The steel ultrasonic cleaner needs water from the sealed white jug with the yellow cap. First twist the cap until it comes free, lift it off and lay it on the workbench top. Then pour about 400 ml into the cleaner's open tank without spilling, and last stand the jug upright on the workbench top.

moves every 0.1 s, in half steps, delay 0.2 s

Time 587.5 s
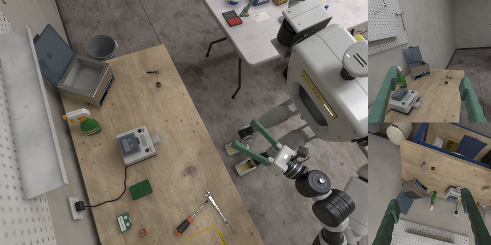C567 R566658459439574473567531433124e668638516 L567663316426507567565533569124e655709220

hold
R496502501499500499500 L502498496501502499500
R490504504496502496500 L508494491504504496500
R477506507488504489500 L515490478510508494500
R462510512481508485500 L525484465516512488500
R451514517479510479500 L532480455521516484500
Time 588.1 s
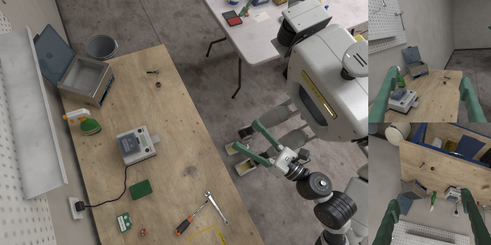C567 R565659460441575472567527431124e667638516 L568662314427507568567530568124e656709219

R446516518477510477500 L537476451522518483500
R444516518474510477500 L537474448524518482500
R442516519474512477500 L539474447524520482500
R442516519474512477500 L538474450522520483500
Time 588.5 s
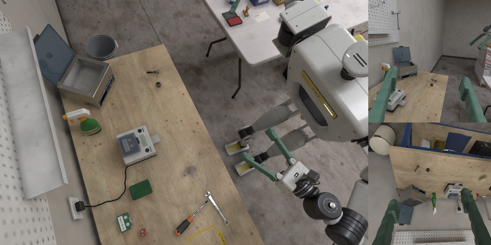C567 R554662463451578462565504424124e656634519 L575658304436503577577511563124e667707214

R444514518474512477500e449476500 L540472451520518480500
R447516515476512476500e454472496 L540468454514514474500
R451522514477512477500 L544466459509512471500
R454528511477514477500 L543466467502512469500
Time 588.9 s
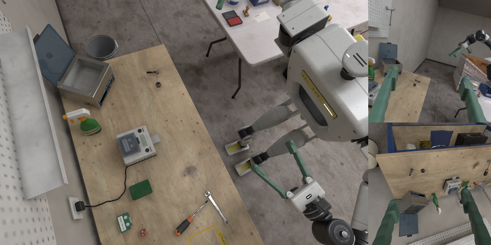C567 R542665467462578450557477421124e643631521 L584652293447500585585490552124e677705211

R458534510479514476495 L538464477495510467500
R466542504480514475500 L535466482488506465500
R472548498482516473492 L534466484486504467500
R479554492483518472500 L534468484486504469500
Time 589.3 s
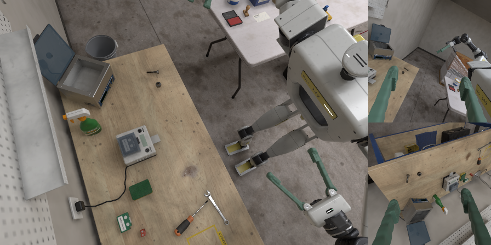C567 R532672469471574440543454422122e631631521 L593644287455511589583469546124e679693206

R487558488485518474495 L532472488486504472500
R494566484486518472500 L525478492487504477500e491426492
R500574482489520472496 L516484494491502484500e503444495
R506580476492520470500 L510492496e506468495
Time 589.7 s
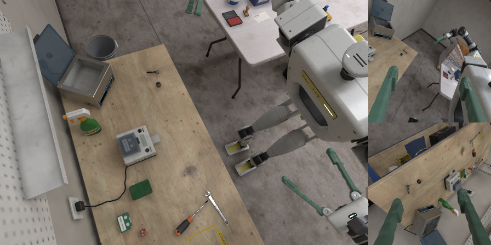C567 R528684467478572434522437425111e622637522 L600638284462530588576456548124e676675202

R513584470492520470494 Le501490499
R516590467495520470500 L501500499500500500500
R520592466495520470495
R523594466495520470500
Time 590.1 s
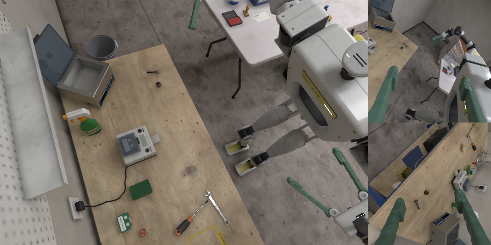C567 R530702461484571431495430429101e619644523 L602636283464534587574453549124e676667201

R523594466495520470494 L499498501
R523594466495520470500
R523592466496520471496
R522590467496520471500e477524499
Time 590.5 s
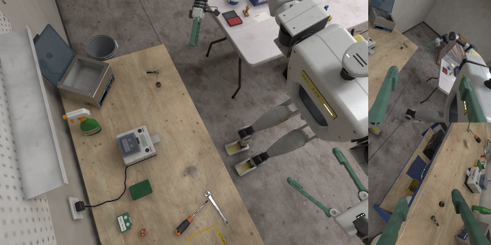C567 R535723454491571430469431434090e616648524 L602636283464534587574453549124e676667201

R519584470496518474500
R516564475497514479500
R511542485498510486500 L500500500
R506522492499504493500
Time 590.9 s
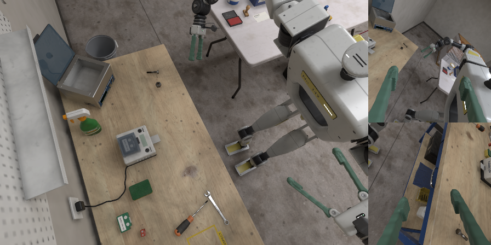C567 R540741447496570429447438442086e611653523 L601636283464534587574453549124e676667201

R503508497
hold
hold
L500502500
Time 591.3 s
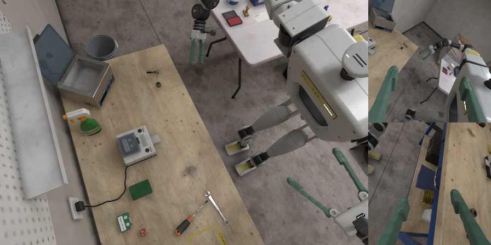C567 R541746445497570428442441444086e608654522 L602636283464534587574453549124e676667201

R500506500 L499506499
R500514500e496502498 L497514500e499510499
R501522501e495504497 L497522500e497520497
R501528501501500499500e496510496 L499530501501500499500e497530497
R500534500e495516494 L500534500e497536497
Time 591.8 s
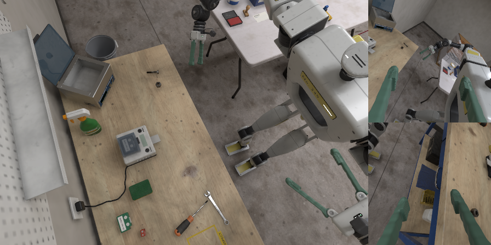C567 R541748445497570428442441444086e608655522 L601638283464534587574453549124e676668201

R499540499e493520495 L500540500e497542497
R500546500e490522495 L500546500e502544496
R500546500e490522495 L500546500e503542497
R500538500e493522495 L500538500e500536497
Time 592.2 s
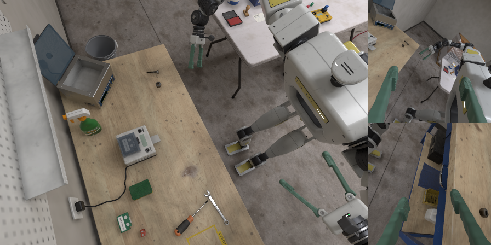C567 R541756446498570429442441444086e606658521 L601647283464534587573453549124e676676200

R500534500e496522496 L500534500e499532496
R500536500e496524496 L501536499e497536497
R500538500e495526497 L501540499e497538497
R499534499e496522496 L500534500e499532499
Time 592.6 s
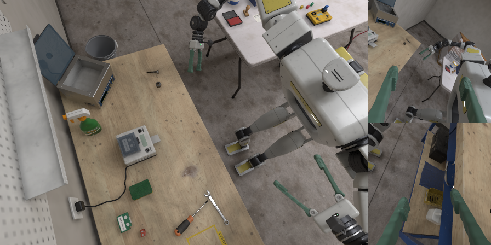C567 R541765446498570429442442444086e604663520 L601655283464534587573452549124e677685199

R500534500e496522496 L499534501e497532497
R500534500e496524496 L500534500e497534497
R500538500e493528495 L500538500e500538497
R499536501e495526497 L500536500e497536497
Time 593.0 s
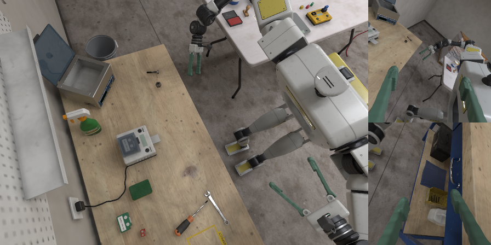C567 R541773445498570429442441444086e602668519 L601663283464534587573452549124e677693199

R499536501e493524495 L500536500e497534497
R500534500e496524496 L500534500e497532497
R501536499e496526496 L500536500e497534497
R499536499e493526495 L500538500e497536497
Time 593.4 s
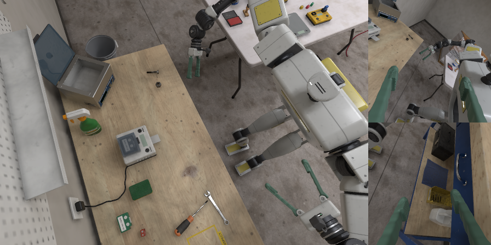C567 R541781446498570429442441444086e601674518 L601671283464534587573452549124e676701198

R500536500e493524495 L500536500e497534497
R500536500e493524495 L499536499e499534496
R500538500e492526494 L500538500e499536496
R500538500e492528494 L500538500e497538497
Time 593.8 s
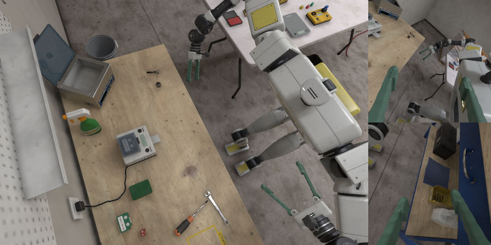C567 R541788446498570429442441444086e599680517 L601679283464534587573453549124e676709198

R500534500e495526494 L500534500e496534496
R500538500e493528493 L500538500e496538496
R500544500e491530492 L500544500e496544496
R499544499e491532492 L500544500e496544496
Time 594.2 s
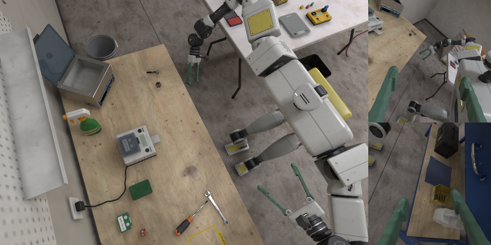C567 R541796446498570429442441444086e598685516 L601687283464534587573453549124e676717197

R499542501e491530492 L500542500e496542496
R500538500e492526491 L500538500e493540495
R500540500e492528491 L500540500e493542495
R499542499e489530491 L500542500e495544494
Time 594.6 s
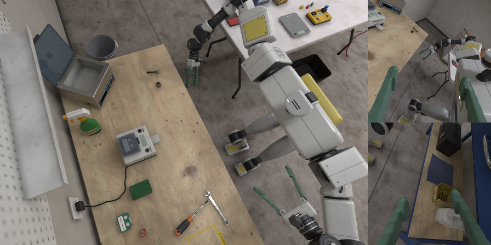C567 R541806446498570429442441444086e596692514 L601696283464534587573453549124e676727196

R500542500e489530491 L500542500e495544494
R500540500e491528490 L500540500e495544494
R500540500e489528488 L503540500e493544495
R500540500e489528488 L503540500e492544494
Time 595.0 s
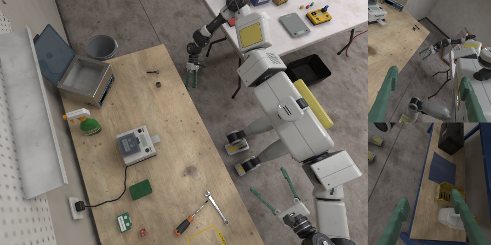C567 R541815445498570429442441444086e593698512 L601705283464534587573452549124e675737195

R500536500e491524487 L500536500e489542494
R500530500e494520487 L500530500e486538493
R500522500499500501500e494514487 L501522501e490528495
R500516500e492508491 L504516502499502501500e497516497
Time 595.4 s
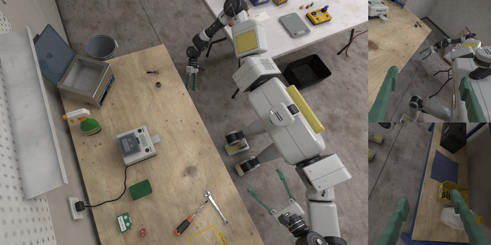C567 R541823445498570429442441444086e591704510 L601714283464534587573452549124e673746194

R500508500e493502495
Re496500498 L501502501500500500500
hold
hold
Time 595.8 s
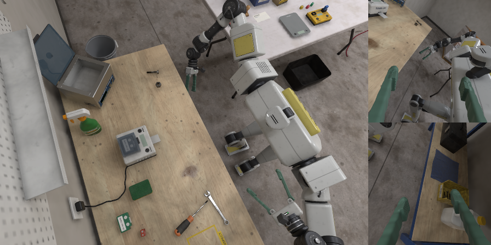C567 R541825445497570428442441444086e590706508 L602716283464534587574453549124e672750193

R495504497497504500500
R489508494496510498500
R480512486492518497500
R471516480486524496500
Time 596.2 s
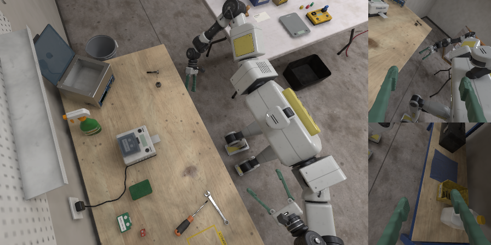C567 R540826445496569428441440446086e590707508 L601716283464534587574453549124e672750193

R465520475482528495500
R462522472482530495500
R462522472482532495500
R461522474482532495500
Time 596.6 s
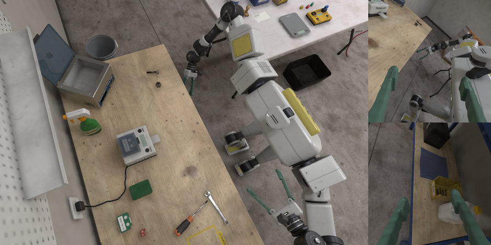C567 R533829440485561422430438465086e589714510 L601716283464534587574453549124e672750193

R461520474482532495500
R461522474482532495500
R461522474482534495500
R462522475482534495500
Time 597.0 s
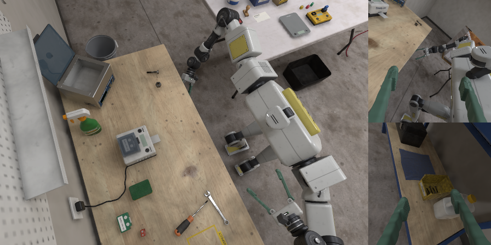C567 R525834434469551420422438491086e586725512 L601716283464534587574453549124e672750193

R462520475482532495500
R460520476482532495500
R459520475482532495500
R456522475482532495497
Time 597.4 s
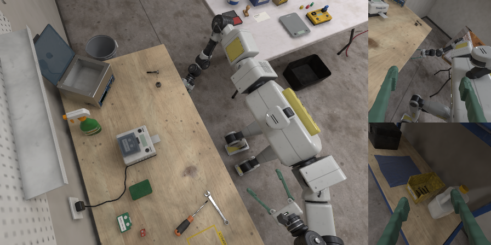C567 R516838429452542423420442518086e581736512 L601716283464534587574453549124e672750193

R453522474482532495500
R451520474482532495500
R448518474482532495500
R445518474483534493500
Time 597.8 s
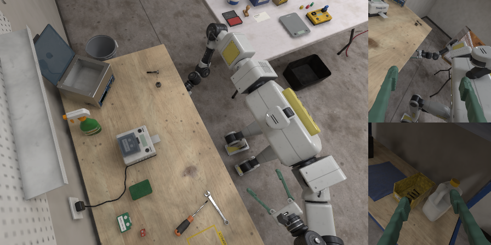C567 R507843423437535431425450544083e575749509 L601716283464534587574453549124e672750193

R442518474483534493500
R441518475482532495500
R438518475482532495497e468564461
R438516475482532495500e467562457
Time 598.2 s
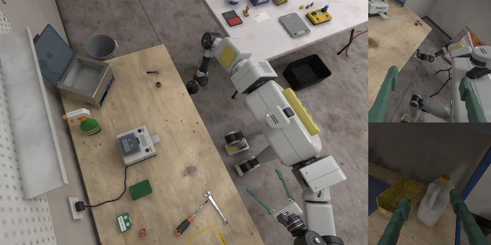C567 R494847418423529444437461567083e569763504 L601716283464534587574453549124e672750193

R436516473482532495500e470560454
R438518475482532495500e473560452
R438516475482532495500e473560449
R438518475483532493500e475558445
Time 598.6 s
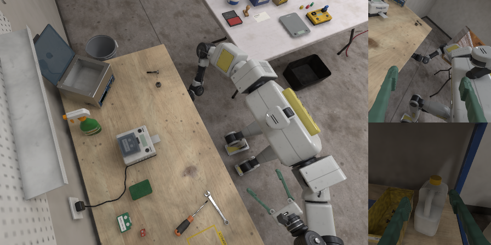C567 R481850412412526459453475585080e563776495 L601716283464534587574453549124e672750193

R438518475483532493500e475554442
R441516475482532495497e477552438
R445516477483530493500e478548436
R450514480485528495500e481538442
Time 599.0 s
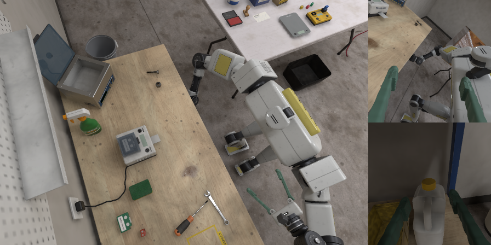C567 R467854407406525477474489596080e558788484 L601716283464534587574453549124e672750193

R463510485489520496500
R478508490493512498500
L500500500
R497502500499502499500
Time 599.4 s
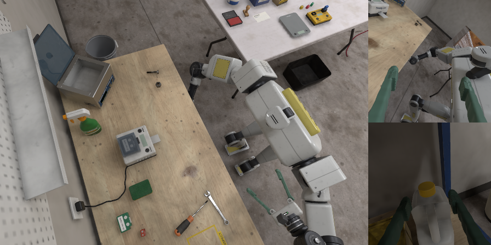C567 R457857403404527491491499600077e554797472 L601716283464534587574453549124e672750193

R500500500
hold
R500500500
R490502498
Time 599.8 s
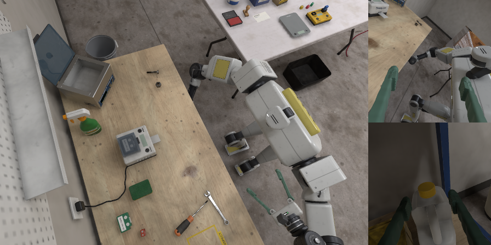C567 R457857402404527493492500600077e553798470 L601716283464534587574453549124e672750193

R480502496
R465504494
R452504491500500500497
R450506491
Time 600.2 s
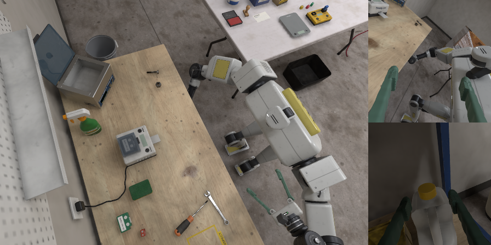C567 R454858402404527493492500600077e553798469 L601716283464534587574453549124e672751193

R454508493501500499491
R458510495e484498479
R461510495500500500497e484498479
R469508495e490500482
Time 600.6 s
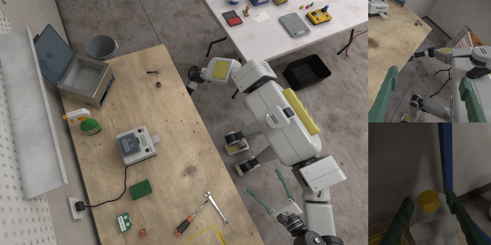C567 R443859400404527493493500600068e550799464 L601716283464534587574453549124e672750193

R479506500e495502488
R487502501e499500496
hold
hold
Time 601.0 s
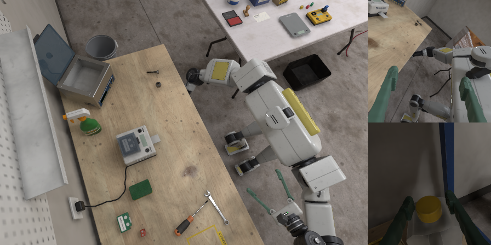C567 R437861400404527493493500600064e548799460 L601716283464534587574453549124e672751193

R500500500500500500460
R500500500500500500460
R500500500500500500460
R500500500500500500460
R500500500500500500460
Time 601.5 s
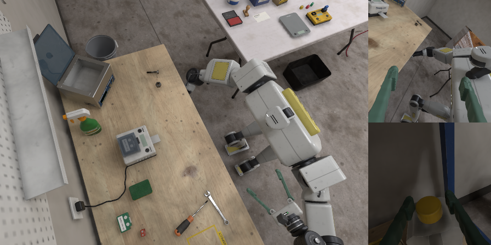C567 R437861400404527493493500600059e548800460 L601716283464534587574453549124e672751193

R501500501500500500490
R501500501500500500490
R501500501500500500490
hold
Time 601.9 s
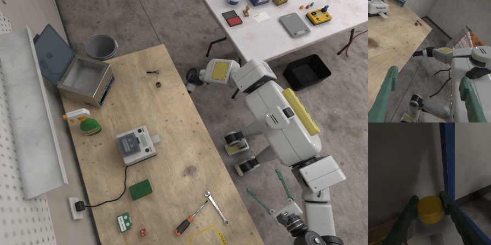C567 R437861399404527493492500600041e548800460 L601716283464534587574453549124e672751193

hold
hold
hold
hold
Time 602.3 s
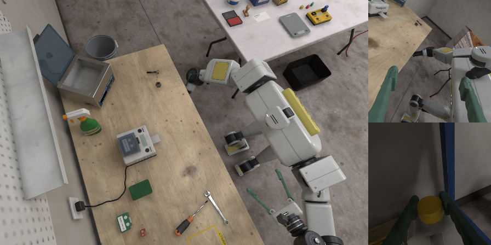C567 R437861399404527493492500600040e548800460 L601716283464534587574453549124e672751193

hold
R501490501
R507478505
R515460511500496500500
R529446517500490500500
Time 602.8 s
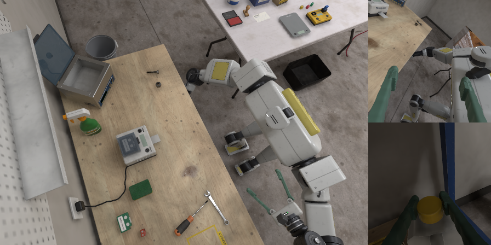C567 R437861400404527493492500600040e548800460 L601716283464534587574453549124e672751193

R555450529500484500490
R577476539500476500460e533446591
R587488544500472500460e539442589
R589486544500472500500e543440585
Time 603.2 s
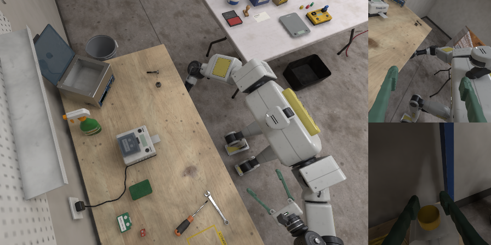C567 R444852404405527487486500599042e551792472 L602716283464534587574453549124e672751193

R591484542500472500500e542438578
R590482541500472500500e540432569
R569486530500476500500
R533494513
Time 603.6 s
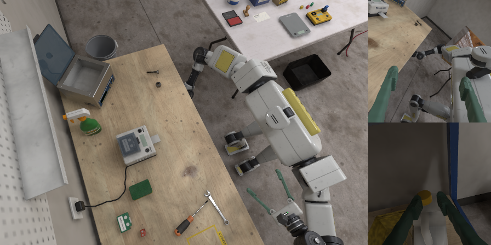C567 R463848413409527469467500594024e559779491 L601716283464534587574453549124e672751193

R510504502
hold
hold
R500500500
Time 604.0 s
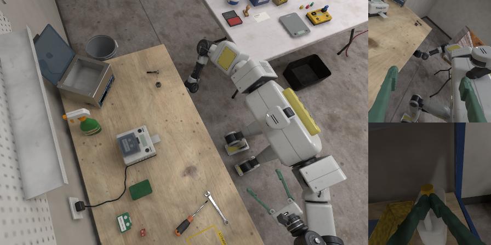C567 R472846417413528459458500591000e563772497 L601716283464534587574453549124e672751193

R497502497500502500510 L500500500
R492506491500506500500
R483512483500510500528
R474518477500514500500
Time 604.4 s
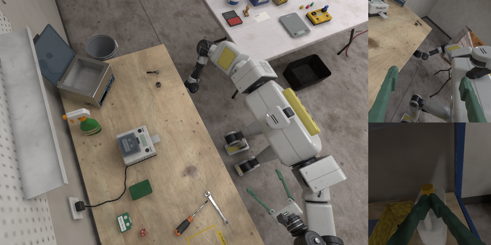C567 R471846417413527460458500591000e563773497 L601716283464534587574453549124e672751193

R469522471500516500533
R469526468500518500500
R469524468500518500523
R468524470500518500500
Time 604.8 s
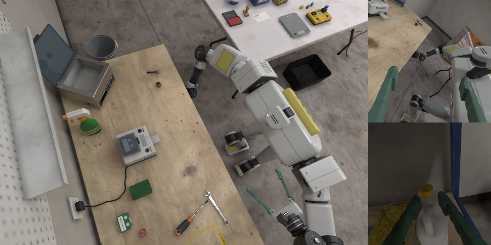C567 R466850412409527468467500594042e560781491 L601716283464534587574453549124e672750193

R465522472500516500519
R460522476499514499500e479532452
R457520482500510500500e478520458
R454516487
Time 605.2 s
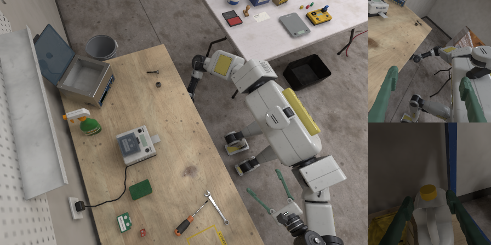C567 R459855405406527480479500598072e556792480 L601716283464534587574453549124e672750193

R452514491500502500495
R452514491
R458514492500500497492
R466510495
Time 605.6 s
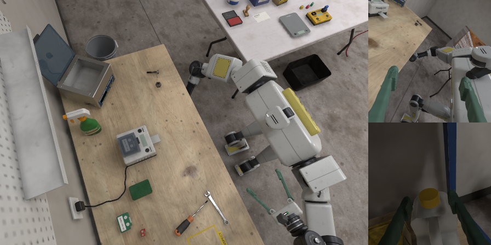C567 R449859402405527484483500599074e552796471 L601716283464534587574453549124e672751193

R479506497
R490502498
hold
hold
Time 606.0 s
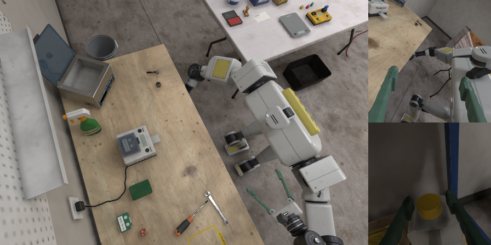C567 R442861401405528484483500599066e550797467 L601716283464534587574453549124e672751193

R500500500500500500460
R500500500500500500460
R500500500500500500460
R500500500500500500460
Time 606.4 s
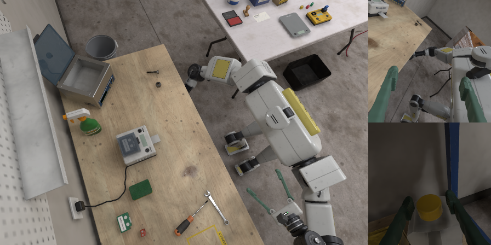C567 R441861401405528484483500599065e550797467 L601716283464534587574453549124e672751193

R500500500500500500460
R501500501500500500490
R501500501500500500490
R501500501500500500490
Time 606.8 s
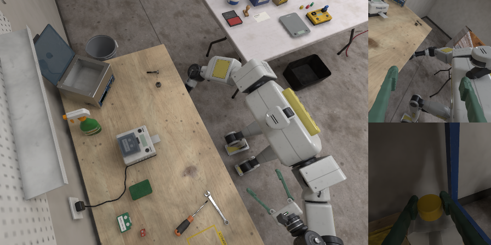C567 R441861401405528484483500599042e550797467 L601716283464534587574453549124e672751193

hold
R500500500
hold
hold
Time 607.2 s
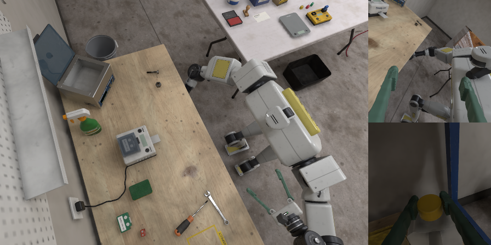C567 R441861401405528484483500599041e550797467 L601716283464534587574453549124e672751193

hold
hold
R501496501
R500490500
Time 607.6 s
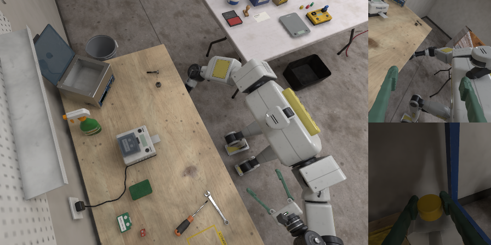C567 R441861401405528484483500599041e550797467 L601716283464534587574453549124e672751193

R500484500
R497476500
R497474500
R500478500
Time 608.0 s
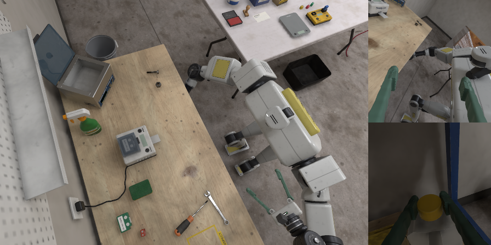C567 R442861401405528484483500599041e550797467 L601716283464534587574453549124e672751193

R503486500e496490504
Re494490502
hold
hold
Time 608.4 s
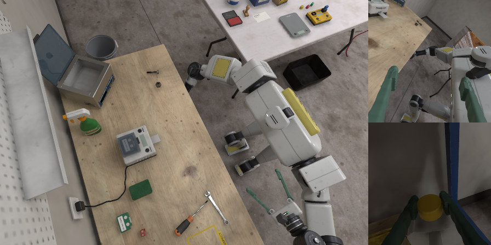C567 R441857401405528484483500599041e550795469 L601716283464534587574453549124e672751193

hold
hold
hold
hold
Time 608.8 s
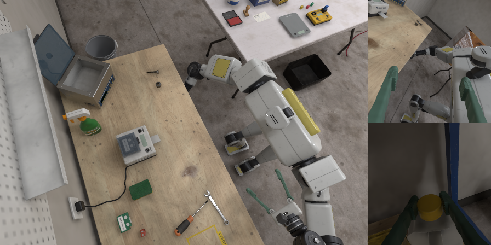C567 R441857401405528484483500599041e549795469 L601716283464534587574453549124e672751193

hold
R508494503500498500500
R518492511
R533490519500496500500
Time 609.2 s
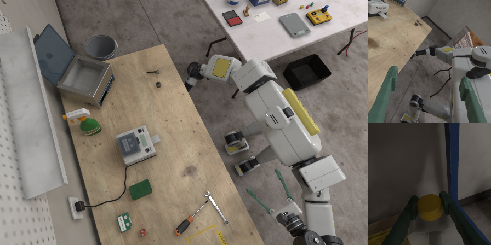C567 R441857401405528484483500599041e550795469 L601716283464534587574453549124e672750193

R546488528500494500500
R560486538501490501500
R572486545501490501500e529466560
R578486546500486500500e532458563
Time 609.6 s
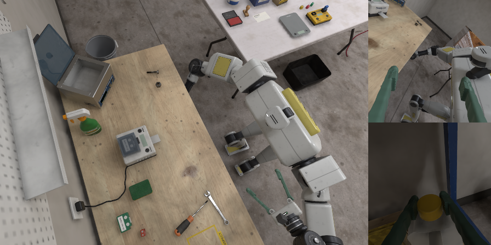C567 R448856405406528481480500598041e552792475 L601716283464534587574453549124e672751193

R581484543499482501500e533454562
R582484542499478501500
R580486539500474500500
R570488534500474500500
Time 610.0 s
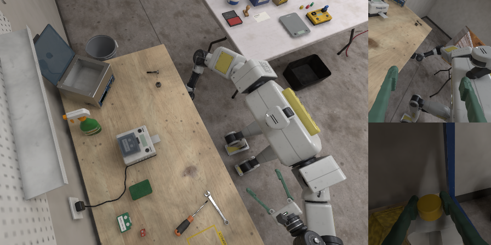C567 R464854414408528472470500596041e559783489 L601716283464534587574453549124e672751193

R556488528500478500500
R539492517500486503500
R522494510501490501500 L501500499
R511494504
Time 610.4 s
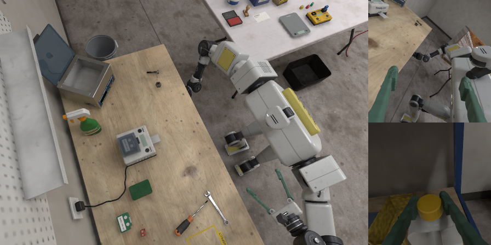C567 R479852422415528456454500589041e566773499 L601716283464534587574453549124e672751193

hold
R501496499
R500496500499500501500
hold
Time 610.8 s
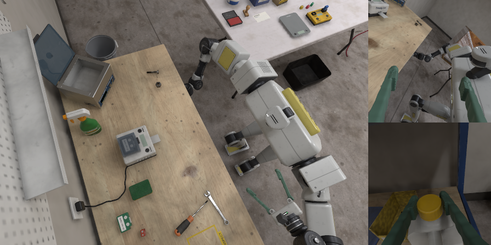C567 R482852423417528452450500587041e567771500 L601716283464534587574453549124e672751193

hold
hold
hold
hold
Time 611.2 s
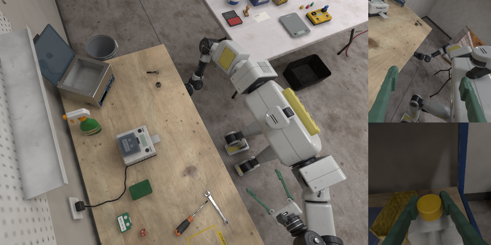C567 R482852423417527452450500587041e567771500 L601716283464534587574453549124e672750193

R500494500
hold
hold
hold
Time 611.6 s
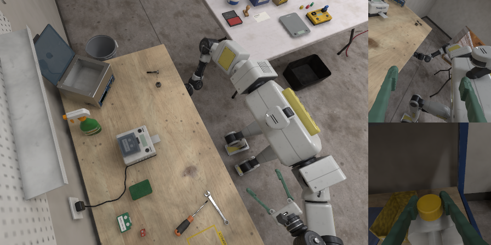C567 R482852423417527452450500587041e567771500 L601716283464534587574453549124e672750193

hold
R510492502500498500500
R520488504500496500500
R535484509500490500500
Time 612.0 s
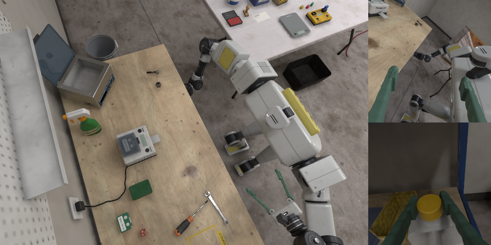C567 R482852423417527452450500587041e567771500 L601716283464534587574453549124e672750193

R549476513500484500500
R566470517500480500500
R580466520500476500500
R588466521500472500500
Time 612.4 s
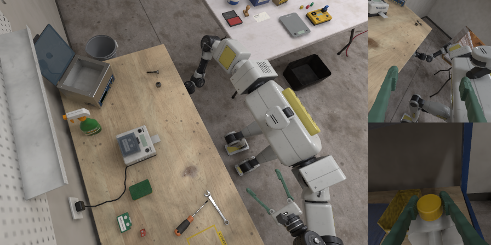C567 R489849425420527446444500583041e570766503 L601716283464534587574453549124e672751193

R589464522501470501500
R589460522500472500500
R591458521500472500500
R589454520500470500500
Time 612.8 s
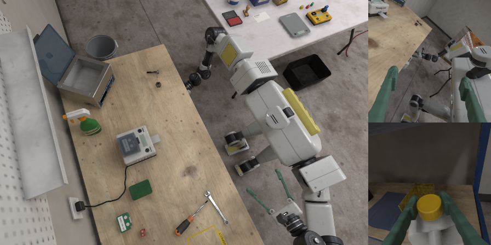C567 R507842429432528432430500571041e575753509 L601716283464534587574453549124e672751193

R585448518499470501500e525434510
R583444515499472501500
R580438512499472501500
R577436512500472500500
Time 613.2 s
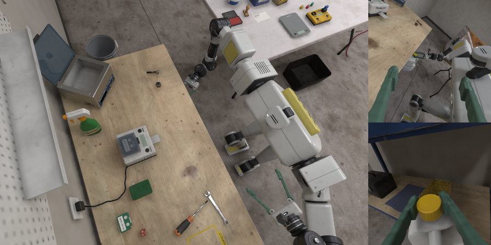C567 R526833434447528420416500555041e579739511 L601716283464534587574453549124e672751193

R570438510500474500500
R559444506500478500500
R548456506499482501500
R534470505499486501500
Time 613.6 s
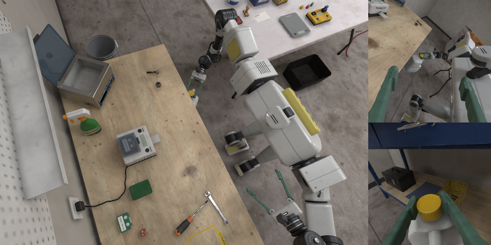C567 R542820436464528411407500538041e584723511 L601716283464534587574453549124e672750193

R521480503500492500500
hold
hold
hold
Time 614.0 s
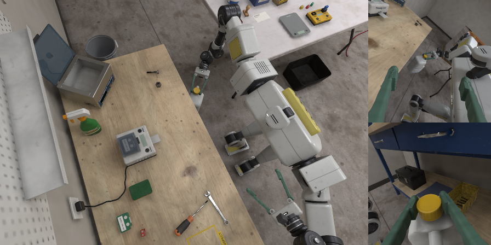C567 R549814437473528408404500528041e586715510 L601716283464534587574453549124e672750193

hold
hold
hold
R503498500
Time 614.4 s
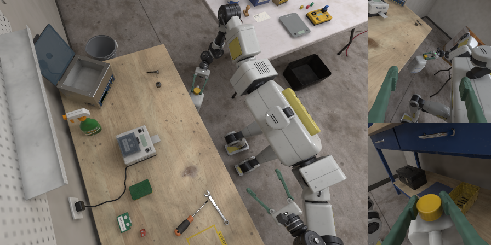C567 R550814437473528408404501528041e586715510 L601716283464534587574453549124e672750193

hold
hold
hold
hold
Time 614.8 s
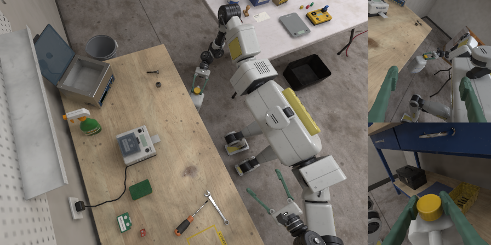C567 R550814437473528408404501528041e586716510 L601716283464534587574453549124e672750193

R500492500500500503500 L503496500
R501484501e503488500 L503488500e503488500
R501474501e501478501 L503480500e507476502
R501468501e503470503 L503472500e511468504
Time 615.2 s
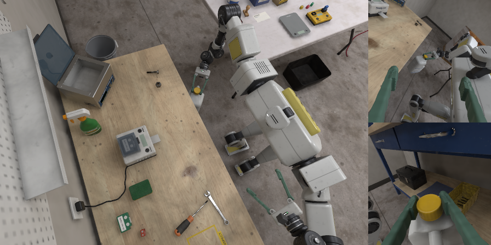C567 R550814437473528408404500528042e586715510 L601716283464534587574453549124e672750193

R500464500e504466504 L503466500e511460504
R500458500e507460505 L501460499e510454505
R501450499e510454505 L501454499e508450506
R501444501e511448504 L503448500e505446506
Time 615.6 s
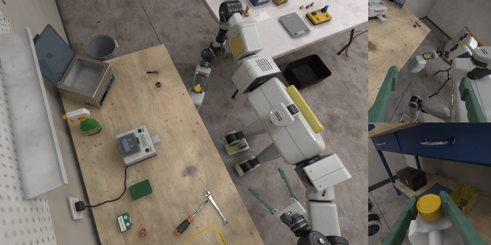C567 R550807437473527408404500528042e586710510 L602710283464534587574453549124e674744194

R501442501e511448504 L503448500499500501500e504446504
R500448500e511452504 L500452500e504450504
R499456499e510460505 L500460500e507456505
R500460500e508464506 L501462499e510460505
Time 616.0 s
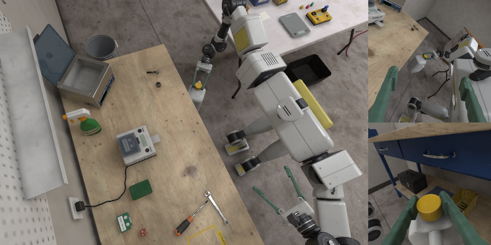C567 R550797437473527408404500528042e588699511 L602699283464534587574453549124e675732195

R501458501e508462506 L501460499e507458505
R503452500e510458505 L500458500e507456505
R501454499e508460503 L500460500e507458505
R500458500e507464505 L500462497e507460505
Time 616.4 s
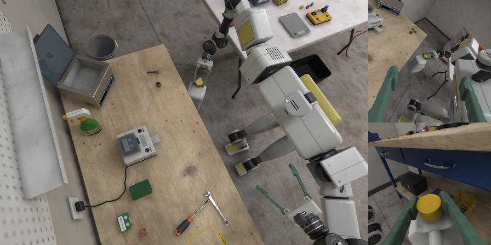C567 R550788437473527408404500528042e590691512 L602690283464535587574454549124e676722196

R500456500e507462505 L500460497e505458503
R500456500e508460503 L500460500e505458503
R501460499e508464503 L503464500e505464503
R500460500e505466503 L501464499e503466503
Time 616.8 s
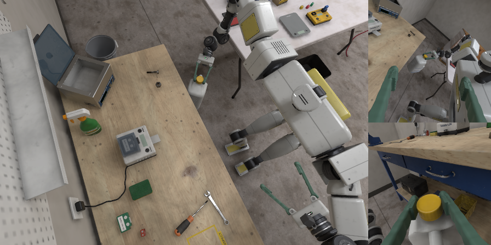C567 R550779437473527408404500528042e592682513 L602681283464534587574454549124e677713197

R500462500e505466503 L499466499e504464504
R500458500e508462503 L499462499e503462503
R503460500e507464502 L501464499e503464503
R501462501e505466503 L503466500e503468503
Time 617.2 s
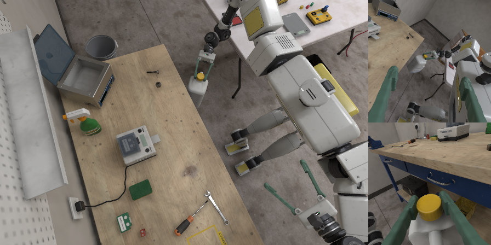C567 R550771437473527408404500528042e593675514 L602673283464534587574454549124e677704197

R500462500e505466503 L501466499e503466503
R500458500e505462503 L500462500e503462503
R501454499e507460502 L500458500e503458503
R501458499e505464503 L501462499e503462503
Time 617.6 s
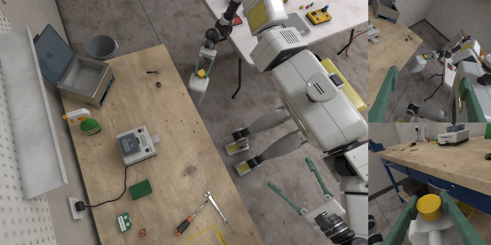C567 R550763437473527408404500528042e594668514 L602666283464535587574454549124e678696198

R500454500e507460502 L501458499e500460503
R501458501e505464503 L501462499e503464503
R501456501e507460502 L501460499e503460503
R500458500e505462503 L501460499e503462503
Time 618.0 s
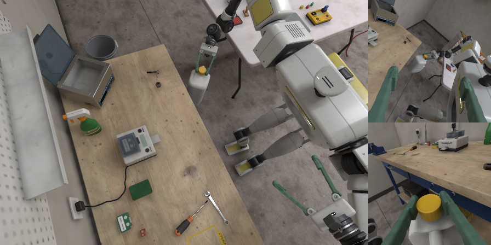C567 R550754437473527408404500528042e596659515 L602657283464534587574454549124e678687199

R500454500e505460503 L501458499e503460503
R501454499e507458502 L501458499e503458503
R501458499e505464503 L500464500e504462502
R503458500e505464503 L503462500e503462503
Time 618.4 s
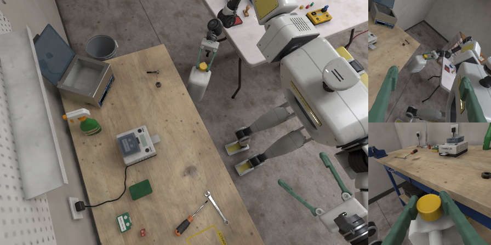C567 R549746437473527408404500528042e597651516 L602648283464534587574454549124e678679199

R501456501e507462505 L501460499e504460504
R501454501e508458503 L501458499e505456503
R500458500e508462503 L500462500e505458503
R500462500e507468505 L500466500e505464503
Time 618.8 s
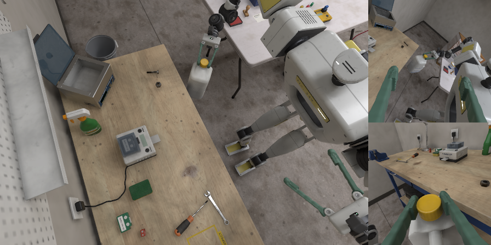C567 R550737437473527408404500528042e598643516 L602640283464535587574454549124e678670200

R500468500e505474506 L501472499e508468503
R503478500e502480506 L501482499e511474504
R503486500e500488503 L499490499501500499500e508484503
hold
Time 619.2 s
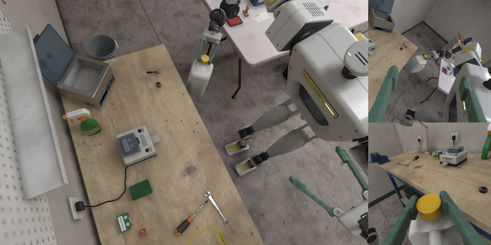C567 R549730437473527408404500528042e600636517 L601632283464534587574454549124e680661201

hold
R500494500
hold
L503498500
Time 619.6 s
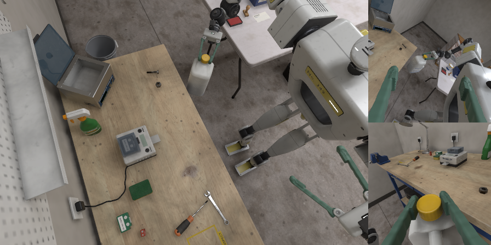C567 R550729437473527408404500528042e599635518 L601632283465534587574453548124e681659201

hold
R501494499
R506496492500498500500
R510498481500496500500
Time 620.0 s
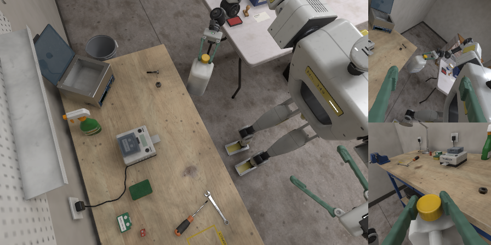C567 R550729437473527408404500528042e599635518 L601631283465534587574453548124e681659201

R516498464500492500500
R523500450499488501500
R530502434500486500500
R536504420500484500500
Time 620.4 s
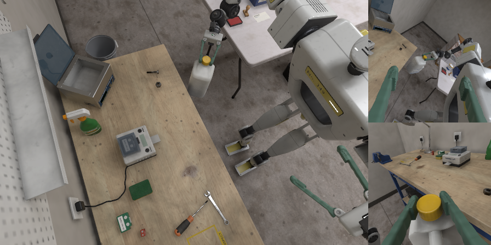C567 R552729433476528407403500525042e599635518 L601631283465534587574453549124e681659201

R539504412500482500500
R539504412500480500500
R539502412500480500500
R539496412500480500500
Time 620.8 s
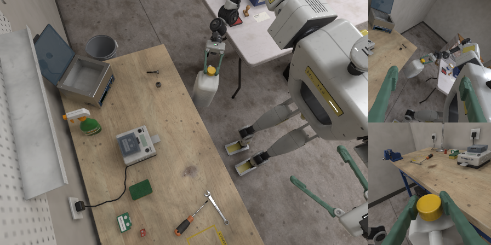C567 R559731417487528405401500514042e596641517 L601631283465534587574453549124e681659201

R537482412499478501500
R534466414499478501500
R527448422501478501500
R524434431501476501500
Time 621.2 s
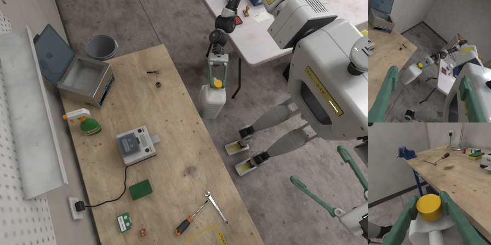C567 R567731397502527404400501499042e593651517 L601631283465534587574453549124e681659201

R519424440499476501500
R516416446497478500500
R513414448499480501500
R510414448499478501500
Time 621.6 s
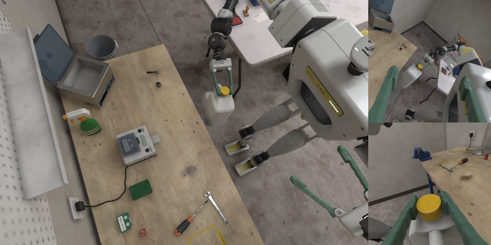C567 R572719382518528406402500481042e590658516 L601631283465534587574453549124e681659201

R510414445499478501500
R506418441497478500500e438566448
R497428433497480500500e421566426
R488440426499480501500e409562407
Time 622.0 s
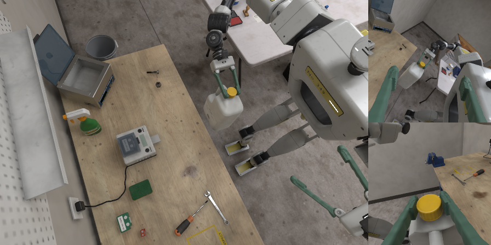C567 R575701370533528410406500465042e582669511 L601631283465534587574453549124e681659201

R478458418499482501500e408554390
R470470415499482501500e414540381
R463484413499486501500e425522385
R458494414499488501500e436506388
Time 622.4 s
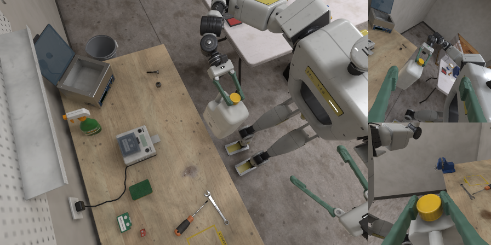C567 R573689355547528416413501451042e563682491 L601631283465534587574453549124e681659201

R458494414499488501500e444496392
R458494414499488501500e451484391
R460496415500488500500
R458496417501488501500
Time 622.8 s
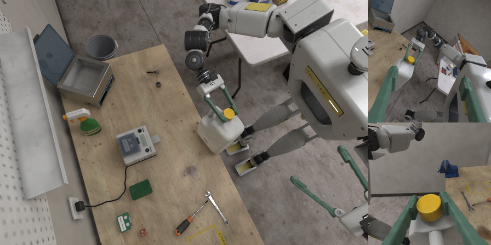C567 R564688336557527422419500441042e548685465 L601631283464534587574453549124e681659201

R464504423500490503500
R473508430499494501500
R486520445
R495526459501500501500
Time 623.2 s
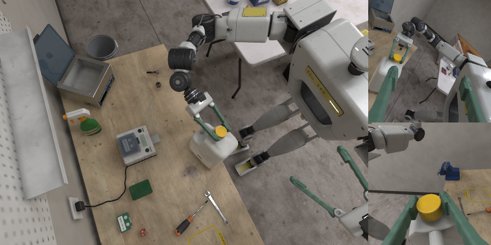C567 R556688318565528429426500433042e540678441 L601631283465534587574453549124e681659201

R499522474
R501512486
hold
R500498500
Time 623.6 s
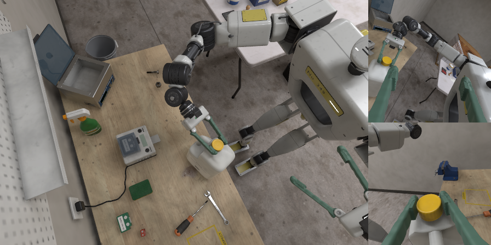C567 R554694307566528430427500432042e540677429 L601631283465534587574453549124e681659201

hold
hold
hold
hold
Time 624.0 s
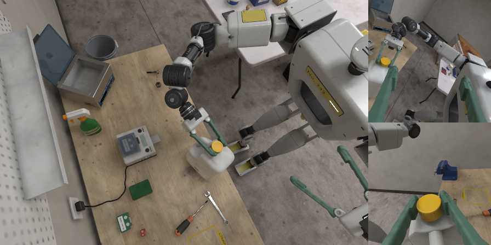C567 R554695307565528430427500432042e540677429 L601631283465534587574453548124e681659201

hold
R501496504
hold
R501496501
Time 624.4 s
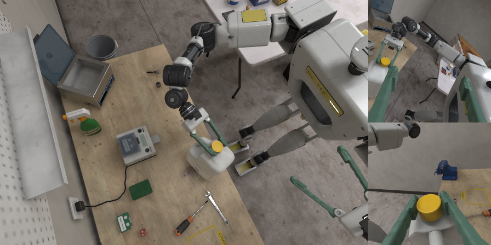C567 R554695307565528430427500432042e540677429 L601631283465534587574453548124e681659201

hold
hold
hold
hold
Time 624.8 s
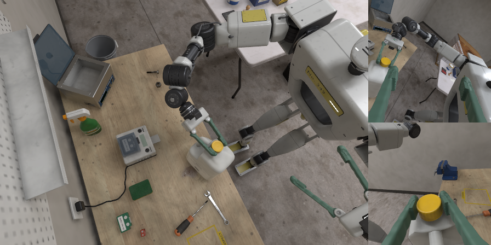C567 R554695307565528430427500432042e540678429 L601631283465534587574453548124e681659201

R501500501
R501502501
R500504500
R500504500
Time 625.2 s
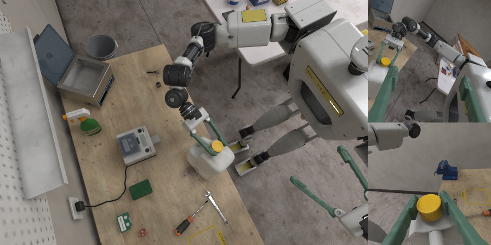C567 R554695307565528430427500432042e540678429 L601631283465534587574453548124e681659201

R501506501
R501506501
R501508501
R501508501
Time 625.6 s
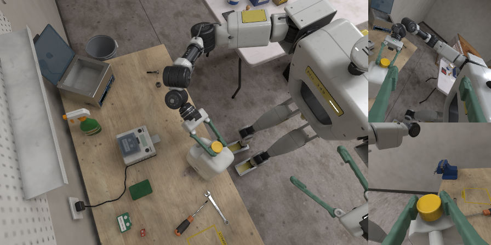C567 R554697307565528430427500432042e540679429 L601631283465534587574453548124e681659201

R500496500
R500496500
hold
hold
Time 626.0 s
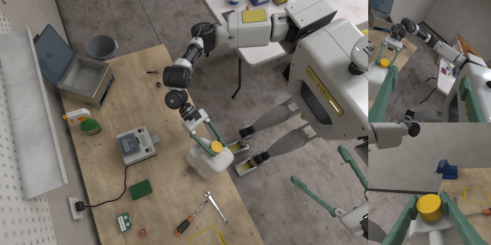C567 R554697307565528430427500432042e540679429 L601631283465534587574453548124e681659201

hold
hold
R501498501
R501502501499500499510 L499500501
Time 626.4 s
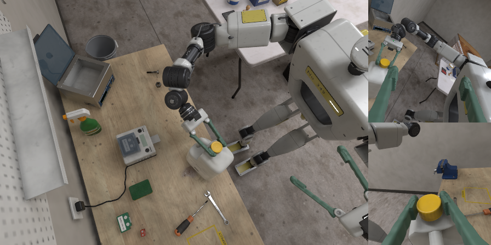C567 R554697307565528430427501432042e540679429 L601631283465534587574453548124e681659201

R501504501 L492502509500504503500
R503504500500500500538 L485508519500508506500
L468516536498514510500
R500502500 L452522551498520515500
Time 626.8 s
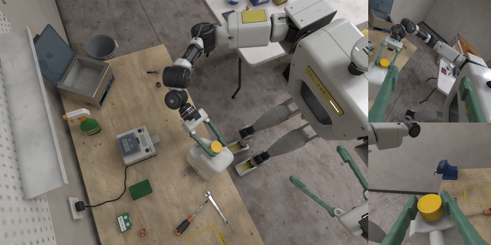C567 R554697307565527429427500432051e540679429 L601631284465534587575453548124e680659201

L439526564497526518500
R497502503 L433530570496528520500
R491496511 L432530571497528521500
R483488520 L435530571497528521500
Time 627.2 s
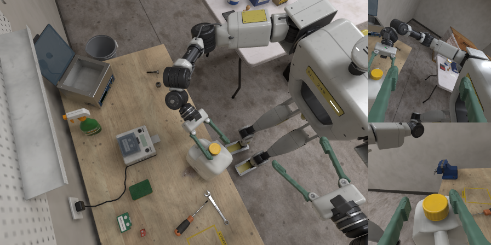C567 R554698307565527430427500432080e540679429 L591636294475532591585462536124e665661204

R468480533499502501500 L436530570497528521500
R458476546497504503500 L436532570497526521500
R453478552493514504500 L438532566494526521500
R457486551487524506500 L441532560490526519496
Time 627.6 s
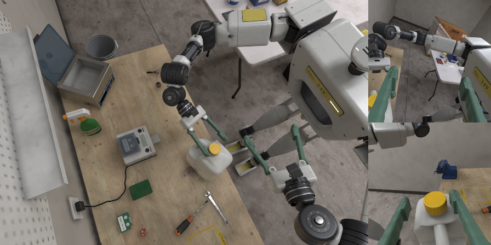C567 R551696311565527429426500432080e540677432 L577643309491532594596477516124e644658213

R462490550483530507500 L446532551486526520500
R462490547481532506500 L452534542483524520493
R462492544481532506500 L458534531479522519500
R463492543480532507500 L466534519475520517495e467396569
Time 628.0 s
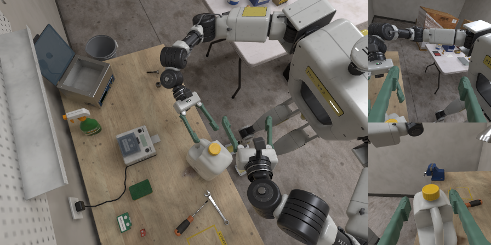C567 R541692322552524418417491445080e543683449 L564650322506537593600492497120e627647226

R465492545480532507500 L474532507472516517500e483400563
R466494546483532507500 L480532496471514515495e493408562
R469496541484532506500 L488532487468512512500e496418562
R477504534483534505495 L491532481465510512494
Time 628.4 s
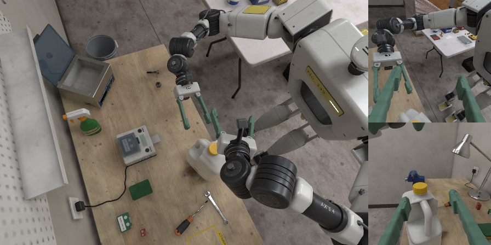C567 R533690332529513405407480468080e553692468 L556657327515554583598502481112e619627241

R488512526484536500500e559530557 L493528480467510514500
R502524517489536496490 L494530478465510512495
R517532507492536494500 L496528477465510512500
R527540497492536491494 L494528478465510512495
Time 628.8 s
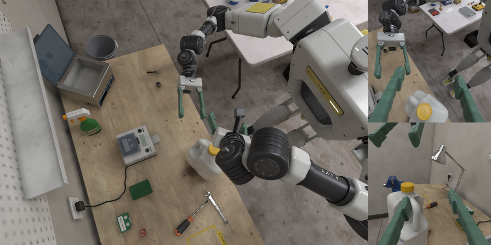C567 R528691339504503400403475495075e565699482 L554664323515573567596506471101e618611254

R533544492494536490500 L493528477468510512500
R537548491497536487494 L493528477468510512495
R539548490497536487500 L493528477465510512500
R539548490497534487494 L494528478465510512495
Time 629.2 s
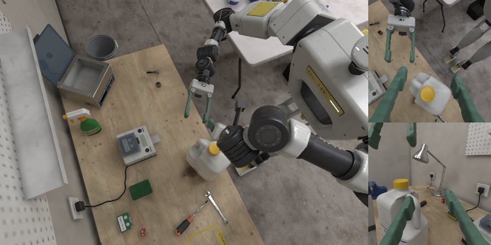C567 R533699340478499403404481522064e576708487 L553670319513588546593506463090e619602265

R540548491497534487500 L494526478468510512500
R537546491497534487500 L494524478470510511500
R523530493498522491500 L495516486480506507500
Le495504507
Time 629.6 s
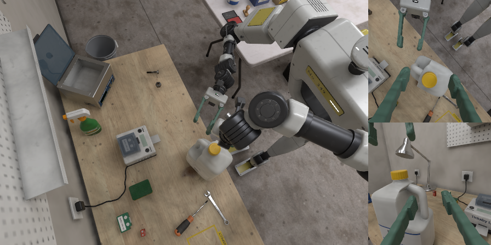C567 R541709338453500411412492546051e592726481 L551676314507597522589504454080e620596274

Le489516494
R503508497499506499495 L496506496496500501495
R519522494498518494500 L495512488484504506500e494504511
R527528495499520493500 L499514487480506507500e492504515
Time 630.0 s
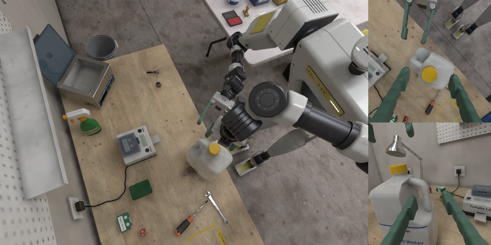C567 R544713337445501416417495555051e601734475 L551678312504599513588503452080e619596277

R517518498500512497500 L502508493e491510505
Le490514498
R497504500499502499500
R501504499499504499500 L496504498496502501500
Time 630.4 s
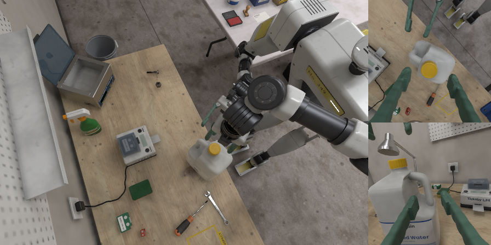C567 R548717336436502423423498564046e614743467 L550680310501600503586501449075e617598278

R510508496500508497500 L499504496494502502500
R510508499500506497497e522510483 L503502497494502502500
Re504502496
hold
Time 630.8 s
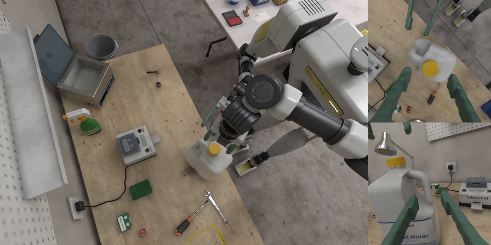C567 R549719336434503425425500566046e618745464 L549681309500600501586500448075e617599279

hold
hold
hold
hold
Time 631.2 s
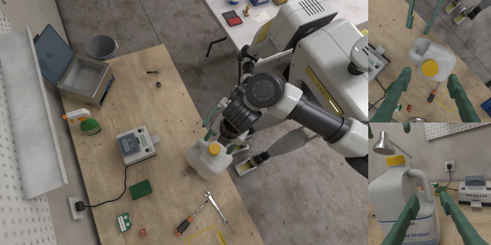C567 R549719336433503426426500567043e619745463 L549681309500600500585500448075e617598279

R500500500
hold
hold
hold
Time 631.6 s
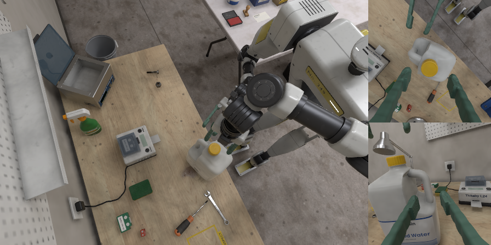C567 R549719336433503426426500567043e619745463 L550681309500600500585500448075e617598279

R494500490
R484500479
R471502464
R462502454 L499504499
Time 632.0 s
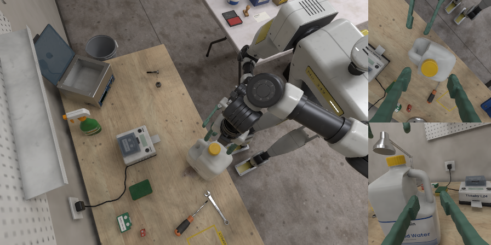C567 R549719335433503426426500567043e618745462 L550681309500600500585500448075e617598279

R460502452 L499514499
R462502457500500500497 L499526499500500500497e502500493
R464502460 L499540499e502500493
R468500464 L501548499500500500492e499504490
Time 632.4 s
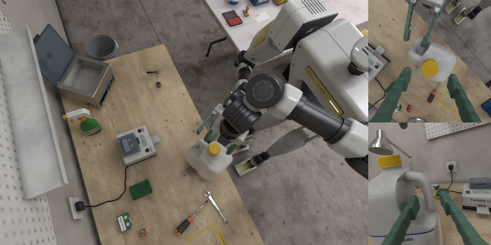C567 R541720327433503426426500567043e612747453 L550682309500600500585500448075e616599278

R475502469 L501550499
R480500478 L499542499500500500494
R489502488 L499534499
R497498497500500500460 L500524500501500501460
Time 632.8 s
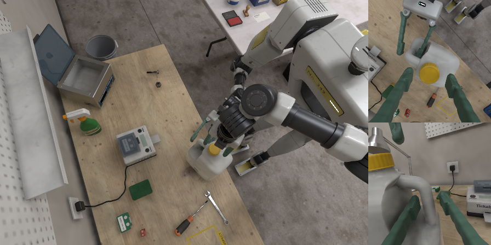C567 R534720318433503426426500567040e607747445 L550692309500600499585500448067e616600277

R503500500 L501514501501500501460
R504500499 L500504500500500500460
L500500500500500500490
L500500500500498500490
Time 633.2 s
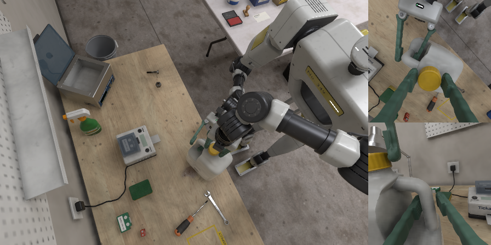C567 R533720317433503426426500567020e606747443 L549697309500600500585500448046e615603275

L500500497500498500490
hold
L500500497500486500500
L499500499500470500500
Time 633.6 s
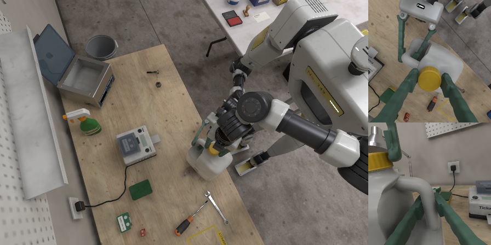C567 R533720317433503426426500567013e606747443 L549697309500600500585500448045e615603275

L499500499500444500500
L497500497500418500500e499504496
L498500494500400500500
L499500496500390500500
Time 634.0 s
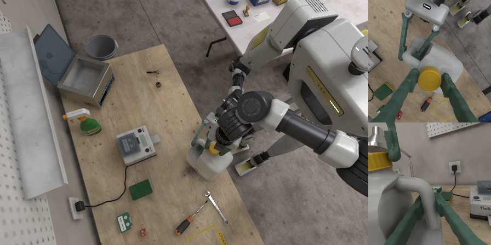C567 R533720316434503425424500566013e605747444 L550697309500600500593500464045e614604274

L499500496500390500500
L499500496500394500500
L497500497500394500500
L499500496500394500500
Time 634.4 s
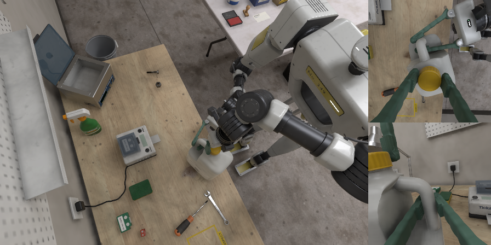C567 R533720316433503426426500567013e606747442 L550697309500600500593500537045e612607272

L499500496500398500500
L499500496500400500500e496508498
L500500497500400500500
L500500497500400500500
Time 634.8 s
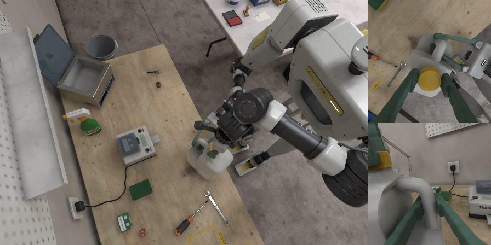C567 R533720316433503426426500567013e606747442 L550697309500600500541500591045e610612271

L500500497500400500500
L500500497500400500500
L499500499500400500500
L499498499500402500500
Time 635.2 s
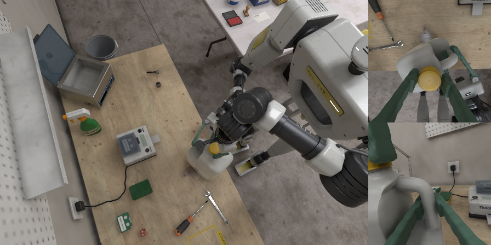C567 R533720317433503426426500567013e606747443 L550697309500600500469500595045e610613271

L499498499500402500500
L499498499500400500500
L499498499500400500500
L499498499500402500500
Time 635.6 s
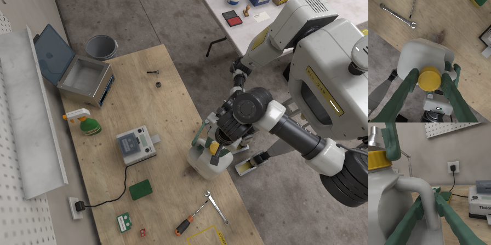C567 R533720316433503426426500567013e606747443 L550697309500600500414500550045e610613271

L499498499500402500500
L497498500500400500500
L497498500499400501500
L497498500499400501500
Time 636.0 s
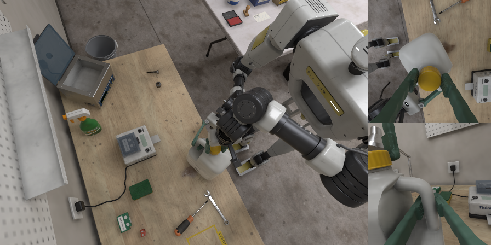C567 R533720316433503426426500567013e606747443 L550697309500600500402500480045e610613271

L496498498500400500500
L497498497500402500500
L499498499499402501500
L499500499499400501500
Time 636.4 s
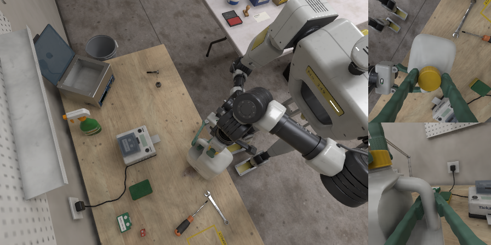C567 R533720317433503426426501567013e606747443 L550697309501600500441500419045e610613271

L499500499500400500500
L497498497500404500500
L497496497500434500500e505486506
L497490497499472501500
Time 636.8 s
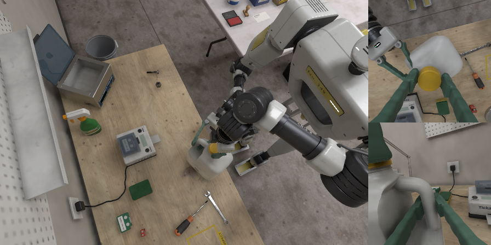C567 R533720317433503426426500567013e606747442 L550697309500600500511500401045e610613271

L499488499e508482506
L500488500e508482506
Le507486505
hold
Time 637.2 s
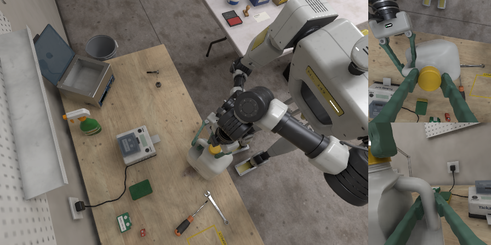C567 R533720317433503426426500567013e606747442 L550695309500600500539500408045e611610272

hold
L499486499e508484509
L499470496e518466514
L510454484500504500500e531448510
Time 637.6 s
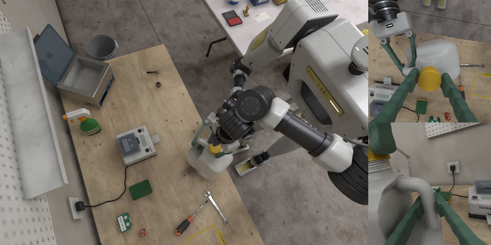C567 R533720317433503426426500567013e606747443 L550694309500600500539500408045e612608272

L523448466500508500500e542446487
L542472439500514500500e544466445
L555500417501518499500e546486414
L559518407501520499500e551496404
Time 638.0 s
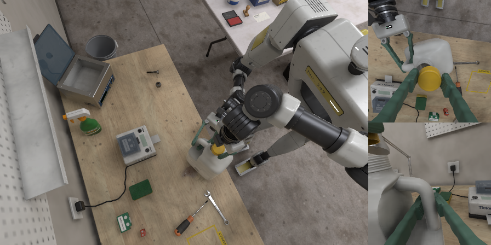C567 R533720317433503426426500567013e606747443 L552686305500600499537500407045e618599273

L558522409500520500500e552500411
L556532416499520499500e549508419
L553548424499520499500e541518426
L544572435499520499500e527532436
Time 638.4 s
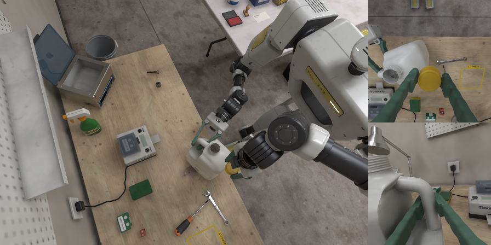C567 R533720317433503426426500567013e606747443 L564688286499600500523500403045e629597253

L533588450500520500500e511550443
L520602469500516500500
L510604484500514500500
L505608493500514500500
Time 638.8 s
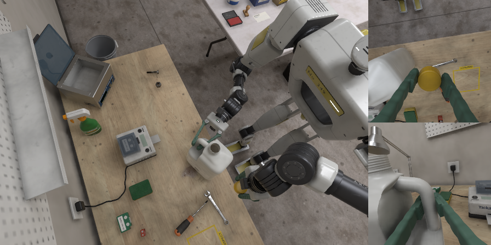C567 R533720317433503426426500567013e606747443 L574703272500600500508500400045e636604238

L503608495500512500500e475556487
L503610495500512500500e475556490
R500500500 L504608496499512501500e475562490
R500494500 L503598497500510503500e479558494
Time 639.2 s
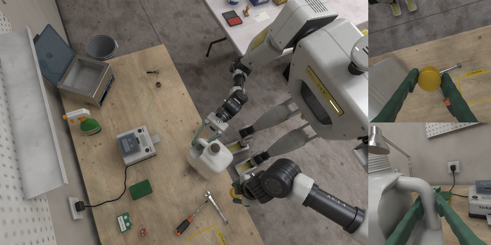C567 R533720317433503426426500567013e606747443 L575726270501600500498500400045e631618233

R500488500 L500584497501508501500e482550495
R500474500 L501568499e482542497
R500460500 L501556499499502501500
R501456501 L501546501
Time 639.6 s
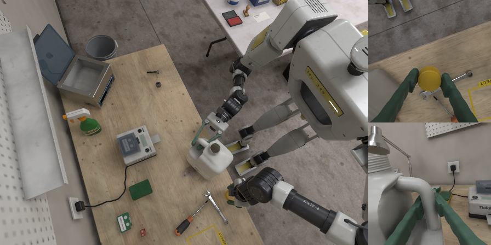C567 R534720317433503426426500567013e606747443 L576747269500600500490500401045e626630232

R501456501 L501534501
R500464500 L501522499
R500474500 L501514499
Re495500497 L500506500
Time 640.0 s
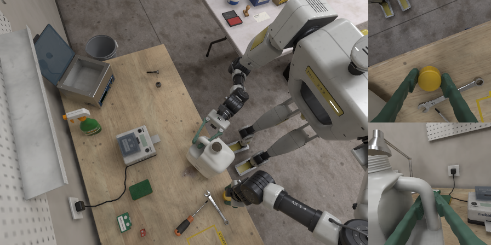C567 R533712317433504426425498567013e603747441 L576758269500600499489499401045e623637232

R503494500
hold
R501494501496500496500
hold
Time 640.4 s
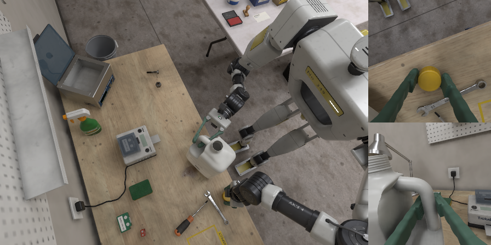C567 R533710317433503426426498567013e602747440 L576760269500600499489499401045e623639232

R500496500496500496500
hold
R503496500496500496500 L501500501
hold
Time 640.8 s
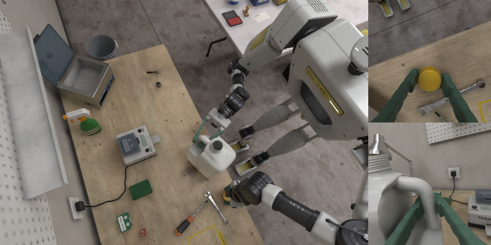C567 R533710317433503426426499567013e602746440 L576759269500600499489499401045e623638232

hold
hold
L503500500
hold
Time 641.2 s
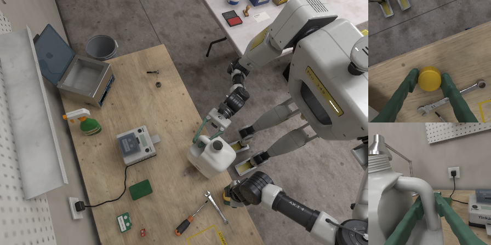C567 R533710317433503426426500567013e602746440 L576760269500600499489499401045e623638232

hold
R500496500496500496500
hold
R498496504497502497500 L501500501500500500523
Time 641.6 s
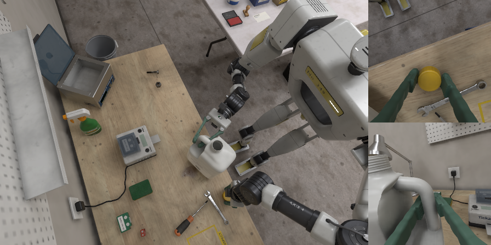C567 R533710317433503426426500567013e602747440 L576760269500600499489499401045e623638232

R495494512
R486490526497506497500
R476486542499510499500
R465484560500514497500 L500492500
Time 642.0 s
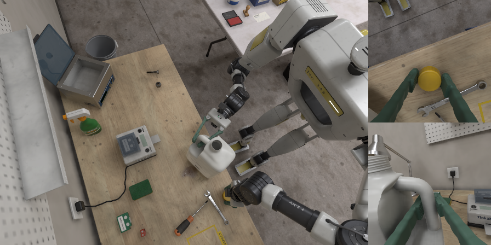C567 R533709318433503426426500567013e602746440 L576760269500600499489499401047e623639232

R454480575500516497500e491490535 L500480500
R447476585500518500500e489488539 L501460501
R444476590501520501500e492490536 L501440501501500501500
R445476592501522501500e494492532 L496424501502506506507
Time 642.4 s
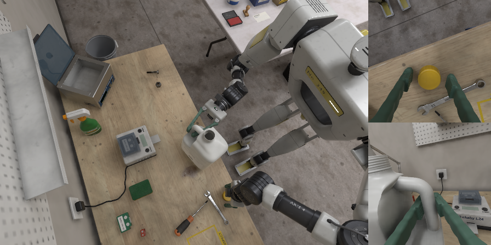C567 R525707330426505433432498574013e601745446 L576758269500600500489500401068e623637232

R444474590501522501500e490488531 L488416505505512512500
R442474589503522500500e487486528 L484418506507518517517
R442472589506520500500e483484529 L478426506510522520500
R442470589508520501500e479484527 L477430507510524523514
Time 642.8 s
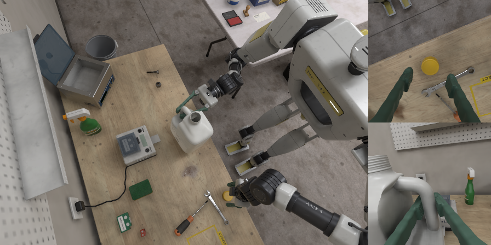C567 R513702349417505444444493583013e599742454 L575743269495600501485501401070e629628229

R441468587510522502500e475482523 L477432507510524523500
R440466586511522504500e472480520 L475430508510524523512
R440466586513522502500e469478519 L475432508511526525500
R438466584515520502500e468474521 L478432509511526525512
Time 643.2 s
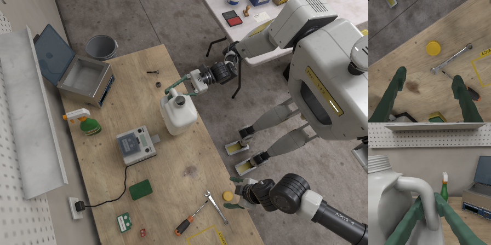C567 R500697368410507458457483589013e594738461 L570727271480597510468503405094e641621223

R438462584517520501500e465470521 L477430507511524525500
R438464584518520503500e466470519 L480434507510522523510
R440462583518520503500e466468519 L481438506509522522500
R438464581518520503500e465466518 L484450506507518517503
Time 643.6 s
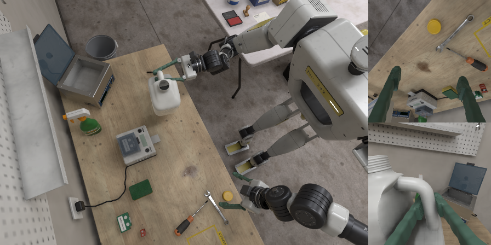C567 R486690387404510473471469591013e587732467 L564712272465591523450503414114e652619217

R438464581520520501500 L490468504505512512500
R437468580521520503500 L496482501504506507500
R433470578523518501500
R427476575523516499500
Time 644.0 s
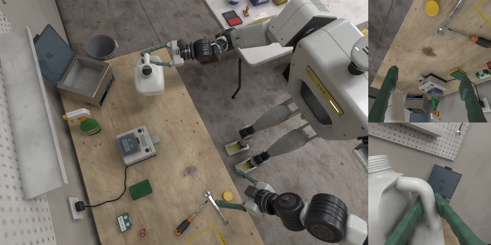C567 R472683405401510489485453587013e580724471 L561701274458585532439500421124e659620214

R425480572523516499500
R422488566524514497500
R418494562526514496500
R416498559527512495500
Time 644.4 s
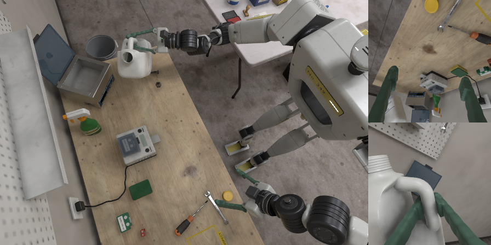C567 R456679422400509504498438578013e573716474 L561700274457584534438500422124e660620213

R413502553527510495500
R411508550527510492500
R411510547527510492500
R409512545528510489500
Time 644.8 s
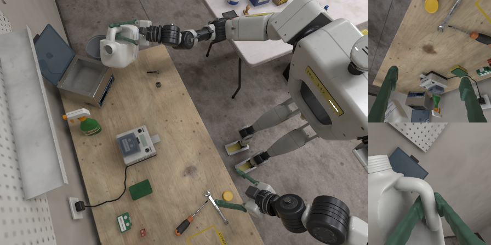C567 R437679435401508515504423564013e566709473 L561700274457584534438500421124e660620213

R411514544528508489500
R420510536528508489500
R437508526528506489500
R458502510528504489500
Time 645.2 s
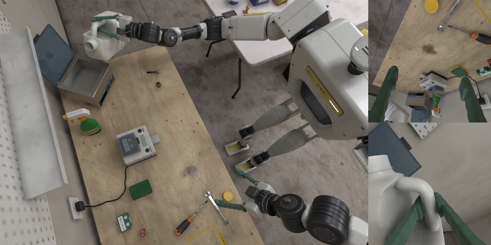C567 R417682446403507524505411546013e557701466 L560700274457584534438500421124e660620213

R479500497528502489500
R492496488525500492500
R498496486522498491500
R499498487519498494500
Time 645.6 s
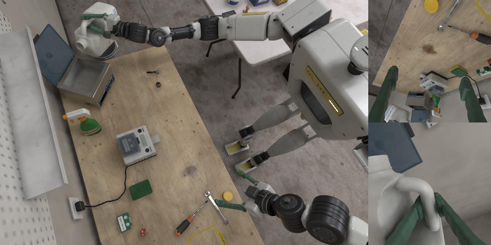C567 R406684450405507529501404528013e550694459 L560700274457584534438500422124e660620213

R499498487519500494500
R499496487520500496500
R499494487517500495500
R502498490517500495500
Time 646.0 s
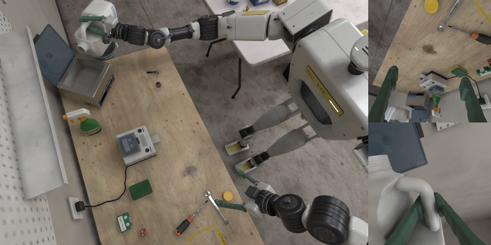C567 R405685447405507530497401515013e549693458 L561700274457584534438500422124e660620213

R501496492514500495500
R500496494510500496500
hold
R504496499504498499500
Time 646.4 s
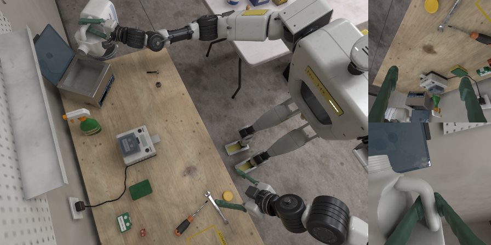C567 R405685445405506531495400504013e548691457 L561700274457584534438500422124e660620213

R503494500
R503494500504500499500
hold
R503494497504500499500
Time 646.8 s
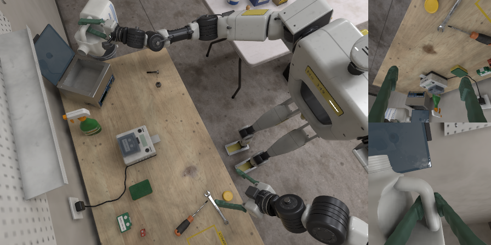C567 R405685445405506530495400503013e548691457 L561700274457584534438500422124e660620213

R501494499507500499500
R500498497
R500500494506500498500
R499502493507500496500
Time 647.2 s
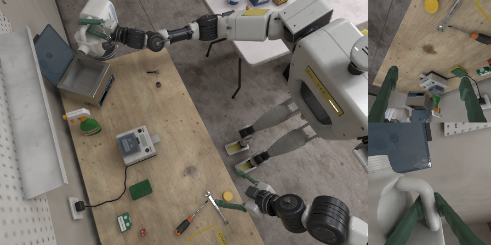C567 R405685445405506530495400502013e548691457 L561700274457584534438500422124e660620213

R499502493510500496500
R499502493511500498500
R499500493510500496500
R499500493509500498500
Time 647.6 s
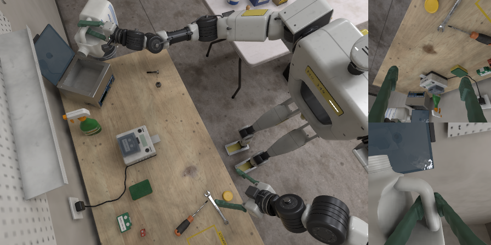C567 R404686444405506530494400498013e548691456 L561700274457584534438500422124e660620213

R499498493509500498500
R502500493509500498500
R502498493507500496500
R500498494507500496500
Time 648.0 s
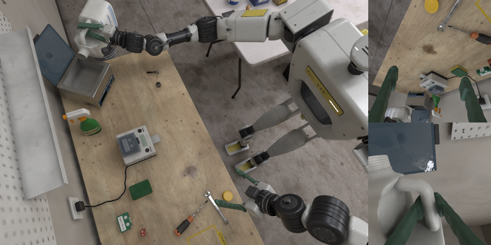C567 R403688442405505531493400494013e547691454 L561700274457584534438500422124e660620213

R502496496509500498500
R502498496509500498500
R502500496509500498500
R502498496507500496500
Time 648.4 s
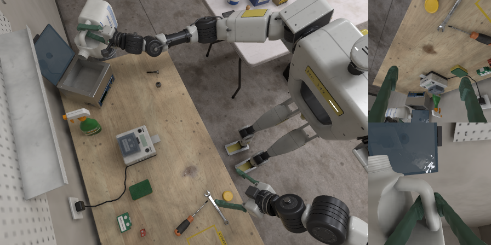C567 R403688441405505531492401491013e547690453 L561700274457584534438500422124e660620213

R502496496506500498500
R502494496506500498500
hold
R503494500504500499500
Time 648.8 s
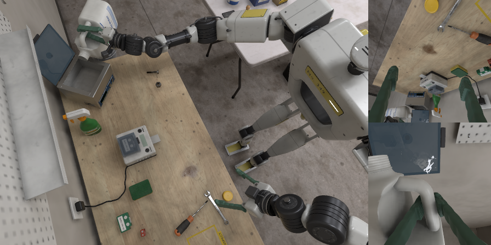C567 R403689440405505531491401488013e546690452 L560700274457584534438500422124e660620213

hold
hold
hold
hold
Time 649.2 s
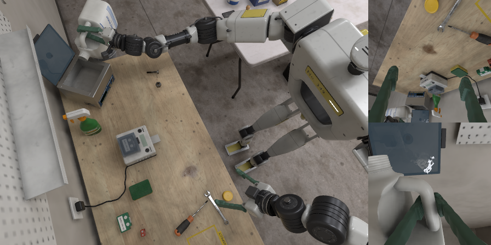C567 R403689440405505531491401487013e546690452 L561700274457584534438500422124e660620213

hold
hold
hold
R503492497
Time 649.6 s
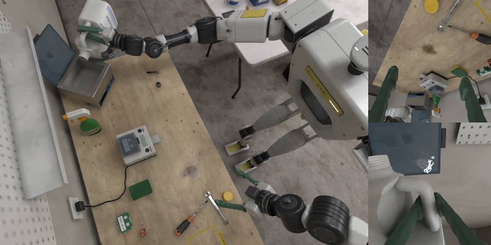C567 R403689440405505531491401487013e546690452 L561700274457584534438500422124e660620213

hold
hold
hold
hold
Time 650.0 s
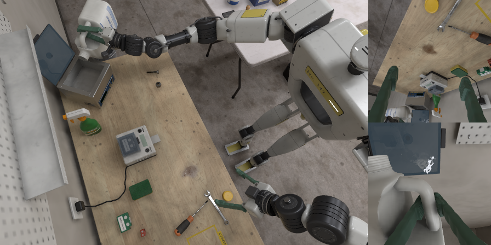C567 R403689440405505531490401487013e546690452 L561700274457584534438500422124e660620213

R502494496507500499500
R500494494510500496500
R502496493510500496500
R502496493509500498500
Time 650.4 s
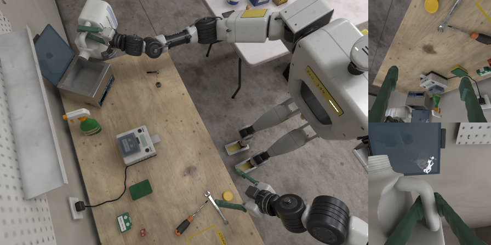C567 R403689440405505531491401486013e546690452 L561700274457584534438500422124e660620213

R502496496
R501492499506500498500
hold
hold
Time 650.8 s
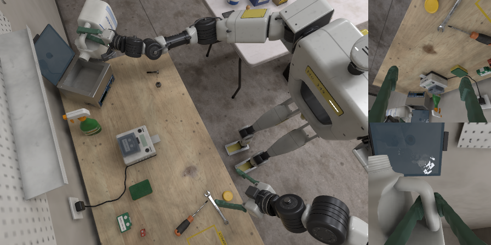C567 R402690439405504531490402482013e546690451 L561700274457584534438500422124e660620213

hold
hold
hold
hold
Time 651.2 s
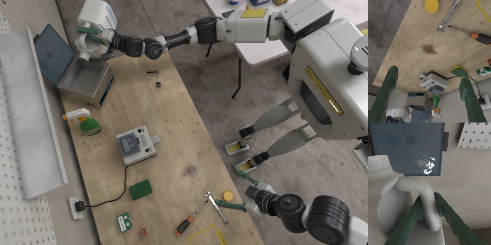C567 R402689439405505531489402482013e546690451 L561700274457584534438500422124e660620213

R502496496506500498500
R500496494509500498500
R501494492510500496500
R501494492510500496500
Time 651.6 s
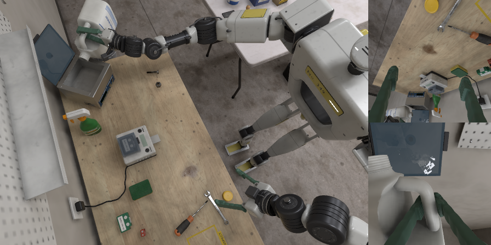C567 R402690439405505531489402481013e546690451 L561700274457584534438500422124e660620213

hold
hold
hold
hold
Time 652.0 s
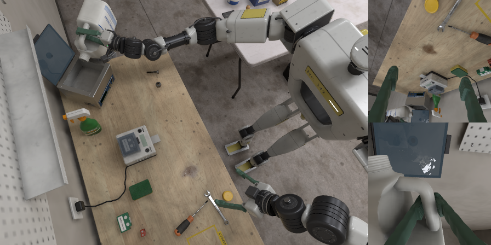C567 R402690437405504532488403477013e545689450 L561700274457584534438500422124e660620213

hold
hold
hold
hold
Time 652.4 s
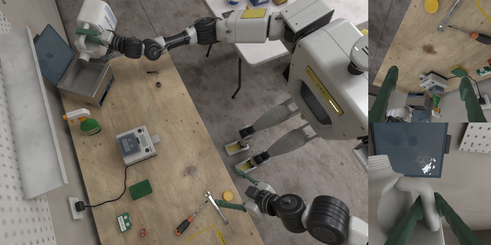C567 R402690437405505532488403477013e545689450 L561700274457584534438500422124e660620213

hold
hold
hold
hold
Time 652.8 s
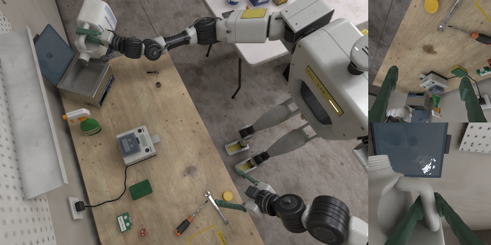C567 R402690438405505532488403477013e545689450 L561700274457584534438500422124e660620213

hold
hold
hold
hold
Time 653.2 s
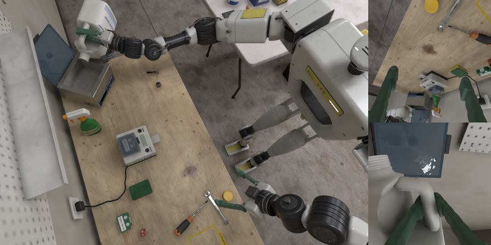C567 R402690437405505532488403477013e545689450 L561700274457584534438500422124e660620213

hold
hold
hold
hold
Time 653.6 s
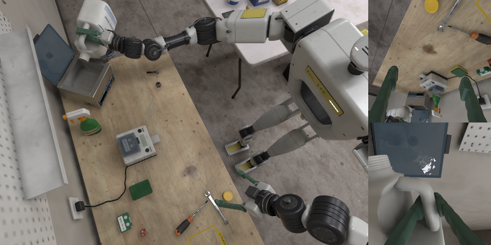C567 R402690437405505532488403477013e545689450 L561700274457584534438500422124e660620213

hold
hold
hold
hold
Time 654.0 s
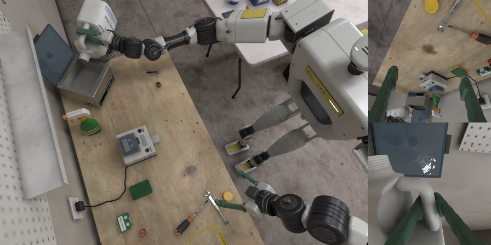C567 R402690437405505532488403477013e545689450 L561700274457584534438500422124e660620213

hold
R503494497506500498500
R502494496
R500494494509500498500
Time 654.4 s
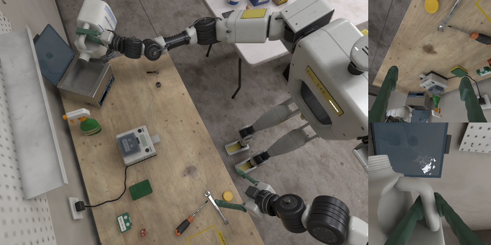C567 R402690437405505532488403477013e545689450 L561700274457584534438500422124e660620213

R502496493511500498500
R501494492510500496500
R499494493509500498500
R500492494509500498500
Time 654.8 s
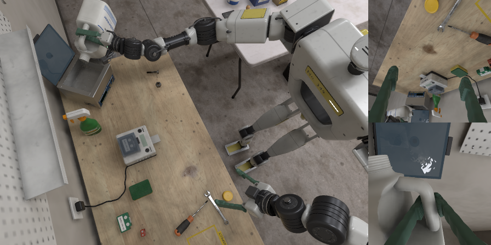C567 R402690437405504532487405473013e545689449 L561700274457584534438500422124e660620213

hold
R503494497
hold
hold
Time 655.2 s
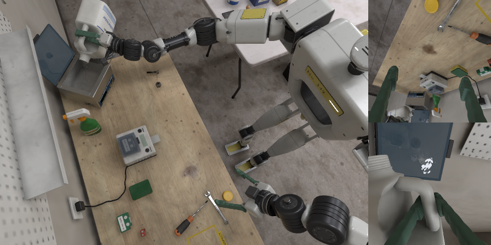C567 R401690435405504532486406470013e545688448 L561700274457584534438500422124e660620213

hold
hold
R501494499506500498500
hold
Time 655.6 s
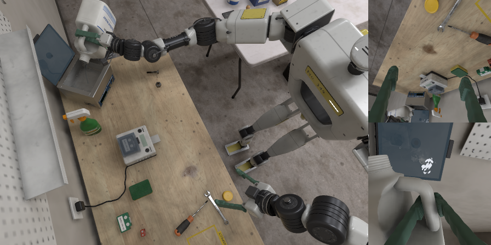C567 R402690435405504532486406470013e545688448 L561700274457584534438500422124e660620213

R503494500
hold
hold
hold
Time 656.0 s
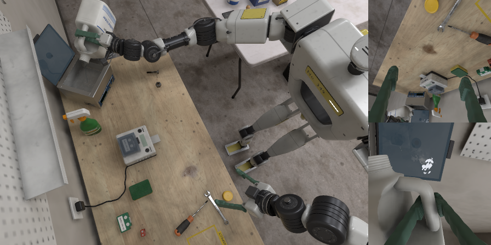C567 R401690435405504532486406469013e545688448 L561700274457584534438500422124e660620213

hold
hold
hold
hold
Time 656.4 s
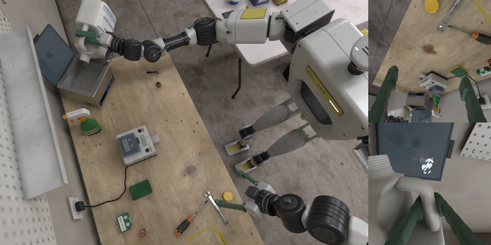C567 R402690435405504532486406469013e545688448 L561700274457584534438500422124e660620213

hold
hold
hold
hold
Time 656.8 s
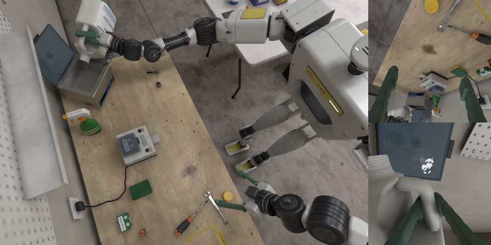C567 R402690435405504532486406469013e545688448 L561700274457584534438500422124e660620213

hold
hold
hold
hold
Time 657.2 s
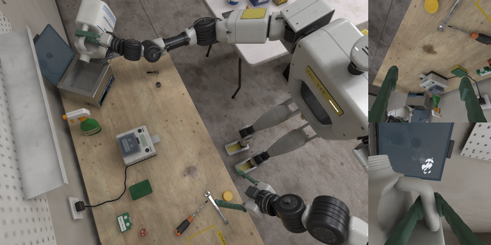C567 R402690435405504532486406469013e545688448 L561700274457584534438500422124e660620213

hold
hold
hold
hold
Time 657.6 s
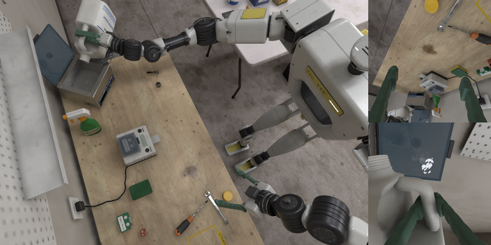C567 R402690435405504532486406469013e545688448 L561700274457584534438500422124e660620213

hold
hold
hold
hold
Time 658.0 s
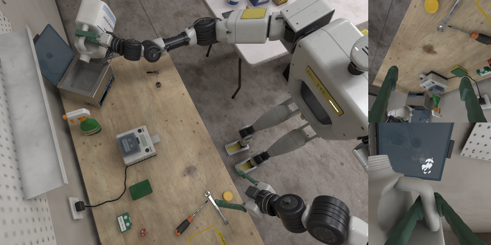C567 R402690435405504532486406469013e545688448 L561700274457584534438500422124e660620213

hold
hold
R501496499
R501496499504500499500
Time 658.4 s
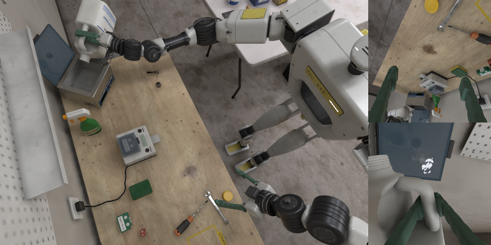C567 R402690435405504532486406469013e545688448 L561700274457584534438500422124e660620213

R503498497507500499500
R502500496509500498500
R500500497510500496500
R500498497
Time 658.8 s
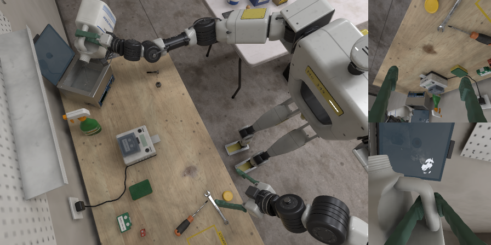C567 R402690435405504532486406468013e545688448 L561700274457584534438500422124e660620213

R503498497507500496500
R503498497
R501496499
hold
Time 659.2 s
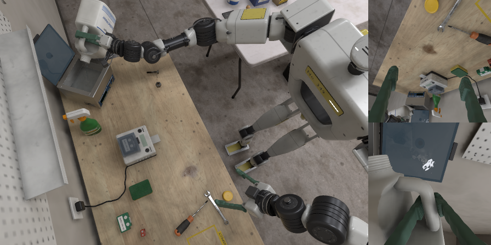C567 R401691435405504532484408464013e544688447 L561700274457584534438500422124e660620213

hold
hold
hold
hold
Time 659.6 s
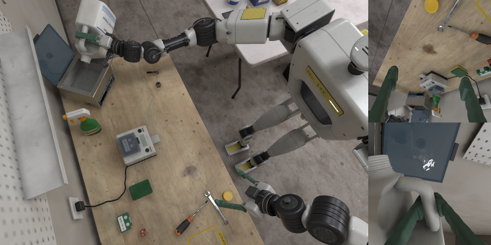C567 R401691435405504532484408464013e544688447 L561700274457584534438500422124e660620213

hold
hold
hold
hold
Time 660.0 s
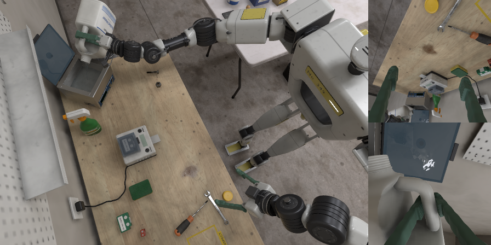C567 R401691435405504532484408464013e544688447 L561700274457584534438500422124e660620213

hold
hold
hold
hold
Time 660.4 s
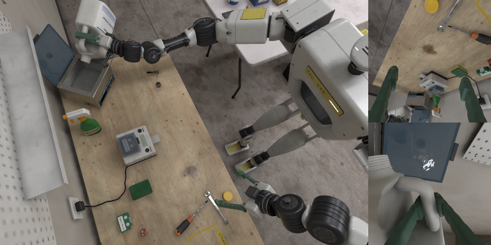C567 R401691435405504532484408464013e544688447 L561700274457584534438500422124e660620213

hold
hold
hold
hold
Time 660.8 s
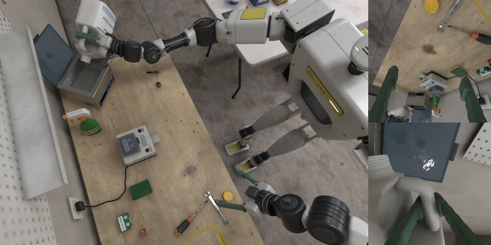C567 R401691435405504532484408464013e544688447 L561700274457584534438500422124e660620213

hold
hold
hold
hold
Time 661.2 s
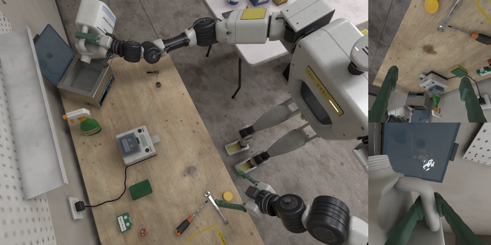C567 R401691435405504532484408464013e544688447 L561700274457584534438500422124e660620213

hold
hold
hold
hold
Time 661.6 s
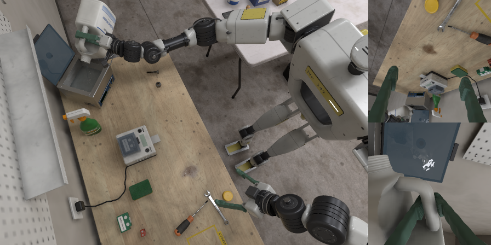C567 R401691435405504532484408464013e544688447 L561700274457584534438500422124e660620213

hold
hold
hold
hold
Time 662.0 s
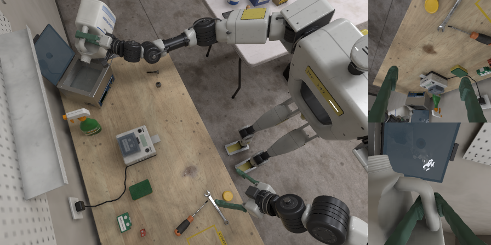C567 R401691435405504532484408464013e544688447 L561700274457584534438500422124e660620213

hold
R501498499504500499500
R501498499507500499500
R500498494509500498500
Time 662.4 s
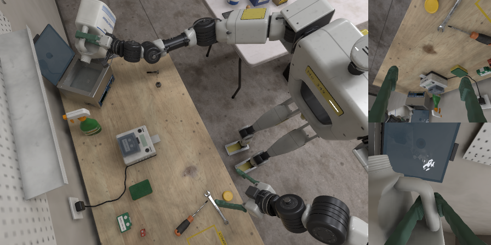C567 R401691435405504532484408464013e544688447 L561700274457584534438500422124e660620213

R501496492510500496500
R499496490510500496500
R499496490510500496500
R499496493510500496500
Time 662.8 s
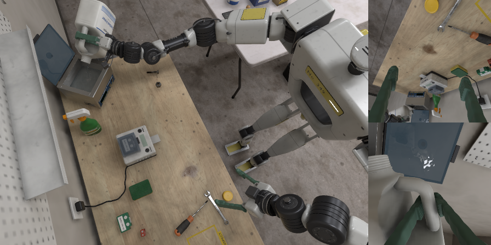C567 R401691434406503533483410460013e544687446 L561700274457584534438500422124e660620213

R500496494
hold
hold
R501498501504500499500
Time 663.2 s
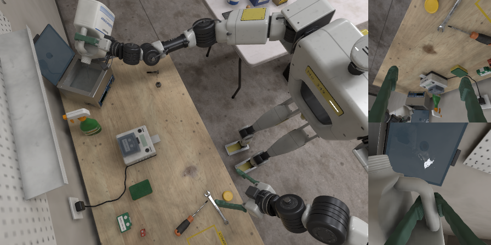C567 R401691432406503533482412455013e543687444 L561700274457584534438500422124e660620213

hold
hold
hold
hold
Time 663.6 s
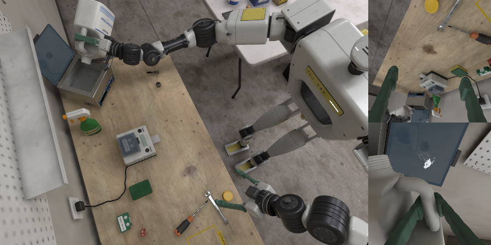C567 R401692432406503533482413455013e543687444 L561700274457584534438500422124e660620213

hold
hold
hold
R501496499
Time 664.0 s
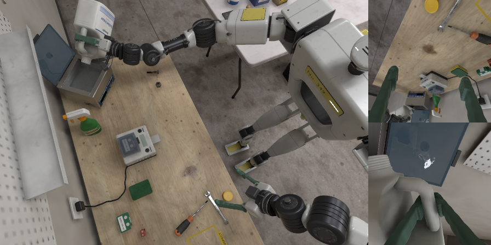C567 R401692432406503533482413455013e543687444 L561700274457584534438500422124e660620213

hold
hold
hold
hold
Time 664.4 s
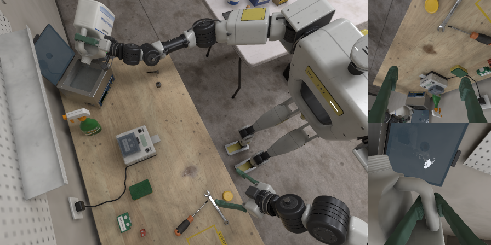C567 R401692432406503533482413455013e543687444 L561700274457584534438500422124e660620213

hold
hold
hold
hold
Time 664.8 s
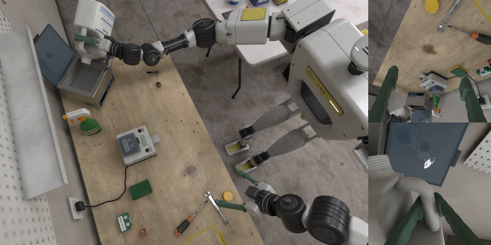C567 R401692432406503533482413455013e543687444 L561700274457584534438500422124e660620213

hold
hold
hold
hold
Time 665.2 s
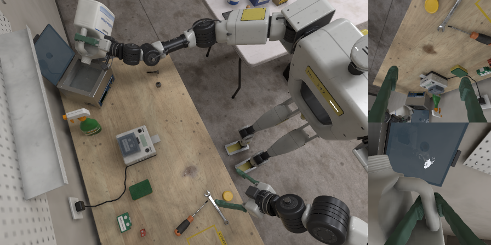C567 R401692432406503533482413455013e543687444 L561700274457584534438500422124e660620213

hold
hold
hold
hold
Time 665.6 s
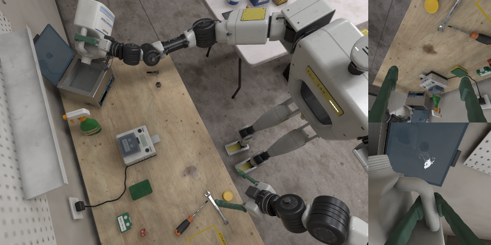C567 R401692432406503533482413455013e543687444 L561700274457584534438500422124e660620213

hold
hold
R501496501
R503494503497500500500
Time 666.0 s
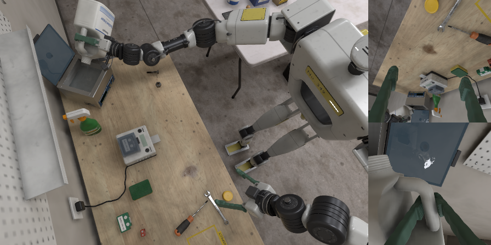C567 R401692432406503533482413455013e543687444 L561700274457584534438500422124e660620213

R504492507491500502500
R506490513486500505500
R506488519480500507500
R507486520477500507500
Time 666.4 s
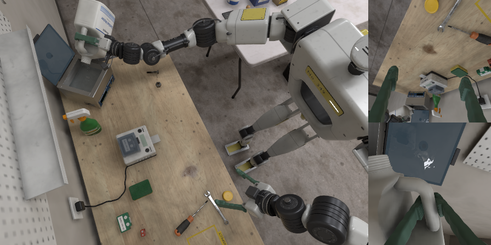C567 R401691433406504533482411459013e544687445 L561700274457584534438500422124e660620213

R507488520478500506500
R509488522478500506500
R509488522478500506500
R507488520477500507500
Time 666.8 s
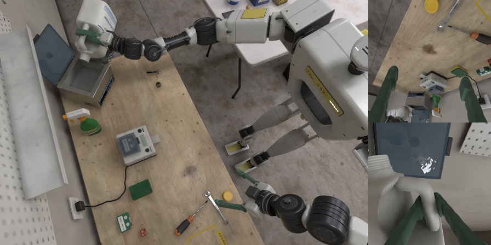C567 R402689437405505532487404476013e545689449 L561700274457584534438500422124e660620213

R506488522478500509500
R507490520480500507500
R507490520478500506500
R506490519478500506500
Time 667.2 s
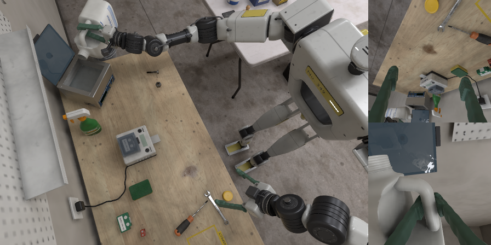C567 R403688442405505531493400494013e547691453 L561700274457584534438500422124e660620213

R507492517477500507500
R507490517477502507500
R507490517477502507500
R513488515474500507500
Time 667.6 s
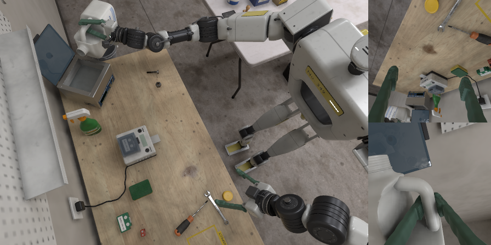C567 R405686446405506529498401514013e549694456 L561700274457584534438500422124e660620213

R523492514471498507500
R543494515471494507500
R559500515470492508500
R568498517468490509500
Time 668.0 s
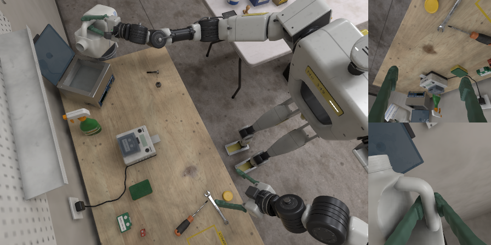C567 R407685449404507528503407536013e552697460 L561700274457584534438500422124e660620213

R571500517468490507500
R570500516468492507500e562536558
R567504510467492508500e561534548
R565508501467492508500e560536538
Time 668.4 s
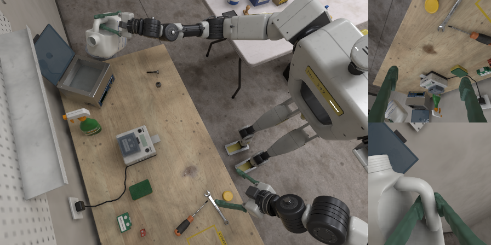C567 R421686453402509519504420559013e563706472 L561700274457584534438500422124e660620213

R561512491467492508500e557540525
R557522477466492506500e552544507
R550526463464492505500e547546493
R546532449464492505500e541548480
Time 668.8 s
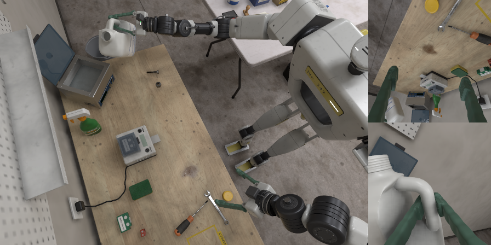C567 R435688453401508511503438578013e576714480 L561700274457584534438500422124e660621213

R541542437464492502500e537552467
R534546424464494502500e531552454
R529548415463494503500e528552444
R528554408462492502500e529552439
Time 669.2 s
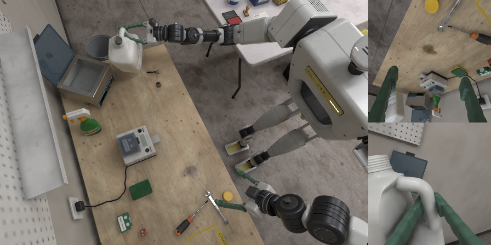C567 R445695443400507502499461592013e585725477 L561700274457584534438500422124e660620213

R528554408462490499500e531546438
R524546425467492499500e527536446
R518542444476494500500e524528460
R510544469486498499500e520518477
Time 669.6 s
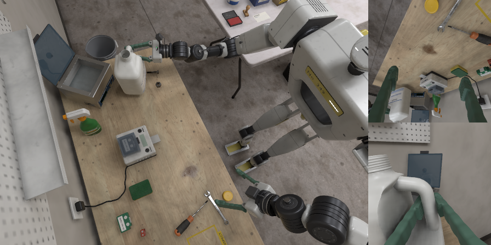C567 R451707425400505495494488599013e591736464 L561700274457584534438500422124e660620213

R505542488
R503530497
R501520499
R501510499497498500500
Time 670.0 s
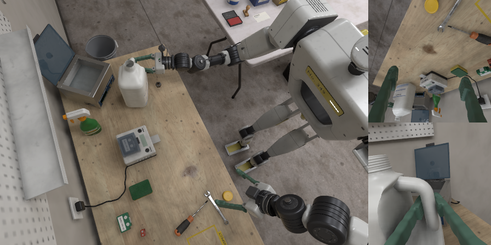C567 R454716417400503493493499600013e596740458 L561700274457584534438500422124e660620213

R501506499
R500504500496500498500
hold
hold
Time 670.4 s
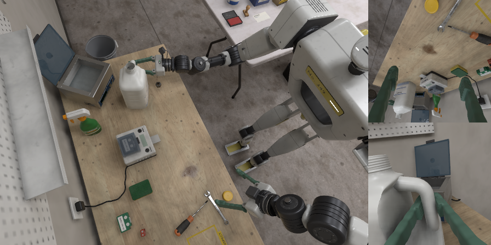C567 R454720417400503492492499600013e597740458 L561700274457584534438500422124e660620213

hold
R501502499500500500525
hold
R500502500
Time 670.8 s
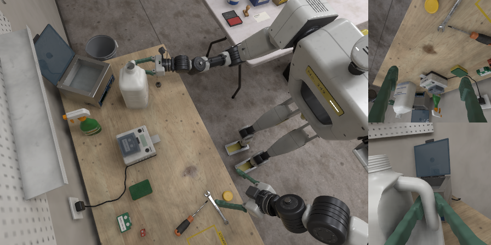C567 R454720417400503492492500600013e597740457 L561700274457584534438500422124e660620213

hold
hold
hold
hold
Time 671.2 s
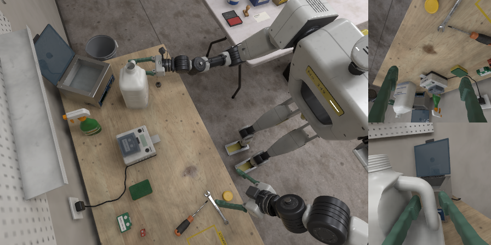C567 R454720416400503492492500600038e597741457 L561700274457584534438500422124e660620213

hold
R506500500
R514500501
R530498503
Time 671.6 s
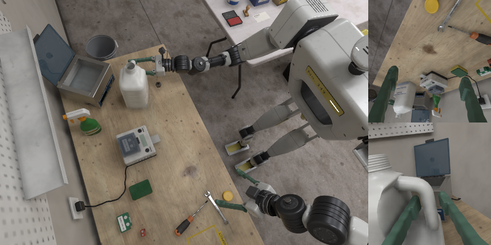C567 R454720417400503492492500600038e597741457 L561700274457584534438500422124e660620213

R548496503
R561496505
R565496507
R568490507500500497514
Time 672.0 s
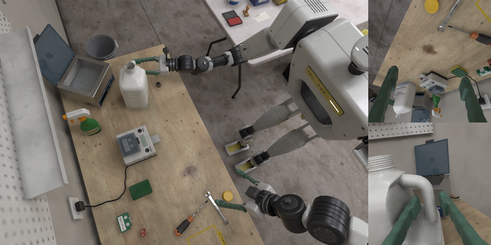C567 R460720417400504492492500600038e602742459 L561700274457584534438500422124e660620213

R572480506500500494500
R569472506501500492528
R565470504501500492500
R554474503501500492520
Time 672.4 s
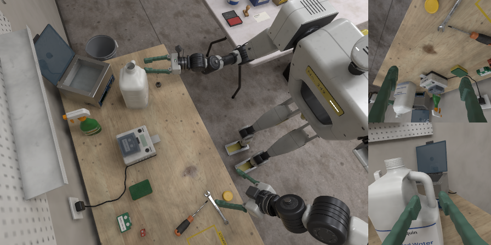C567 R475718418401506492492500600040e613743464 L561700274457584534438500422124e660620213

R535482504e513498512
R518490503e505498509
hold
R500500500500500500500
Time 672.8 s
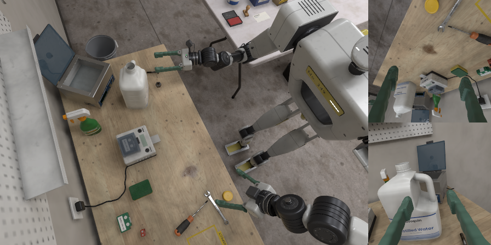C567 R487712419401512491491500600070e618743467 L561700274457584534438500422124e660620213

hold
hold
hold
hold
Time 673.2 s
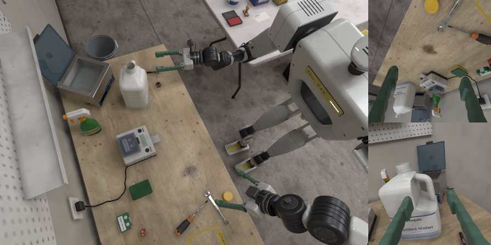C567 R488712419401512492491500600070e619743468 L561700274457584534438500422124e660620213

R497502500
hold
hold
hold
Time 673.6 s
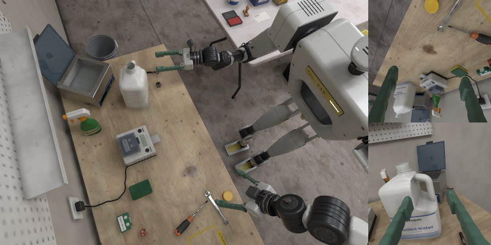C567 R488712419401512492492500600070e618743468 L561700274457584534438500422124e660620213

hold
hold
hold
hold
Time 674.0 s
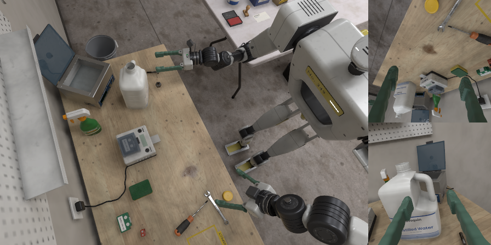C567 R487712419401512492491500600070e618743468 L561700274457584534438500422124e660620213

hold
hold
hold
hold
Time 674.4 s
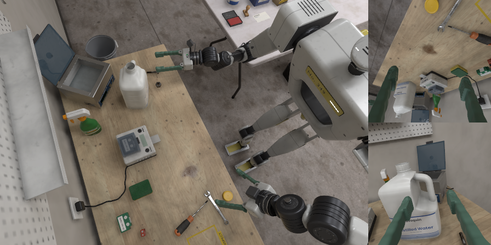C567 R487712419401512491491500600070e618743468 L561700274457584534438500422124e660620213

hold
hold
hold
hold
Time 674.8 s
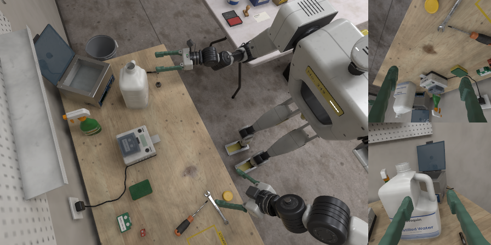C567 R487712419401512491491500600070e618743468 L561700274457584534438500422124e660620213

hold
hold
hold
hold
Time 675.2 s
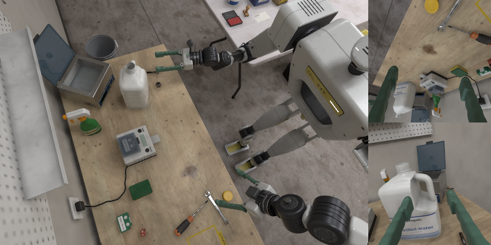C567 R487712419401512491491500600070e618743468 L561700274457584534438500422124e660620213

done
